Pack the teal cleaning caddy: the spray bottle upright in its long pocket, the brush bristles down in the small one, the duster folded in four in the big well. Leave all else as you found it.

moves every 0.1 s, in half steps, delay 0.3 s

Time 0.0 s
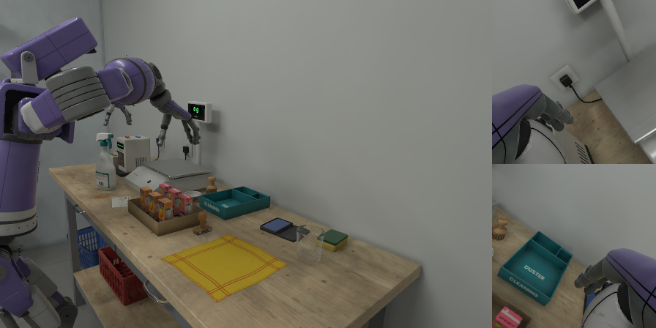C513 R450545505500600500575500566096t515488623i521606624m504606625r487607622e420507415 L347548645500600500425500434096t515512623i521394624m504394625r487393622e268539608

hold
B501499499
B502496498
B504491495
B506486493
B508481490
B509477489
B511473486
B512469484
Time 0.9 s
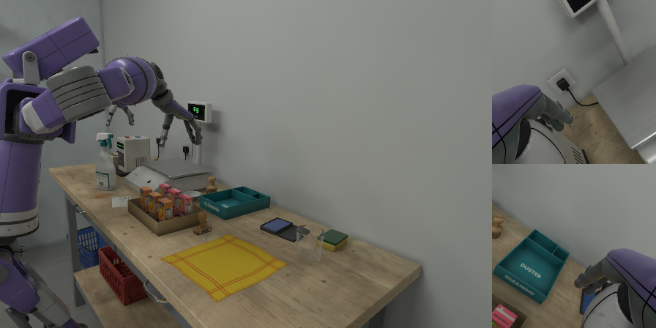C513 R454544502500600500576500565096t515488623i521606624m504606625r487607622e423507411 L353548643500600500424500435096t515512623i521394624m504394625r487393622e275539607

B514466482
B515464482
B516462481
B516460480
B516460479
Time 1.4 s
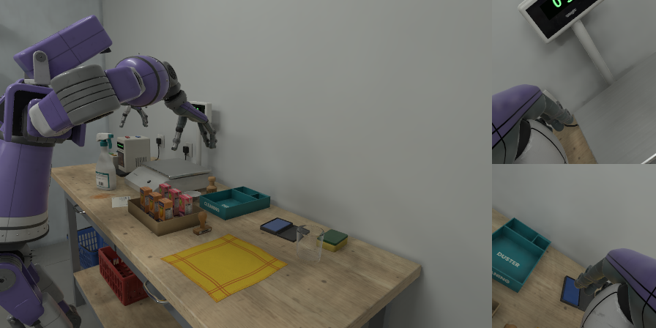C513 R466544489500600500579500561096t515488623i521606624m504606625r487607622e431507400 L373548635500600500421500439096t515512623i521394624m504394625r487393622e292539603

B516460479
B516460479
B516461480
B516462480
B515464481
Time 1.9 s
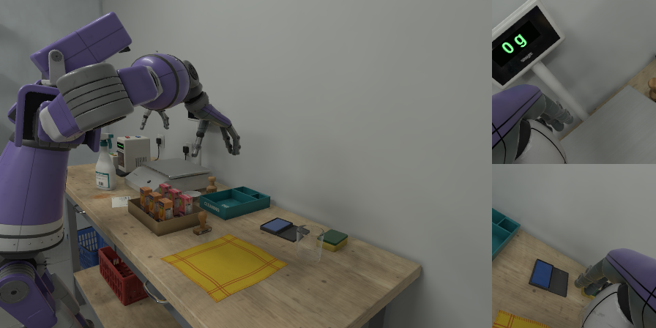C513 R485545469500600500584500555096t515488623i521606624m504606625r487607622e443507383 L402548621500600500417500445096t515512623i521394624m504394625r487393622e319539595

B513467483
B512471485
B511475487
B509478489
B507482491
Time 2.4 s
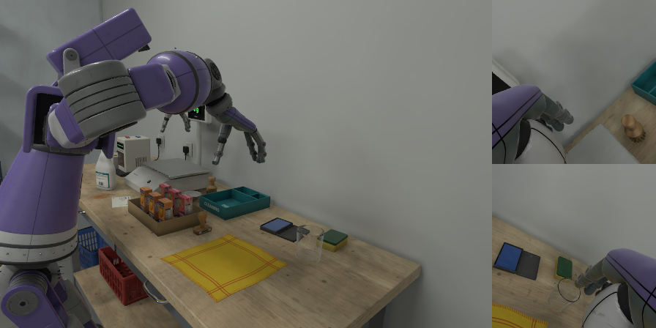C513 R502545446500600500587500549096t515488623i521606624m504606625r487607622e455507363 L431548604500600500413500451096t515512623i521394624m504394625r487393622e348539584

B506486493
B504492495
hold
hold
hold
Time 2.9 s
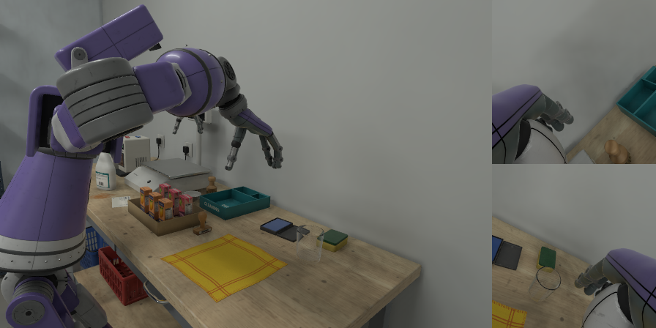C513 R509545436500600500589500546096t515488623i521606624m504606625r487607622e458507356 L443548596500600500411500454096t515512623i521394624m504394625r487393622e358539580

hold
hold
hold
hold
hold
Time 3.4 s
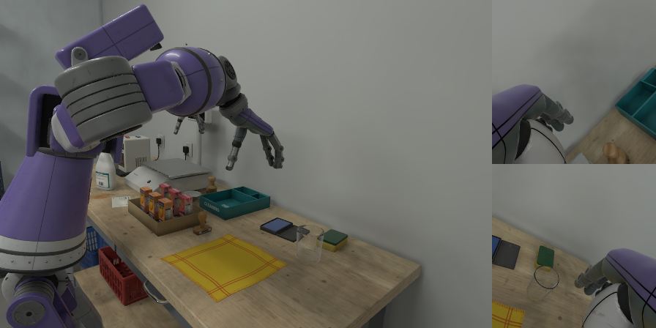C513 R509544436500600500589500545096t515488623i521606624m504606625r487607622e459507355 L444548596500600500411500454096t515512623i521394624m504394625r487393622e359539580

L473500505500496500500t500495501i500505501m500505500r500505500
L448502509500490500500t500490501i500510501m500511500r500511500
L431500512500488500500t500489501i500512501m500512500r500512500
L431498509500488500500t500487500i500512500m500512500r500512500e388364455
L430496511500488500500t500488500i500511500m500512500r500512500e402360441
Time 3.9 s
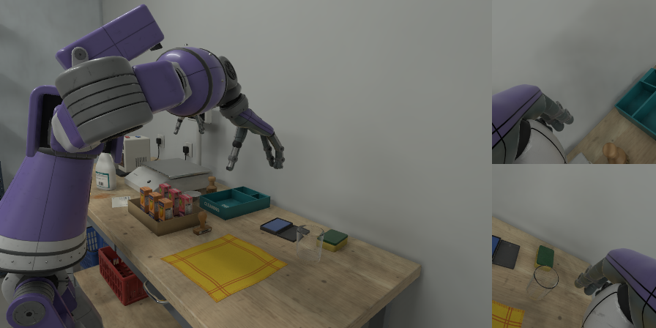C513 R510545436500600500589500545096t515488623i521606624m504606625r487607622e459507355 L441548597500600500412500453096t515509624i521397625m504396625r487396622e352535578

L416500514499484499500t500488500i500511500m500512500r500512500e413388429
L397500519499482499500t500493500i500504500m500503500r500507500
L387500521499480499500t500499500m500501500r500501500
L387500521500480500500t500499500i500501500m500501500r500502500
L392502519500480500500t500488499i500508499m500506499
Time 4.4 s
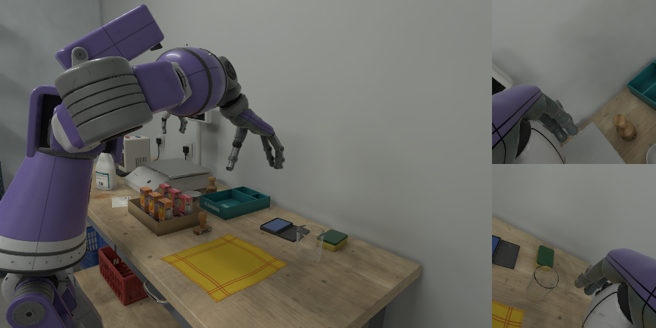C513 R510545435500600500589500545096t515488623i521606624m504606625r487607622e459507355 L424549599499600500417500444063t515492624i521414626m504414625r488414622e332509567

L393500518499482501500t500499500i500501500m500502500r500502500
L387500521499480501500t500496500i500502500m500502500
L387500521499480501500t500505500i500498500
L387500521500480500500
L390500520501480501500
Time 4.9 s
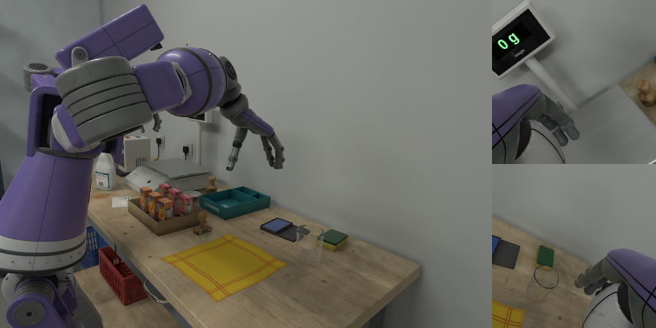C513 R510545435500600500589500545096t515488623i521606624m504606625r487607622e459507355 L393549604500600500429500429050t515484624i521420625m504418625r488418622e312499544

L390500520501480501500t500501500
L393500518499482501500
L392500519499482501500e473536464
L394502519500482503500e476540472
L413502517501484501500
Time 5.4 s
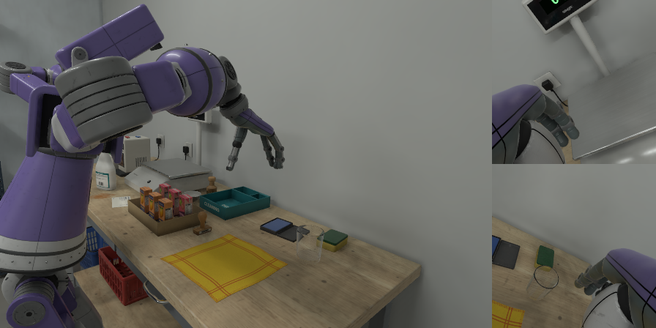C513 R510545435500600500589500545096t515488623i521606624m504606625r487607622e459507355 L367549609501600500442501419054t515488624i521419625m504419625r488418622e305500532

L437500512500488500500
L466500507
L487500502
hold
hold
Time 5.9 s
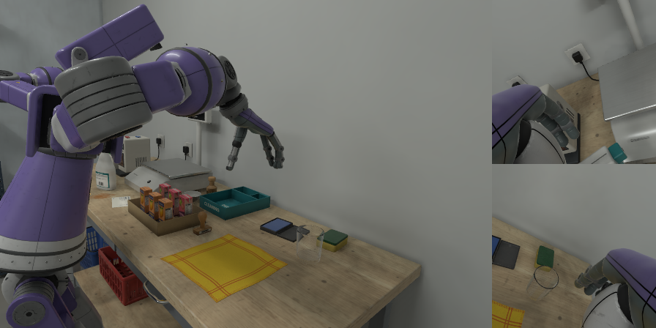C513 R509544435500600500589500545096t515488623i521606624m504606625r487607622e459507355 L343549613501600500454501411054t515488624i521419625m504419625r488418622e300507524

hold
L500500500500498500500
hold
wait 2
L506520503500502500500t500495500i500505500m500504500r500504500
L509540505500504503500m500505500r500505500
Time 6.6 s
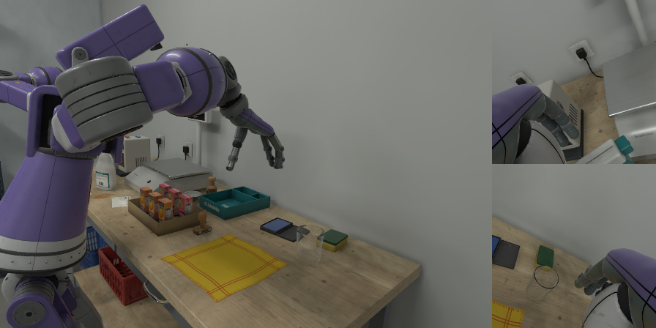C513 R510545435500600500589500545096t515488623i521606624m504606625r487607622e459507355 L341549613500600500455500411054t515488624i521419625m504419625r488418622e300507524

L509550505t500495500i500505500m500505500r500505500
L503542503t500496500i500504500m500504500r500505500
L500526500i500501500m500501500
Lt500489499i500505500m500503500
Lt500501500i500499500m500500501
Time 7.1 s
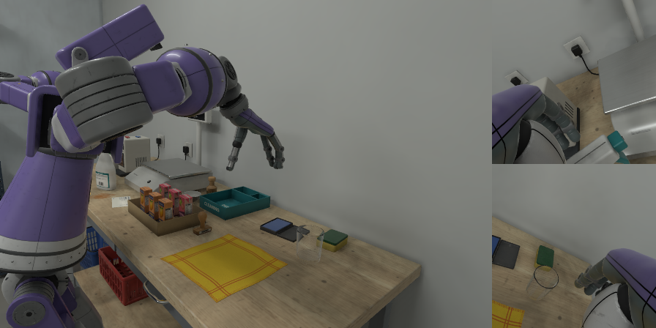C513 R510545436500600500589500545096t515488623i521606624m504606625r487607622e459507355 L343557614499600500453500412044t515483624i521424625m504424625r488423622e300509525

Lt500494499i500504499m500503499r500505500
Lt500501500i500501500m500502500r500502500
Lt500493501i500508501m500508500r500507500
Lt500491501i500510501m500511501r500511500
Lt500490500i500511500m500511500
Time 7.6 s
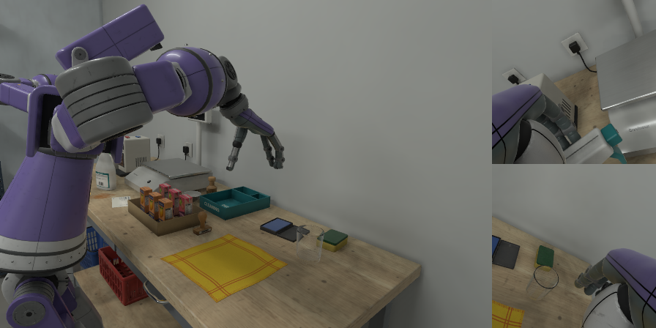C513 R510545435500600500589500545096t515488623i521606624m504606625r487607622e459507355 L343559614499600500453500412035t515477624i521427625m504427625r488428622e299509525

Lt501490497i500507498m500504498
Lt502480493i500510496m500504497r500504499
Lt502474490i499511495m500504497r500504498
L501500499t502473490i499514495m500506498r500505498
Lt502472489i499515495m500507498
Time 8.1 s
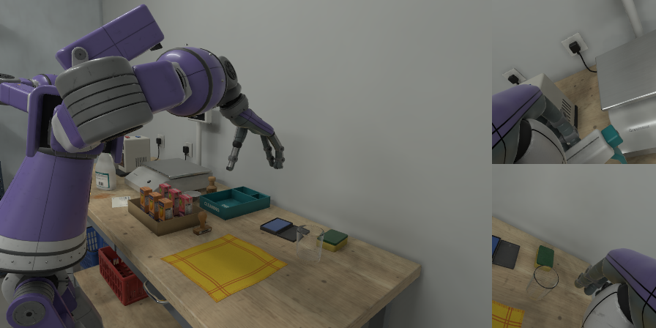C513 R510545435500600500589500545096t515488623i521606624m504606625r487607622e459507355 L343559614499600500453500412020t515472625i521436625m504436625r487437622e300509525

Li500516495
Lm501507497
Lr501504499
Lt501474489m501506497
Lt501475490i499515495e494528503
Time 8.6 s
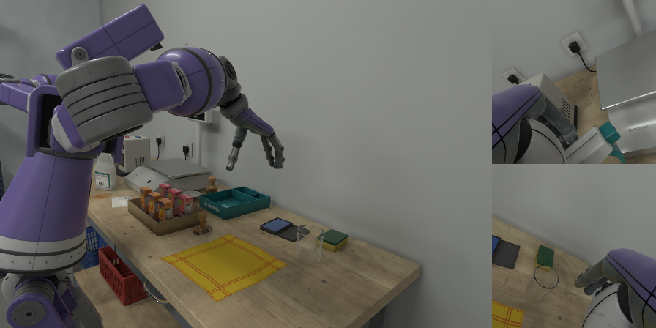C513 R510545435500600500589500545096t515488623i521606624m504606625r487607622e459507355 L343559614499600500453500412018t516469624i521436625m504436625r487438622e299509525

Le490554507
L501500501e492566512
Le496566513
Le500566514
Le505566515
L500500500e508566518
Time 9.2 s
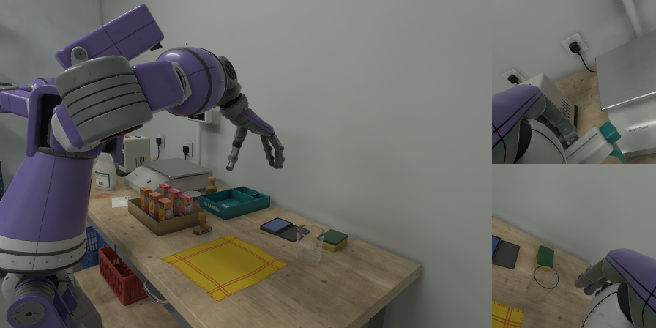C513 R510544435500600500589500545096t515488623i521606624m504606625r487607622e459507355 L343559614499600500453500412018t516469624i521436625m504436625r487438622e298518526

L500498500e510560518
L504476498t500475490m500506498r501505498e512542522
L508450494500502500500e511510524
L525420479501506499500e506482522
L544404462500510500500e506468522
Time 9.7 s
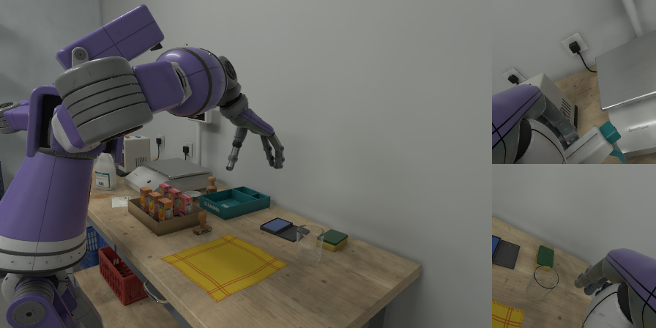C513 R510545436500600500589500545096t515488623i521606624m504606625r487607622e459507355 L343559614499600500453500411018t516469624i521436625m504436625r487438622e300537531

L557402454500512500500t499476491m500505498r500504499e509466528
L561406453499512501500i500515495e512462531
L558406453500512500500e512452528
L559410454500512500500t499477491i499514495r501505498
L565414454499512499500
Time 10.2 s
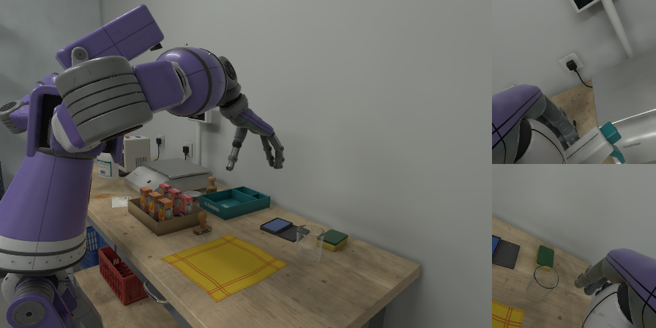C513 R510544435500600500589500545096t515488623i521606624m504606625r487607622e459507355 L352539606500600501447500415018t516469624i521436625m504436625r488438622e302530538

L575424458497514500500
L588438465500514500500
L600456473500516500500
L611476481499518499500
L614492489499518499500
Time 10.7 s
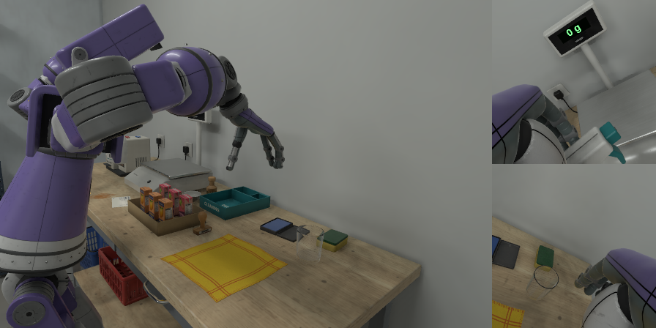C513 R509544436500600500589500545096t515488623i521606624m504606625r487607622e459507355 L367520596499600500439500421018t516469624i520436625m504436625r488438622e307521546

L612502492500516500500
L613504494501518499500
L614506495501518499500
L613506496500516500500
L614508495499516499500e649550560
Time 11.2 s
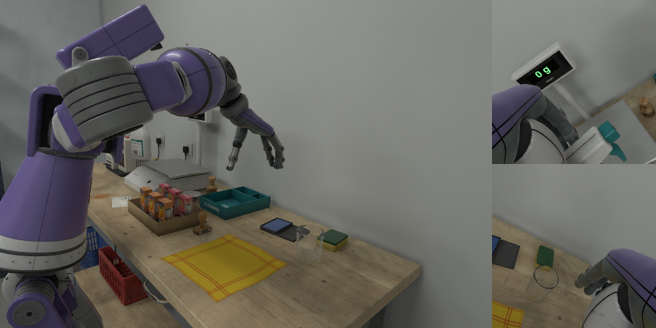C513 R510544436500600500589500545096t515488623i521606624m504606625r487607622e459507355 L397515592499600500427499431018t516469624i520436625m504436625r488438622e329517567

L613504494500518500500e609516531
L612500492501518499500e584494516
L613502491501518499500e581488510
L613504494501516499500e582490506
L616506496503516500500e592494501
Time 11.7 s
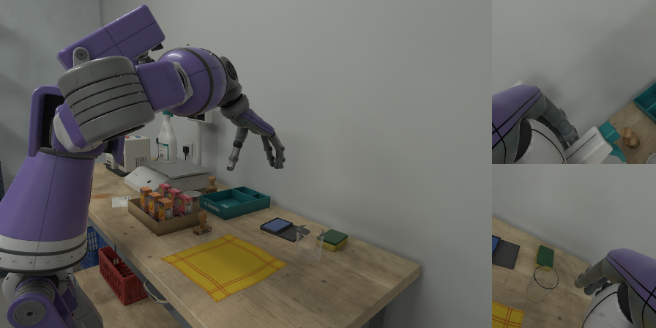C513 R510545436500600500589500545096t515488623i521606624m504606625r487607622e459507355 L424517591499600499418499442018t516469624i520436625m504436625r488438621e356526580

L613504496501516499500e592498496
L613502494501518499500e590494489
L610508494501514499500
L612514495501510499500t498477491
L610524496501502499500
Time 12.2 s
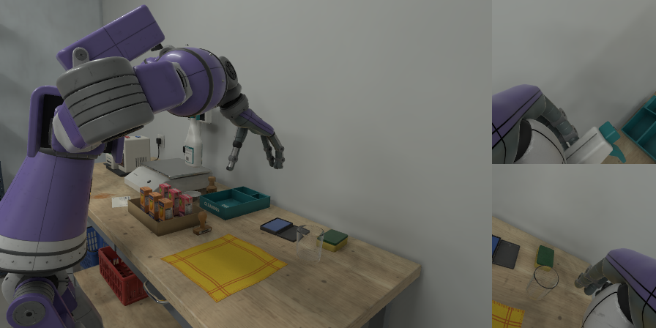C513 R510544436500600500589500545096t515488623i521606624m504606625r487607622e459507355 L456520590499600500410499456018t516469624i520436625m504436625r488438621e384524581

L607532497501494499500
L602540497501486499500
L596548497501478499500
L593554497501474499500
L589556499503474497500
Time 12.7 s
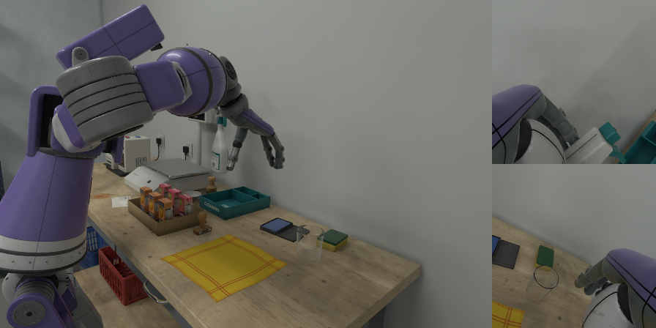C513 R510545436500600500589500545096t515488623i521606624m504606625r487607622e459507355 L482526589499600499408499460019t515469624i520436625m504436625r488438621e402523576

L572546499503476497500
L554534498501482499500
L530512500501490499500
L509500503
L497492503
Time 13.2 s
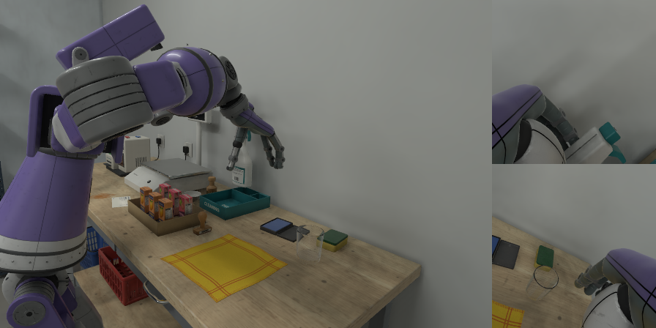C513 R510545436500600500589500545096t515488623i521606624m504606625r487607622e459507355 L505540588499600500418499443019t515469624i520436625m504436625r488438622e419526566

hold
hold
hold
L502506504500496500500
L502520507500494500500
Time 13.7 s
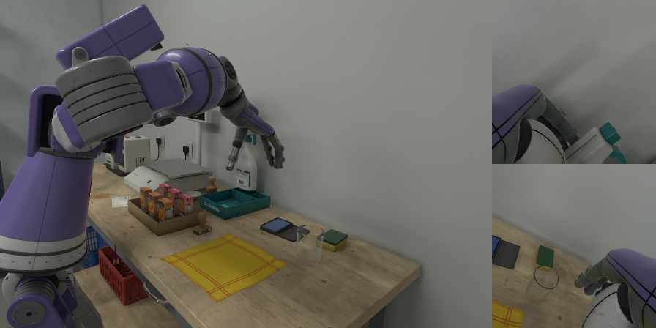C513 R510544436500600500589500545096t515488623i521606624m504606625r487607622e459507355 L509543588499600500421500439019t515469624i520436625m504436625r488438621e422526564

L502530504
L501532501
L499534499501500499500
L498534496
L497532494503500500500
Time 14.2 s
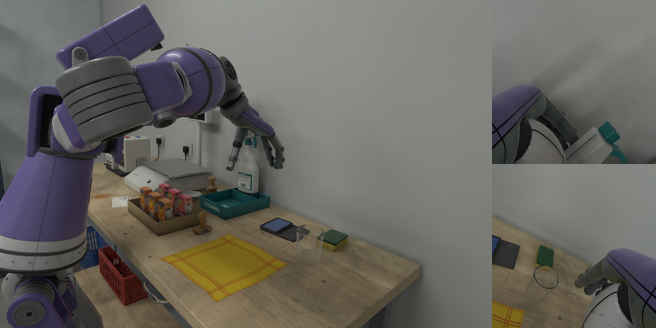C513 R510545436500600500589500545096t515488623i521606624m504606625r487607622e459507355 L510547589499600500422500437019t515469624i520436625m504436625r488437622e422528564

L498528493
L498516496
hold
L497498500500500500500
hold
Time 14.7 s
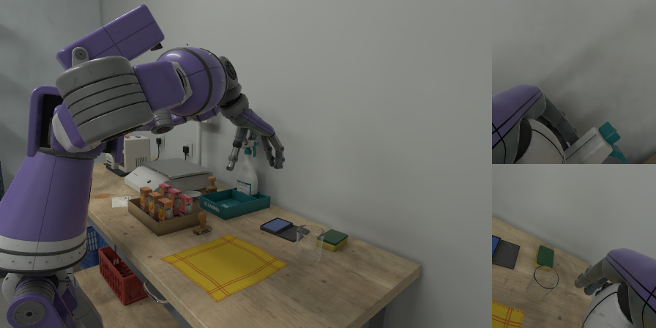C513 R510545436500600500589500545096t515488623i521606624m504606625r487607622e459507355 L510557588500600502422501437018t515469624i520436625m504436625r488437622e420534565

hold
L500504500t499482494i500511497m500503499r500504498
Lt499494498i500504499m500501500r500501500
Lt500501500i500499500m500499500r500499500
Lt500501500i500499500m500499500r500499500
L499502501t500501500i500498500m500498500r500498500
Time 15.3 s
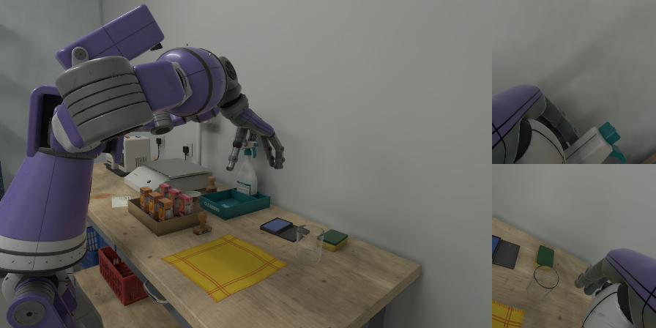C513 R510545435500600500589500545096t515488623i521606624m504606625r487607622e459507355 L510557588500600502422501437019t515469624i520436625m504436625r488437621e420535565

Lt500502500i500498500m500497500r500497500
Lt500507500i500494500m500494500r500492500
Lt500511500i500489500m500490500r500489500
Li500491500m500492500r500490500
Li501496500
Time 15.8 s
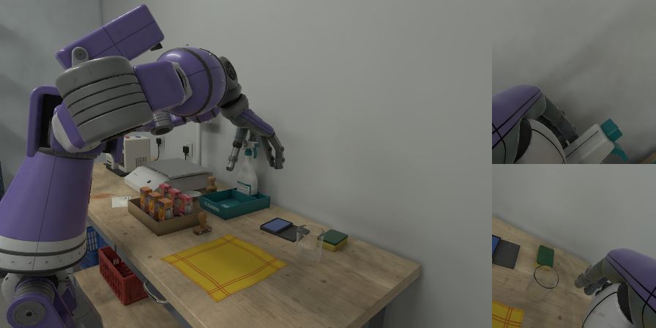C513 R510545436500600500589500545096t515488623i521606624m504606625r487607622e459507355 L509558589500600502422501437024t515472624i520433625m504434625r488435622e420535565

hold
hold
hold
hold
L500474500
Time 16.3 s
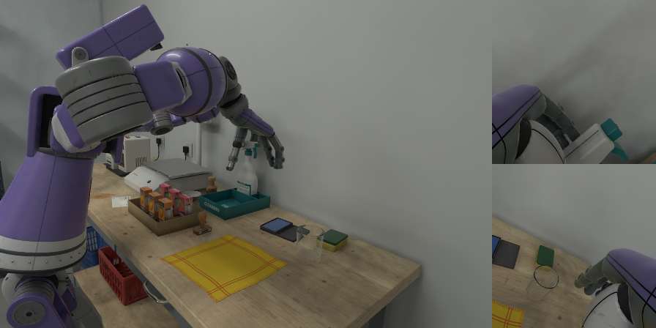C513 R510545435500600500589500545096t515488623i521606624m504606625r487607622e459507355 L509558588500600502422501437044t515483624i521424625m504424625r488423622e420535565

L494448500t500503500i500497500m500497500r500497500
L470436497501504501500t500508500i500492500m500492500r500492500
L440446493504508504500
L412462494507510504500
L398484498507514507500e415510549
L397516505507514507500
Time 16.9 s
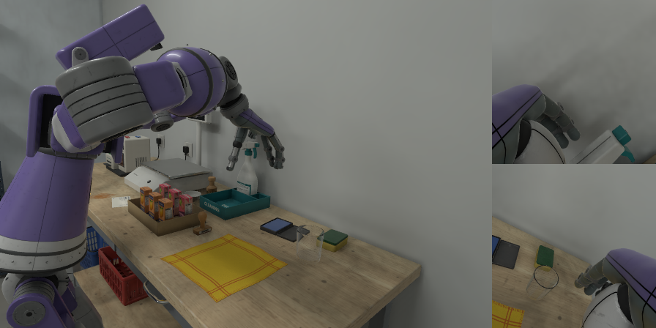C513 R510545435500600500589500545096t515488623i521606624m504606625r487607622e459507355 L504547588499600503421501439056t515489624i521418625m504418625r488417622e416531568

L404540514507514507500
L417566524507514507500
L433580530506516508500
L450592536507514507500
L464596538509514505500
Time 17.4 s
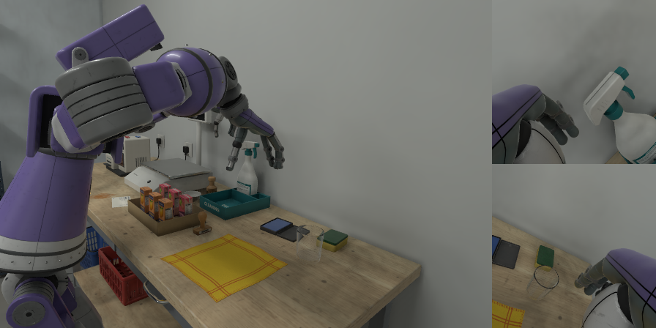C513 R510545435500600500589500545096t515488623i521606624m504606625r487607622e459507355 L479552590496599511414502449060t515491624i521416625m504416625r488415622e393537578

L476604540509514505500
L484604540509514505500
L488600539507512504500e474518498
L488598539507512504500
L490576531507510501500
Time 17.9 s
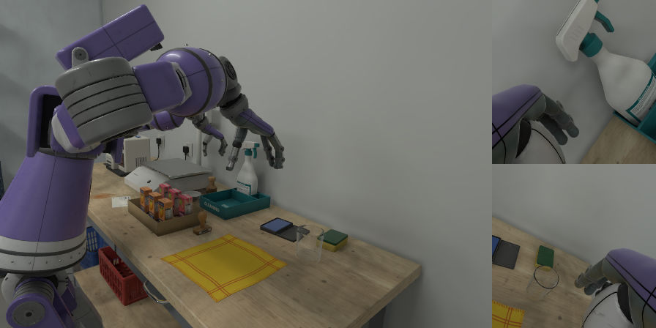C513 R510545435500600500589500545096t515488623i521606624m504606625r487607622e459507355 L470577600492598519408500461060t515491624i521416625m504416625r488415622e378545579

L494558521506508503500
L496532513
hold
L500500500
hold
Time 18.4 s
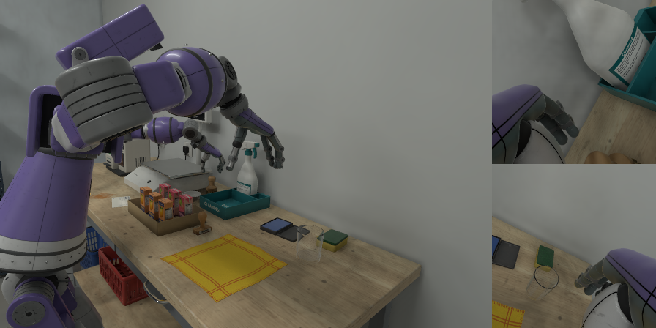C513 R510545435500600500589500545096t515488623i521606624m504606625r487607622e459507355 L468595607491596525405499468060t515491624i521416625m504416625r488415622e375549579

L501502499t500496500i500503500m500503500r500503500
L503518500t500495500i500502500m500501500r500504500
L503534500t500489500i500505500m500502500
L503540500t500499500i500501500
L501534501t500494500i500505500m500503500
L500522500t500504500i499500500m500502500
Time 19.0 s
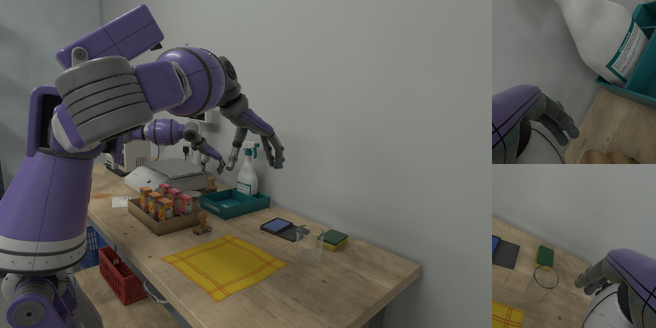C513 R510545435500600500589500545096t515488623i521606624m504606625r487607622e459507355 L468598607491596525405499468053t515486624i521419625m504418625r488419622e375550578

Lm500501500
Li500498500
Lt500497500i500503500m500503500r500503500
Lt500490500i501509500m500508500r500508500
Lt500488500i500512500m500512500r500512500
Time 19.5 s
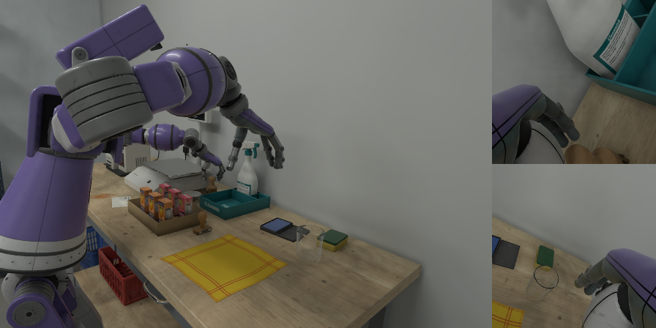C513 R510545435500600500589500545096t515488623i521606624m504606625r487607622e459507355 L469603607491596525405499468051t515486624i520420625m504420625r488419622e376552578

Lt500498500i500501500m500501500r500506500
Lt500493499i500504499m500502500r500506500
Lt501486497i500507498m500502499r500504500
Lt501482496i500511498m500506499r500503500
Lt501484496i499510498m500506499r500502500
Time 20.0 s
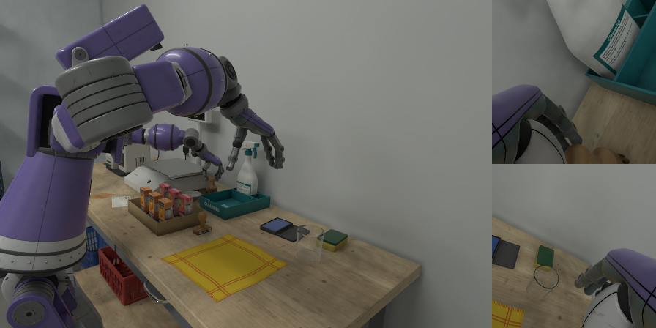C513 R510545435500600500589500545096t515488623i521606624m504606625r487607622e459507355 L469603607491596525405499468036t515478624i521428625m504427625r488429622e376552578

Lt501485496i499511497m500507498r500502500
Li499512497
Lt501484496r500502500
L500496500i500511498
L500476494
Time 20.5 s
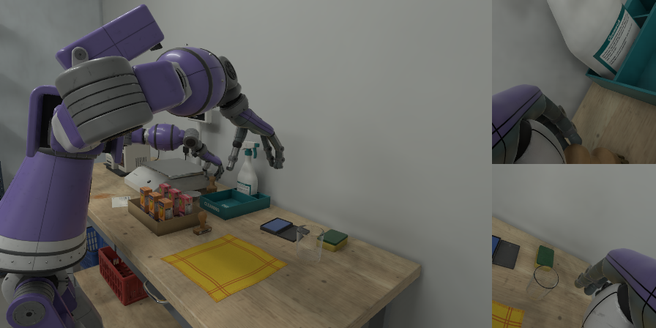C513 R510545435500600500589500545096t515488623i521606624m504606625r487607622e459507355 L469603607491596525405499468028t515473624i521431625m503429625r488433622e376552578

L501452484
L501442455t501486496i500510498m501505499
L502446422t501487497i499509498
L503450404t501488497
L505452401t501489497i499508498m500505499
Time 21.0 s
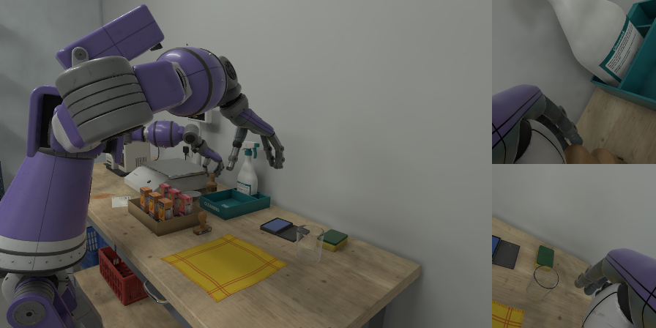C513 R510544436500600500589500545096t515488623i521606624m504606625r487607622e459507355 L469597605491596525405500468028t515473624i521431625m503429625r488435622e375550578

L514456401m500504499e531496499
L528462400t501490498i500507498e552500494
L545472408
L562480413
L575490425
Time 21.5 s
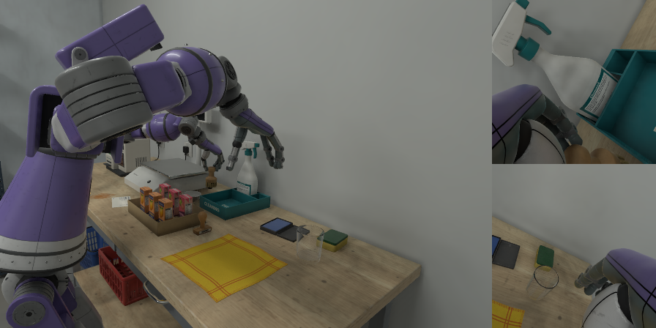C513 R510545435500600500589500545096t515488623i521606624m504606625r487607622e459507355 L471584581492596525405500468028t515474624i521431625m504429625r488435622e378549578

L586494432
L595500446
L601506460
L603512487
L602518514e571486457
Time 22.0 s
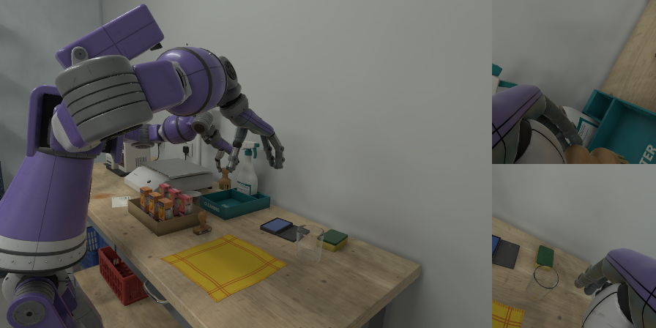C513 R510545435500600500589500545096t515488623i521606624m504606625r487607622e459507355 L489581561491597525405499468029t515474624i521431625m504429625r488435622e400552572

L595520542
L583520558
L563516553
L544514541
L523508525
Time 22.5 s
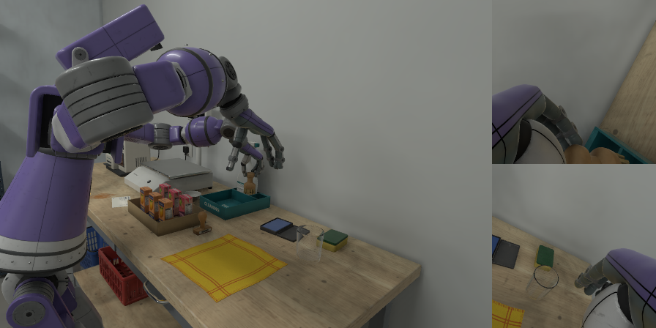C513 R510545435500600500589500545096t515488623i521606624m504606625r487607622e459507355 L514585563490596525405498468029t515474624i521431625m504430625r488435622e422550560

hold
L500500506
hold
hold
L500514500501500496500
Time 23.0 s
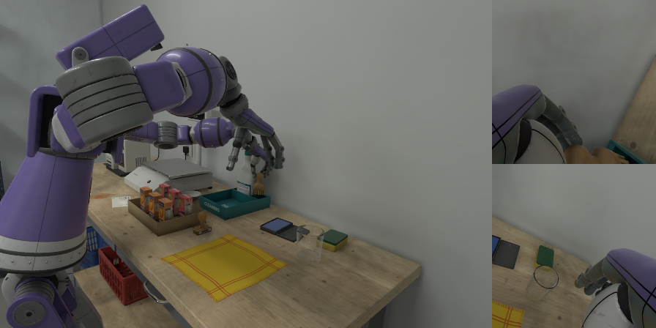C513 R510545435500600500589500545096t515488623i521606624m504606625r487607622e459507355 L522587570491596525405499468029t515474624i521431625m504430625r488435622e429547554

L501526499
L499536499
L500534500501500499500
L500540500
L501540499
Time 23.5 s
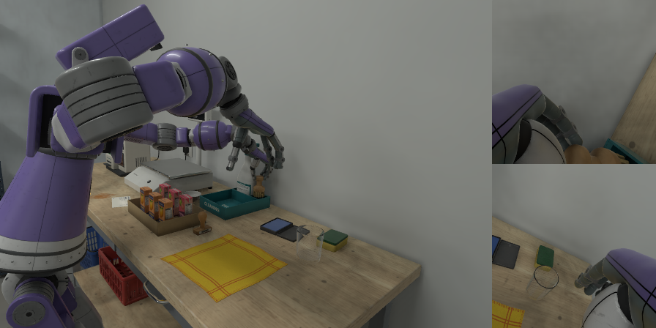C513 R510545435500600500589500545096t515488623i521606624m504606625r487607622e459507355 L522591570493596525405501468029t515474624i521431625m504430625r488435622e427550554

L500536500
L500532500
L500520500
hold
hold
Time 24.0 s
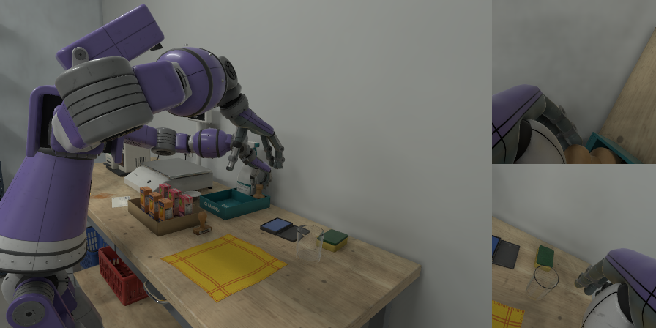C513 R510545435500600500589500545096t515488623i521606624m504606625r487607622e459507355 L522600570493596526405502468029t515474624i521431625m504430625r488435622e427554553

hold
Lt501493498i500504499m500503499
Lt500498500i500501500m500501500
Lt500501500i500499500m500499500r500499500
Lt500501500i500499500m500498500r500498500
Lt500502500i500498500m500498500r500497500
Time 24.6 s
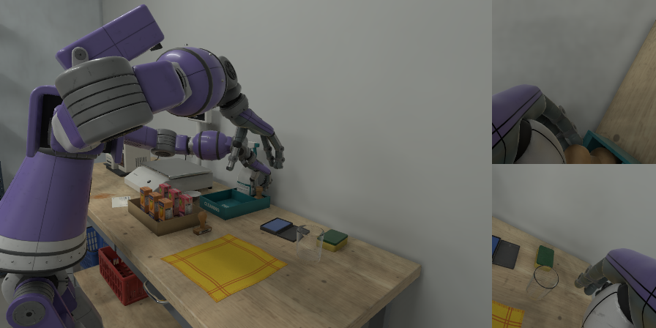C513 R510545435500600500589500545096t515488623i521606624m504606625r487607622e459507355 L522601570493596526405502468029t515474624i521431625m504429625r488435622e427555553

Lt500502500i500498500m500497500r500497500
Lt500507500i500494500m500494500r500492500
Lt500508500i500493500r500489500
hold
hold
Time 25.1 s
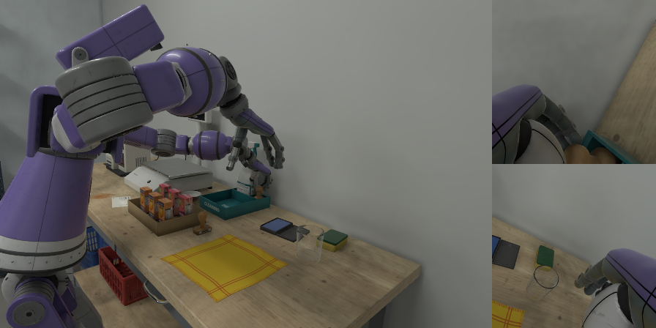C513 R510545435500600500589500545096t515488623i521606624m504606625r487607622e459507355 L522601570493596526405502468037t515478624i521427625m504425626r488431622e427555553

hold
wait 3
R500526503500496500500t500503501i500497501m500497500r500497500 L500474500
R502554504500494500500t500508501i500492501m500491500r500491500 L497448494t500503500i500498500m500498500r500498500
R502584504500490500500t500512501i500489501m500488500r500488500 L483440465496496499500t500504500i500496500m500496500r500496500e489482520
R502596507500488500500t500512500i500488500m500488500r500488500 L467456430493492499500t500504500e482496519
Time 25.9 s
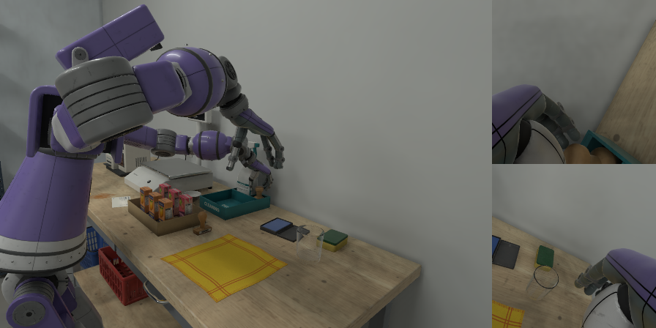C513 R510545436500600500589500546096t515488623i521606624m504606625r487607622e459508355 L522601570493596526405502468048t515484624i521422625m504422625r488421622e427554553

R500610508500486500500t500511500i500489500m500488500r500488500 L456468407493488499500e482508513
R500608508500486500500t500512500i500489500m500488500r500488500 L452478400493486499500
R502610507500486500500t500506500i500497500m500498500r500494500 L451488397493486499500
R502610507501486499500t501516500i500492500m500496500r500495500 L450492395493486499500
R503608508501488499500t500502500i500497500m500497500r500498500 L451498397493488499500
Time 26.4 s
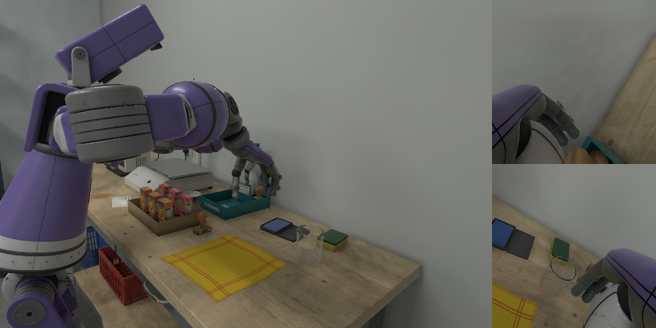C513 R510568437500600500584500554070t515504624i521589625m504589625r488589622e461516354 L515589556493597522407502462055t515488624i521418625m504418625r488418622e423554557

R503608508501488499500t500508500i500495500 L451504394490488499500
R503608508500486500500t499496500i500501500 L451512394490486499500e512526470
R502604507500486500500i500501500 L450520395493486499500e513530466
R502584507501490499500 L451526397493486499500e514534459
R502558504501494499500 L453532398493486499500e513540451
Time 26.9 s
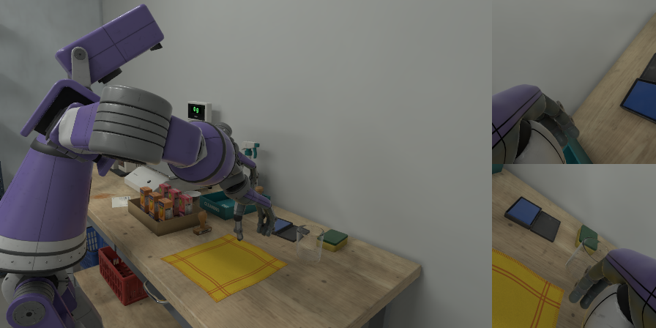C513 R510596439500600500577500564052t515515625i521581626m504583625r488583622e469515361 L503588529494599514412502452056t515489624i521418625m504418625r488418622e424561552

R503530503501496499500t500499500 L453536398491486497500e514530453
R501510501 L453542401493488496500e519512463
L455546408493488496500e523496470
L456550409494488497500e527490465
L458552411493488499500e530490459
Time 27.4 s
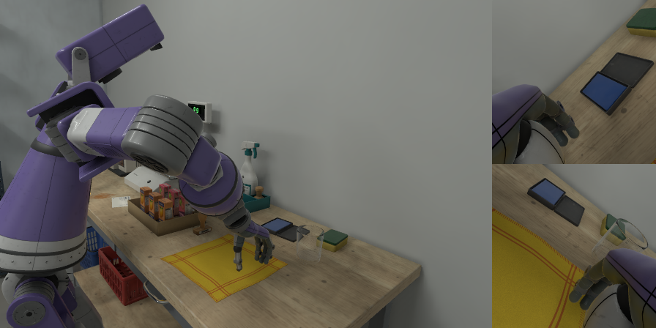C513 R511612440500600500572500569055t515512625i521582626m504582625r488583622e474520366 L491596503496600507419501441056t515489624i521418625m504418625r488418622e428568541

L458552414493488499500e525502450
L465544429494490497500e513516451
L476532447494492497500e503522459
L488516472
L495506490
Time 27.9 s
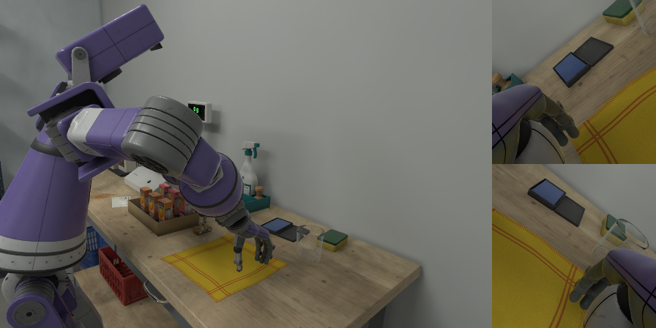C513 R511612440500600500572500569055t515512625i521582626m504582625r488583622e474520366 L480609480499600502426500433056t515489624i521418625m504418625r488418622e434568531

hold
hold
R499518499 L497518500
R497536497 L496534499
R497542497 L497542500
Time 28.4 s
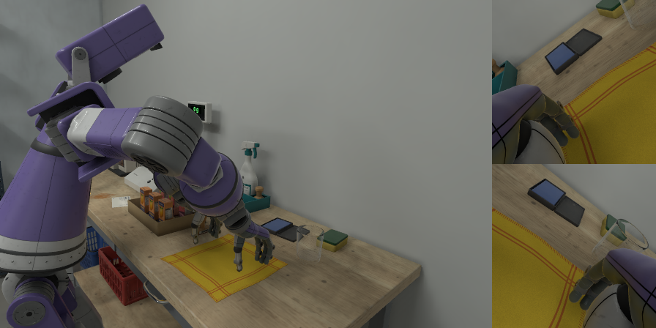C513 R511612441500600500572500569055t515512625i521582626m504582625r488583622e474520366 L478612475500600500428500431056t515489624i521418625m504418625r488418622e434570528

R499534499 L500534500
R500520500 L500520500
hold
hold
Rt501502500i500497500m500497500r500497500 L500502500t500496500i500503500m500503500r500503500
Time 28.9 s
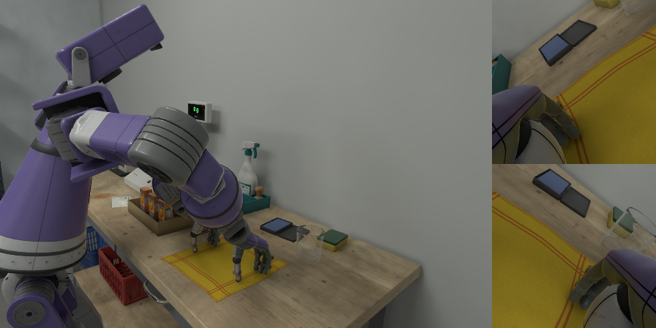C513 R510620440500600500572500569056t515511625i521582626m504582625r488583622e476524367 L477620474500600500428500431056t515489624i521418625m504418625r488418622e432573527

Rt501505500i500495500m500495500r500495500 Lt500494500i500505500m500505500r500505500
Rr500495500 Lt500494500
Ri500495500m500495500r500495500 Lt500495500i500505500m500505500r500505500
Rt500505500i500495500m500495500r500495500 Lt500496500i500505500m500505500r500505500
Ri500495500m500495500r500495500 Li500505500m500505500r500505500
Rt500505500i500494500m500495500r500495500 Lt500497500i500505500m500505500r500505500
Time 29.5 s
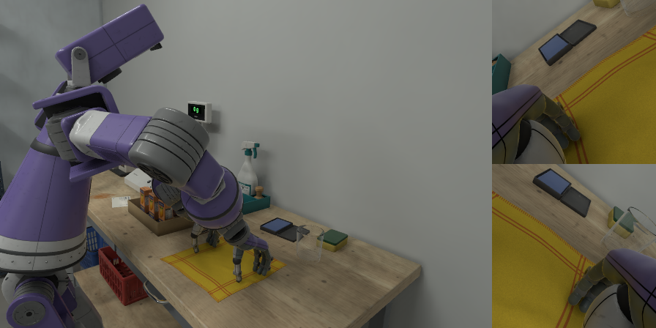C513 R510620440500600500572500569049t515514625i521578626m504578625r488578622e476524367 L477620474500600500428500431047t515483624i521422625m504422625r488422622e432573527

Rt500505500i500494500m500495500r500495500 Lt500496500i500505500m500505500r500505500
Rt500505500i500494500m500495500r500495500 Li500505500m500505500r500505500
Rt500505500i500494500m500495500r500495500 Lt500496500i500505500m500505500r500505500
Rt500506500i500494500m500495500r500495500 Lt500496500i500505500m500505500r500505500
Rt501506500i500494500m500495500r500495500 Lt500496500i500505500m500505500r500505500
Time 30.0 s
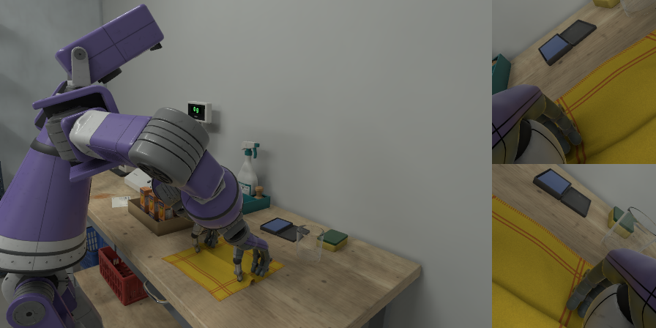C513 R510620440500600500572500569036t515518625i521570626m504570625r488570622e476524368 L477620474500600500428500431034t515478624i521429625m504430625r488430622e431573527

Rt501506500i500494500m500495500r500495500 Lt500496500i500505500m500505500r500505500
Rt501507500i500494500m500495500r500495500 Lt500495500i500505500m500505500r500505500
Rt500507499i500494499m500495500r500495500 Lt500495500i500505500m500505500r500505500
Rt500507499i500493499m500495500r500495500 Lt500495500i500505500m500505500r500505500
Rt500507500i500494500m500495500r500495500 Lt500495500i500505500m500505500r500505500
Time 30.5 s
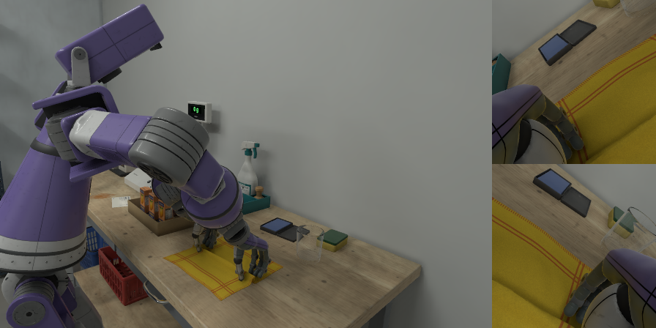C513 R510620440500600500572500569023t515524625i521561626m504562625r488562622e476524368 L477620474500600500428500431021t515473624i521435625m504437625r488438622e431573527

Rm500495500r500495500 Lt500495500i500505500m500505500r500505500
Rt500505500i500495500m500495500r500494500 Lt500495500i500505500m500505500r500505500
Rt500507500i500494499m500495500r500494500 Lt500495500i500505500m500505500r500505500
Rt500507500i500494499m500495500r500494500 Lt500495500i500505500m500505500r500506500
Rt500507500i500495499m500495500r500494500 Lt500495500i500506500m500505500r500506500
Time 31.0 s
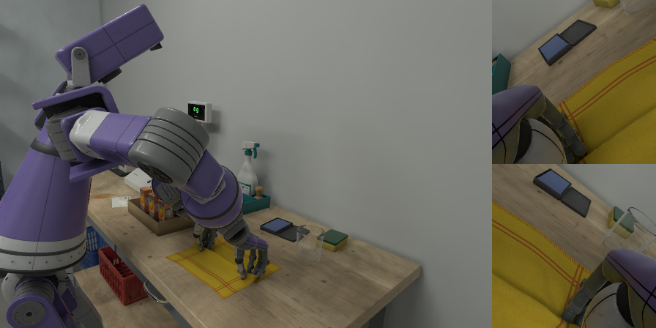C513 R510620440500600500572500569009t515530625i521554626m504555625r488555622e476524368 L477620474500600500428500431008t515466625i521442626m504444625r488445622e431573527

Rt501508499m500495500 Lt500494500i500506500m500506500
Rt501505499i500498500m500499500 Lt500493500i500506499
Rt501510497i499495498m500498499 Lt500492499i500506498
Rt502515495i499492497m500497498 Lt500490497i499506498m501503498
Rt502517495i499492497 Lt500486495i498509497m501505498
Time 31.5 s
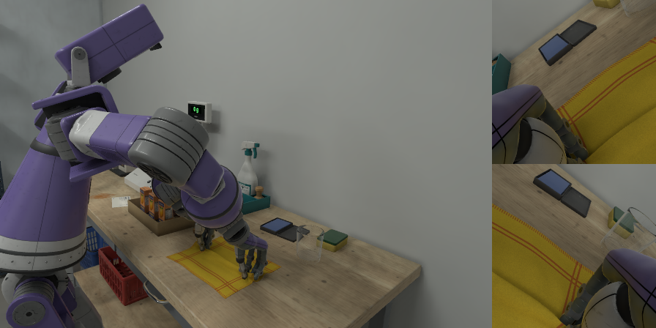C513 R510619440500600500572500569000t514535626i521549625m504548626r488547622e476524368 L477619474500600500428500431000t515463626i522449626m503451626r488453622e432573527

Lt501482494i498511496m501506497
hold
Lt501482494
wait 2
R500480497 L500480500
R498454496 L499454499e516478501
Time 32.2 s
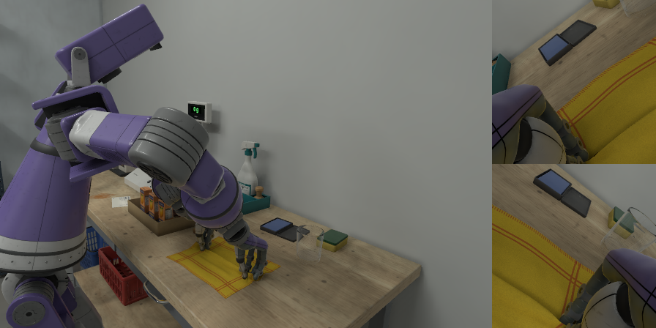C513 R510620440500600500572500569000t514536625i521549625m504548625r488547622e476524368 L477619474500600500428500431000t515462626i522449626m504452626r488453622e432573527

R493428490 L494428489e541436503
R484416482e447480451 L484416482e559394501
R477414475e424522432 L475414477e561374494
R471418473 L471416473e550376484
R471436478 L474434475e535404481
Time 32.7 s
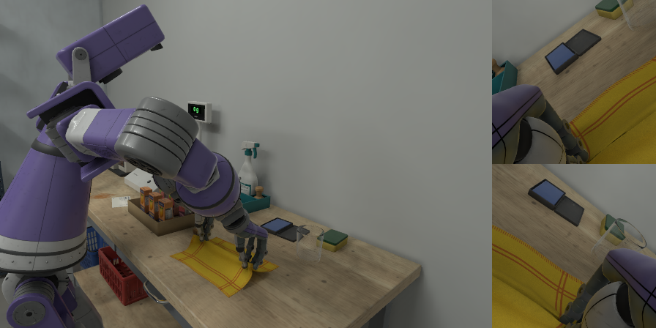C513 R509609439501600500572500569000t515536625i521549625m504548625r488547622e473520364 L476609473500600500428500431000t515462626i522450626m504452626r488453622e435567528

R478452485 L480450484e521434484
R487472491 L488472492e510464490
R496490496 L497490497
hold
hold
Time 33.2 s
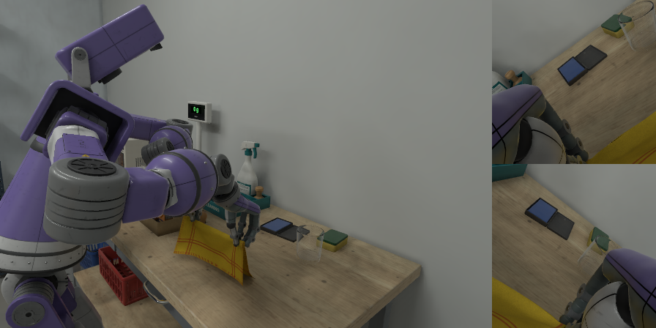C513 R503591433501600500572499569000t515536625i521550625m504548625r488546622e452540349 L470591467500600500428500431000t515461626i522450626m504452626r488453622e447540525

hold
hold
hold
hold
hold
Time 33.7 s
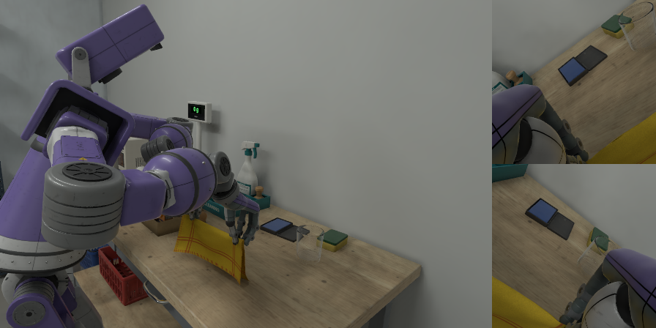C513 R503591433500600500572500569000t515537625i521550625m504548625r488546622e452540349 L470591467500600500428500431000t515461626i522450626m504452626r488453622e447540525

hold
hold
hold
hold
hold
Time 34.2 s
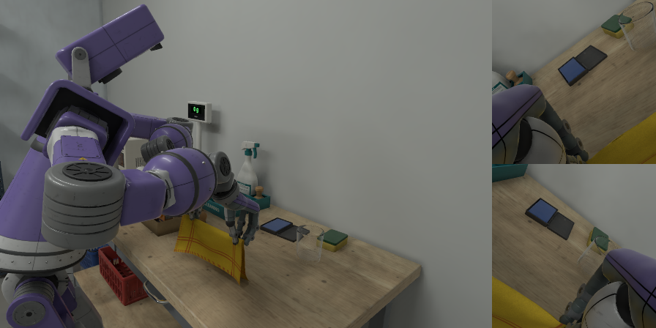C513 R503591433500600500572500569000t515537625i521550625m504548625r488546622e452540349 L470591467500600500428500431000t515461626i522450626m504452626r488453622e447540525

hold
hold
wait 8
R510518510 L509518508
R522536518 L519534518
R533540526e584362551 L532542530
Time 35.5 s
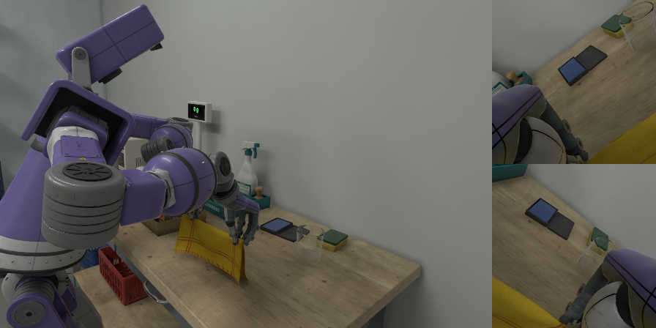C513 R503591433500600500572500569000t515537625i521550625m504548625r488546622e452540349 L470591467500600500428500431000t515461626i522450626m504452626r488453622e447540525

R539536534 L541538538e484528529
R542540543e580440578 L544540544e481530532
R542540545 L542538543
R541554541 L539552540
R542550540 L539550537
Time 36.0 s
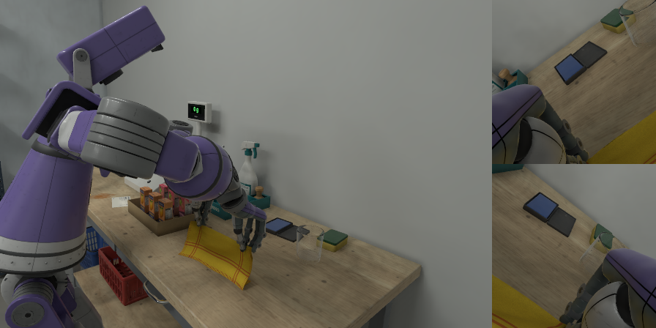C513 R510600439500600499572501569000t515537625i521550625m504548625r488546622e470514362 L477600474499600500428500431000t515461626i522450626m504452626r488453622e444545530

R541550538 L539552537
R539552537 L539552537
R536544534 L536544534
R533534529 L532534530e495504506
R523518519 L520520519
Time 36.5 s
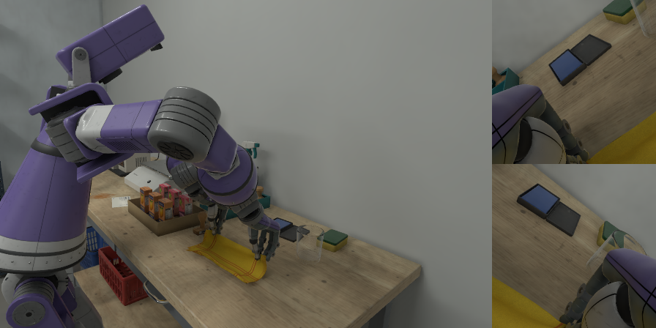C513 R520612450500600499572501570000t514537625i521550625m504548625r488546622e484518379 L487612484499600500428499431000t515461626i522450626m504452626r488453622e441550535

hold
R500502500
R499500499
hold
Rt502514495i499493497m501499499r500502500 Lt501486495i499507497m501503498r500499500
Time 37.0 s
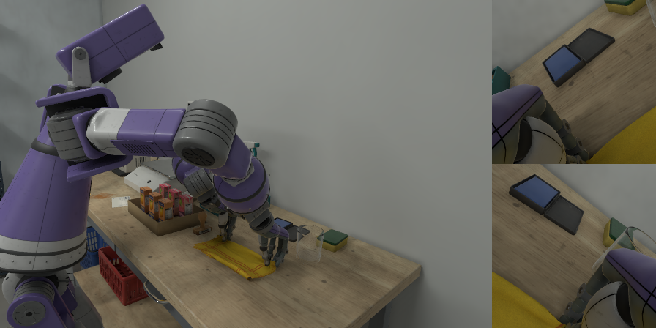C513 R526618455500600500572500569000t514537625i521550625m504548625r488546622e487521385 L493618489499600500427500431000t515461626i522450626m504452626r488453622e440550536

Rt501504498i500504501m500507500r499510501 Lt500496498i500496501m500494499r499493500
Rt501493499i500514501m500513500r499519500 Lt500509499i500486501m500487500r499483501
Rt501488499i500518500m500517500r499520500 Lt500514499i499482500m500478501r499478501
Rt500486500i499518499m500512500r501514500 Lt500515499i499482499m500484500r501487500
Rt500492500i500511499m500510500r501507499 Lt500509500i500490499r501492499
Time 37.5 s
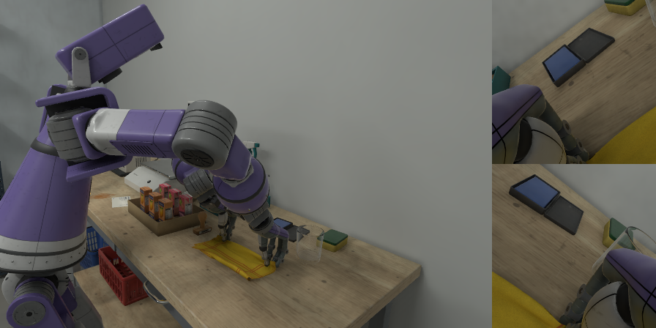C513 R526618455500600500572500569000t514536625i521549625m504549625r487549622e487521385 L493618489500600500428500431000t515462625i522450625m504451626r488452622e440550536

Ri500504500
hold
hold
hold
hold
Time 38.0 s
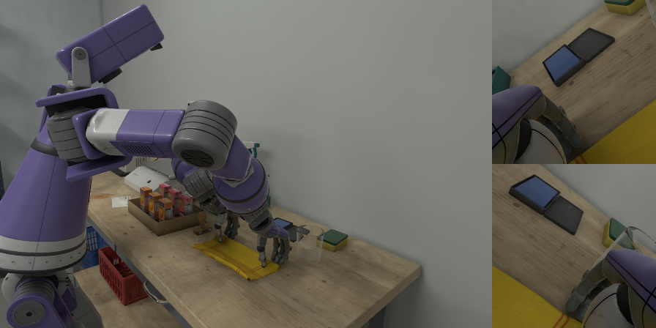C513 R526618455500600500572500569029t515524624i521570625m504568625r488569621e487521385 L493618489500600500428500431030t515476624i521431625m504431626r488431622e440550536

hold
R504478501 L504474504
R509454503 L509450505500502500500t500502500i500498500m500498500r500498500
R517430491 L510446498500514500500t500507500i500493500m500492500r500492500
R522426474 L507466490500528500500t500513500i500487500m500487500r500488500
R527424457 L506480481500536500500t500514500i500486500m500486500r500488500
R527432448 L505492477500538500500r500490500e499482510
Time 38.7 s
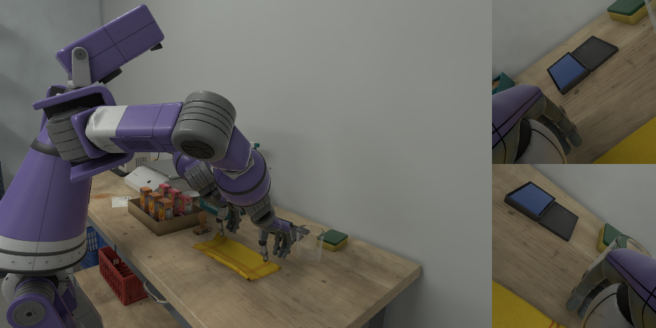C513 R527612455500600500572500569030t515524624i521569626m504569625r488570621e487518385 L494612490500600500427500432032t515477625i521430625m504430626r488430622e440548537

R524446451 L503498476500538500500e499484510
R520460464 L505498477500538500500e499486510
R512478481 L505498477499540499500e496490510
L505496477499538499500
L503498476500538500500
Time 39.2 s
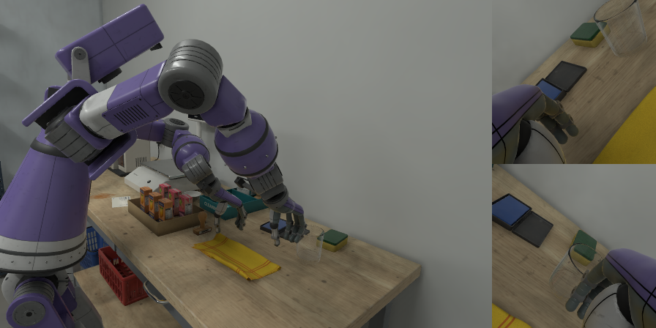C513 R533595443500600500572499569030t515524624i521569626m504569625r488570621e481494389 L495609484499600501408500462062t515491625i521415626m504415626r488414622e440542540

L503500476500538500500
L505500477500538500500
L505500477499538499500
L505502477497538500500e502488504
L505502477499538501500
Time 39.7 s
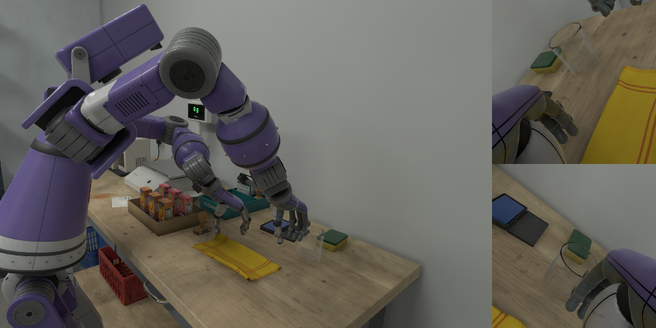C513 R534594443500600500572500569030t515524624i521569626m504569625r488570621e480491391 L497608478500600501400500492062t515492625i521415626m504415626r488414622e439541542

L503502476500538500500
L503504476499538499500
L505506477499538499500
L505506477500538500500
L503504476500540500500
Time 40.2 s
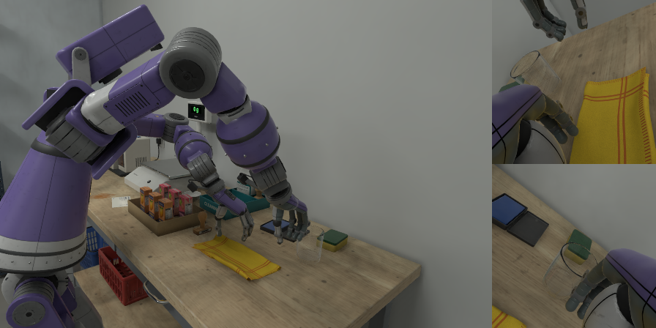C513 R534594443500600500572500569030t515524624i521569626m504569625r488570621e480491391 L498609472500600501403500526062t515492625i521415626m504415626r488414622e439538543

L503504476499538501500e509480484
L503504476499538501500
L505504477500536500500
L502506480500530500500
L502502489499522499500
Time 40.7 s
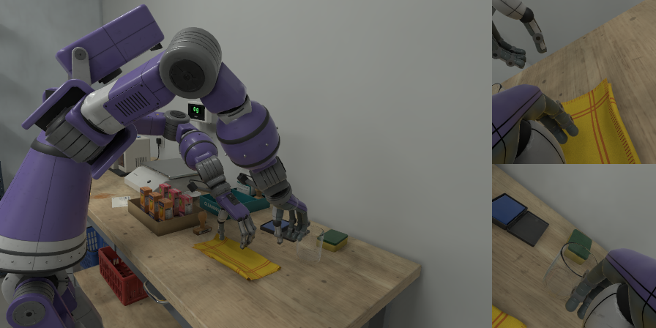C513 R534594443500600500572500569030t515524624i521569626m504569625r488570621e480491391 L499610466500600501420499560062t515492625i521415626m504415626r488414622e442534539

L503500494499512499500
hold
hold
hold
L502520513
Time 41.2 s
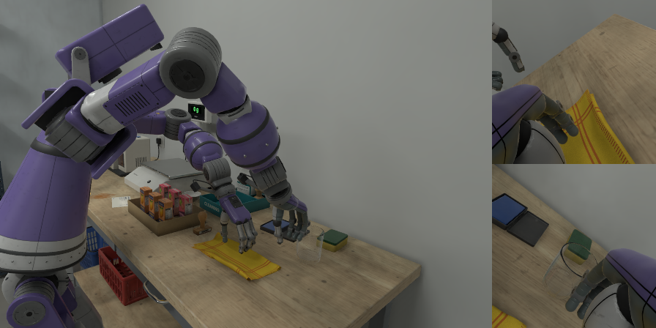C513 R534594443500600500572500569030t515524624i521569626m504569625r488570621e480491391 L500611463500600500431500573062t515492625i521415626m504415626r488414622e443534537

L506538522500498500500e497516503
L506546520
L505540510
L500524503
L500510503
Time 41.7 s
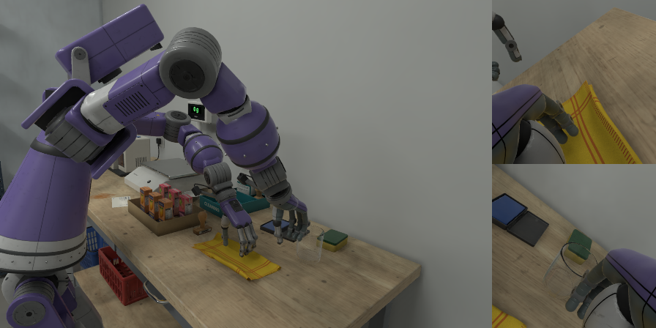C513 R534594443500600500572500569030t515524624i521569626m504569625r488570621e480491391 L500616465500600500431500572062t515492625i521415626m504415626r488414622e442536537

hold
Lt500497500i500503500m500503500r500503500
Lt500495500i500505500m500505500r500505500
hold
Li500505500m500505500r500505500
Lt500496500i500505500m500505500r500505500
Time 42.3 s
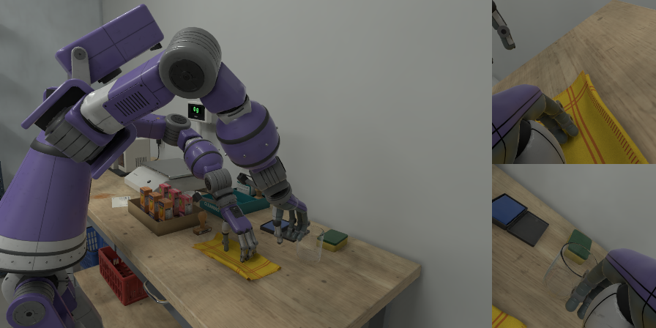C513 R534594443500600500572500569030t515524624i521569626m504569625r488570621e480491391 L501620466500600500431500572062t515491625i521415626m504415625r488414622e442539537

Li500505500m500505500r500505500
Lt500496500i500505500m500505500r500505500
Lt500496500i500505500m500505500r500505500
Lt500495500i500506500m500505500r500505500
Lt500495500i500506500m500505500r500506500
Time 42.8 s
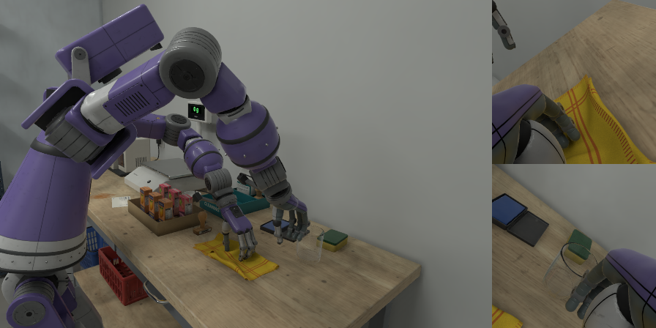C513 R534594443500600500572500569030t515524624i521569626m504569625r488570621e480491391 L501620466500600500431500572049t515487625i521423626m504423625r488423622e442539537

Lt500495500i500506500m500505500r500506500
Lt500495500i500506500m500505500r500506500
Lt500494500i500506500m500505500r500506500
Lt500494500i500506500m500505500r500506500
Lt500494500i500506500m500505500r500506500
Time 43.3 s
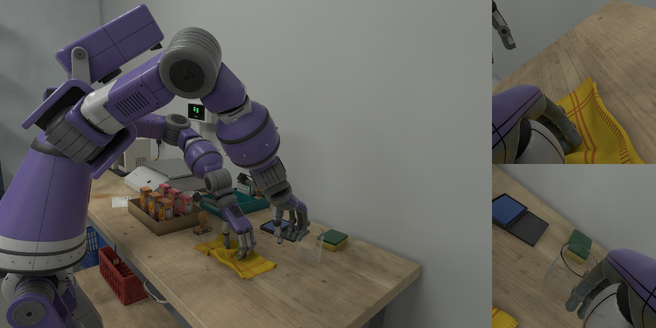C513 R534594443500600500572500569030t515524624i521569626m504569625r488570621e480491391 L501620466500600500431500572037t515483625i521431626m504430625r488431622e442539537

Lt500493500i500506500m500505500r500506500
Lt500493500i500507500m500505500r500506500
Lt500493500i500507500m500505500r500506500
Lt500493500i500507500m500505500r500506500
Lt500493499i500507499m500505500r500506500
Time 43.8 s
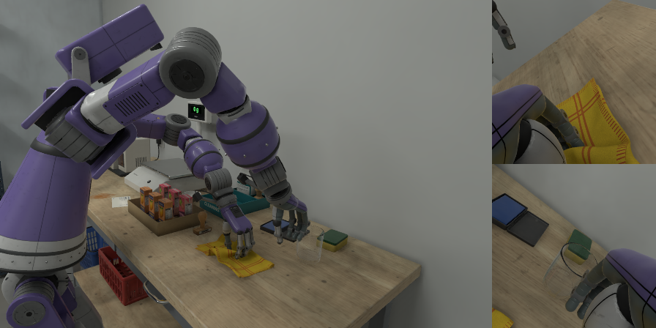C513 R534594443500600500572500569030t515524624i521569626m504569625r488570621e480491391 L501620466500600500431500572022t515475625i521439626m504438625r488441622e442539537

Lt500492499i500508499m500505500r500506499
Lt500493500i500507499m500505500r500506499
Lt500494500i500506499m500505500
Lt500494500m500505500
Lt500498499m500506500
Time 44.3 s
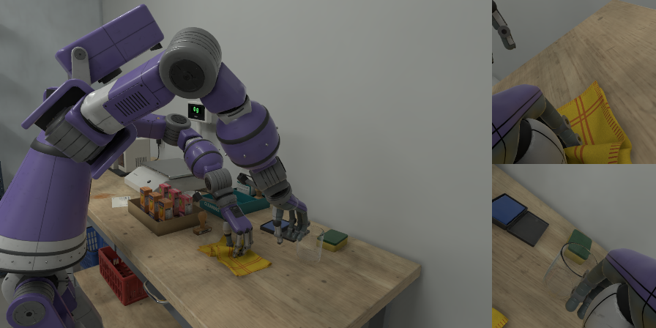C513 R534594443500600500572500569030t515524624i521569626m504569625r488570621e480491391 L501620466500600500431500572004t515466625i522449626m504445625r488450622e442539537

Lt500493498i499504499m500502499
Lt501488497i498506498m500503498
Lt501483495i498508497m500503497
Lt501482495i499510496
Li499510496
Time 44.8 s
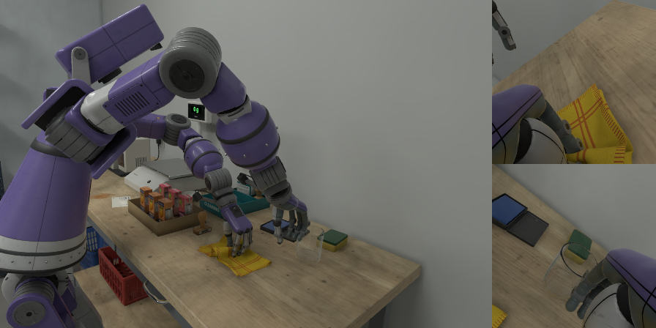C513 R534594443500600500572500569030t515524624i521569626m504569625r488570621e480491391 L501619466500600500431500572001t515466625i522450625m504449626r488453621e442539537

hold
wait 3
L500476500
L500446500
L503412500
L500398500e498432514
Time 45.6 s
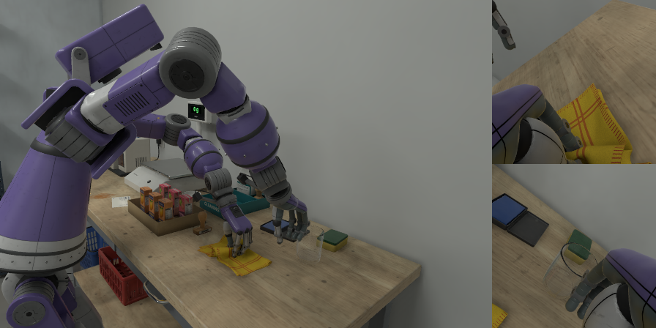C513 R534594443500600500572500569030t515524624i521569626m504569625r488570621e480491391 L500619466500600500431500572000t515464625i521449626m503449625r488453621e442539537

L500390503e493428516
L498392511e488434519
L493398531e476446535
L488408554e465452546
L483424574501502501500e454464558
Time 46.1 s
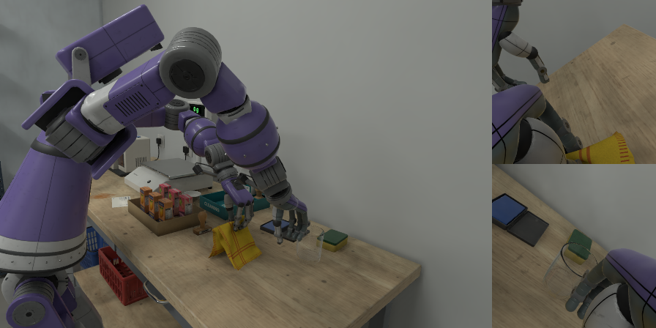C513 R534594443500600500572500569030t515524624i521569626m504569625r488570621e480491392 L501596467501600500431500572000t515464625i521449626m503449625r488453621e441526540

L479436587e445474564
L476442596e439484568
L476446598499502501500e437490564
L476450601e433492560
L476456604
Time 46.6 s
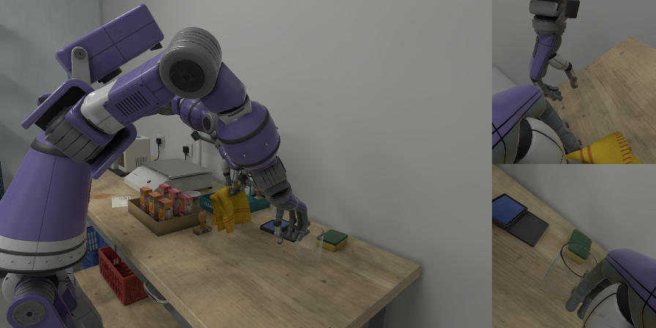C513 R534594443500600500572500569030t515524624i521569626m504569625r488570621e480491391 L496573486501600501431500572000t515464625i521449626m503449625r488453621e428514556

L475466605501502501500
L474474607
L474482610e436510539
L474486613e437510535
L474492610500502500500e443512529
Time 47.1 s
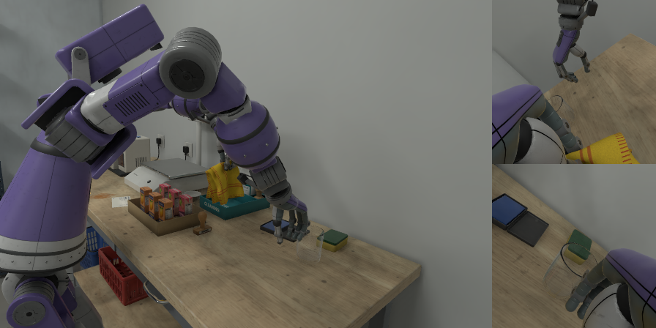C513 R534594443500600500572500569030t515524624i521569626m504569625r488570621e480491391 L490563510501600500432500574000t515464625i521449626m503449625r488453621e414513568

L474498610e447516524
L474504613e451516520
L472512611e457520517
L472524608501502501500e466518512
L475530605
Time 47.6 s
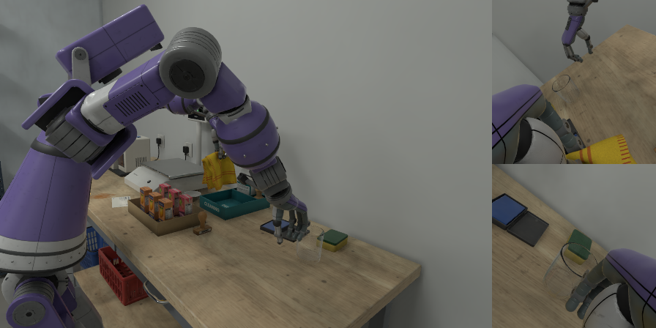C513 R534594443500600500572500569030t515524624i521569626m504569625r488570621e480491391 L483561538501600500433501574000t515464625i521449626m503449625r488453621e398517576

L475538605
L476544604
L475546603
L476542598500502500500
L480536580e506512500
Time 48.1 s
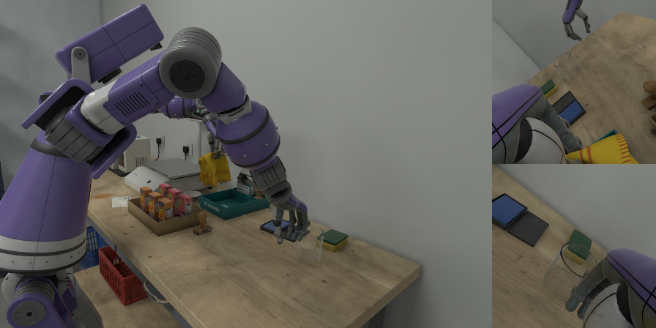C513 R534594443500600500572500569030t515524624i521569626m504569625r488570621e480491391 L475568565500600500434500575000t515464625i521449626m503449625r488453621e389522579

L486526556
L494512530
hold
hold
hold
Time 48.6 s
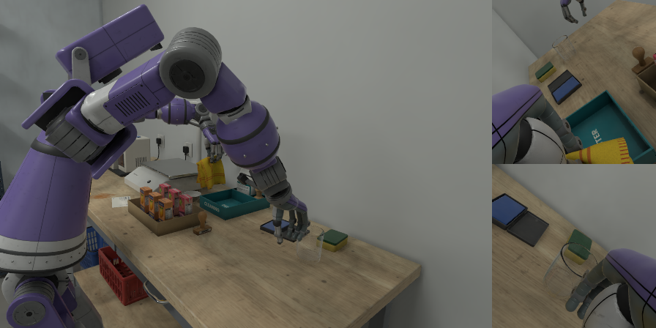C513 R534594443500600500572500569030t515524624i521569626m504569625r488570621e480491391 L470577586500600500434501576000t515464625i521449626m503449625r488453621e389527580

L500500500
hold
hold
hold
hold
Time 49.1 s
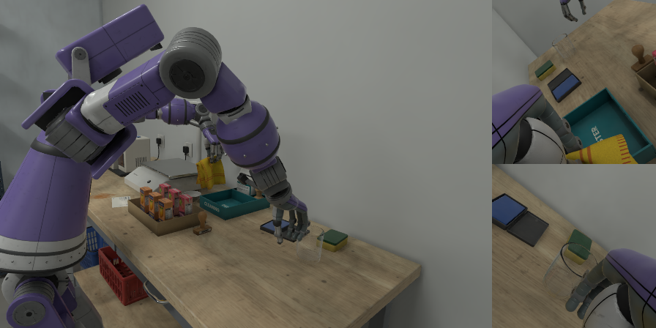C513 R534594443500600500572500569030t515524624i521569626m504569625r488570621e480491391 L470577586500600500434500576000t515464625i521449626m503449625r488453621e389527580

hold
hold
hold
hold
hold
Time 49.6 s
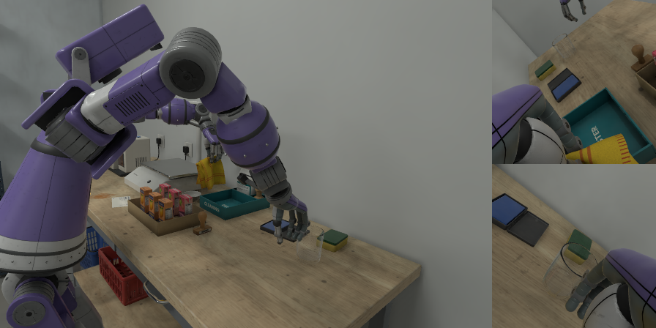C513 R534594443500600500572500569030t515524624i521569626m504569625r488570621e480491391 L470577586500600500434500576000t515464625i521449626m503449625r488453621e389527580

hold
hold
hold
hold
hold
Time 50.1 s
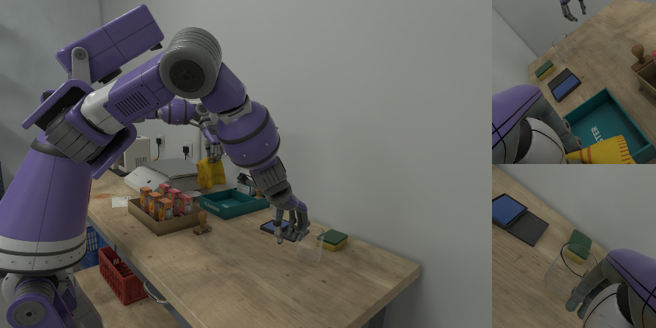C513 R534594443500600500572500569030t515524624i521569626m504569625r488570621e480491391 L470577586500600500434500575000t515464625i521449626m503449625r488453621e389527580

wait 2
L505526494
L512550487
L529558469
L541548453
L548546443e535514489
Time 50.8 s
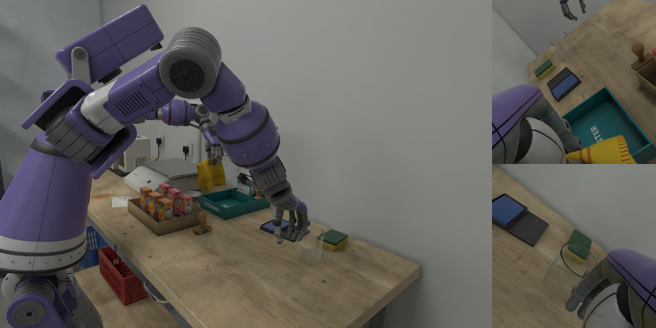C513 R534594443500600500572500569030t515524624i521569626m504569625r488570621e480491391 L471582585500600500435500576000t515464625i521449626m503449625r488453621e390529579

L549546442e541512486
L548550446
L544560451
L538566456
L537566455
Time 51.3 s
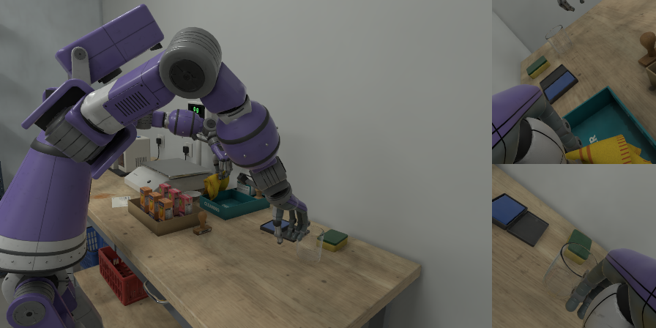C513 R534594443500600500572500569030t515524624i521569626m504569625r488570621e480491391 L483594571500600500435500576000t515464625i521449626m503449625r488453621e400534576

L534564458
L531560464
L525554471
L518544478e525518482
L510524490
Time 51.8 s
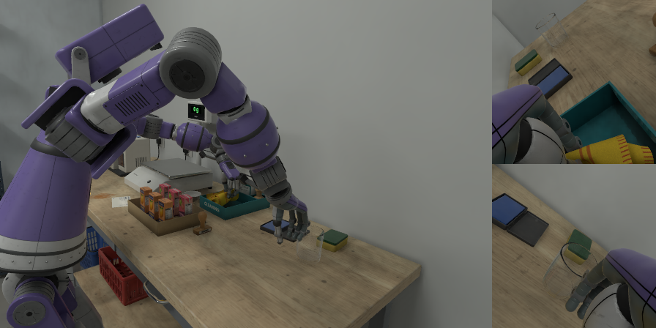C513 R534594443500600500572500569030t515524624i521569626m504569625r488570621e480491391 L492609562500600500435500576000t515464625i521449626m503449625r488453621e408541572

L504508496
hold
hold
hold
Lt501490496i500505498m501500499r499495501
Lt501501498i500491501m501491500r499487501
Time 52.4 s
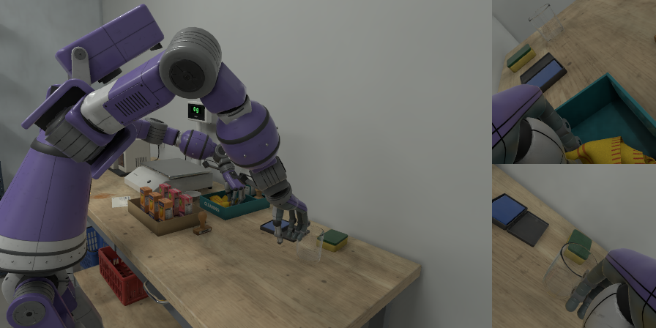C513 R534594443500600500572500569030t515524624i521569626m504569625r488570621e480491391 L495617558500600500435500576000t515464625i521449626m503449625r488453621e413545568

Lt500508499i500487500m501489500r500484501
Lt500510500i499485500m500487500r501488500
Li500489499r501492499
Lt500504500i500496499r500495499
Lr500497500
hold
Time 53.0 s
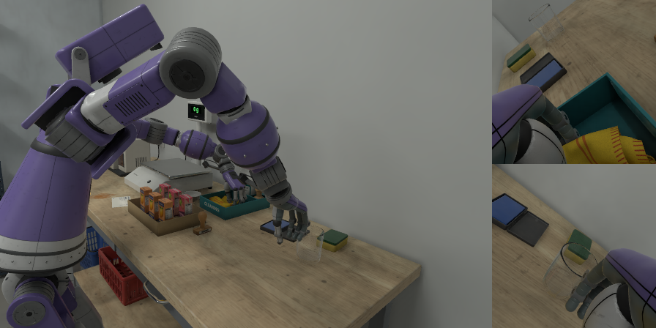C513 R534594443500600500572500569030t515524624i521569626m504569625r488570621e480491391 L495617558500600500435500576016t515469624i521438626m504438625r487438622e413545568

hold
hold
L500476500
L500452500
L501428501
L500420500
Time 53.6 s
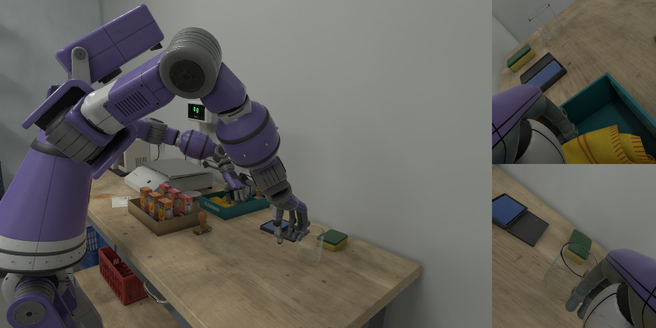C513 R534594443500600500572500569030t515524624i521569626m504569625r488570621e480491391 L495617558500600500435500576024t515473624i521434625m504434625r488433622e412545568

L494412503
L488414507t500503500i500497500m500497500r500497500e481452518
L472418521t500509500i500491500m500491500r500491500e470452521
L459424532t500514500i500486500m500486500r500486500
L442432544t500517500i500483500m500484500r500485500
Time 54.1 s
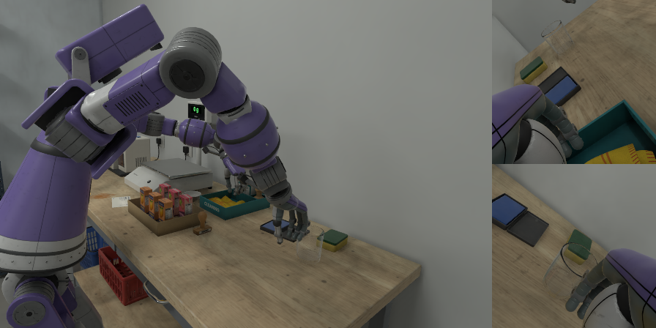C513 R534594443500600500572500569030t515524624i521569626m504569625r488570621e480491391 L494597558501600500434500575024t515473624i521434625m504434625r488433622e408535572

L434442550t500516500i500485500m500485500r500486500
L430444555r500490500
L428444556
L428448553e440478515
L435450549e449478510
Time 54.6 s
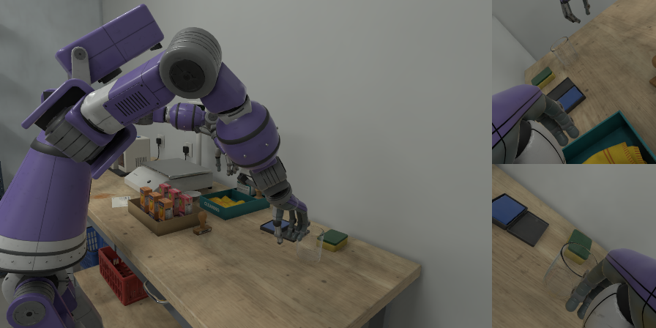C513 R534594443500600500572500569030t515524624i521569626m504569625r488570621e480491392 L481580568501600500434500575064t515493624i521413625m504414625r488414622e393527578

L448460541
L464472529
L481486515
hold
hold
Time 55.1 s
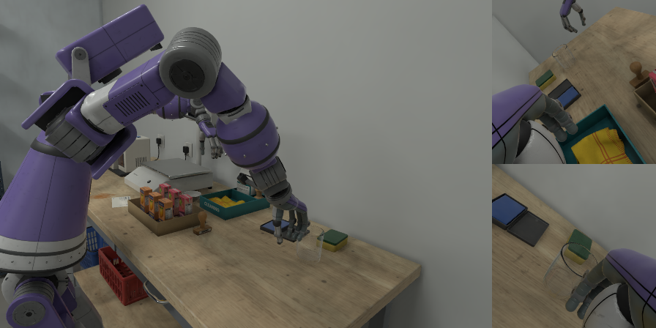C513 R534594443500600500572500569030t515524624i521569626m504569625r488570621e480491391 L465567580501600500434500575070t515496624i521411625m504411625r488410622e381523581

hold
hold
hold
hold
hold
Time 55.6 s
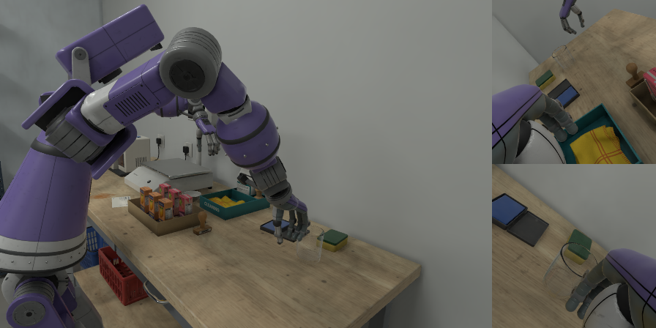C513 R534594443500600500572500569030t515524624i521569626m504569625r488570621e480491391 L463566581500600500434500575070t515496624i521411625m504411625r488410622e380523581

hold
hold
hold
hold
hold
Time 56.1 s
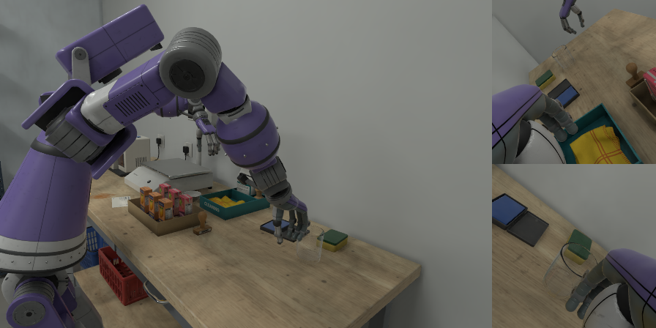C513 R534594443500600500572500569030t515524624i521569626m504569625r488570621e480491391 L463566581500600500434500575070t515496624i521411625m504411625r488410622e380523581

done
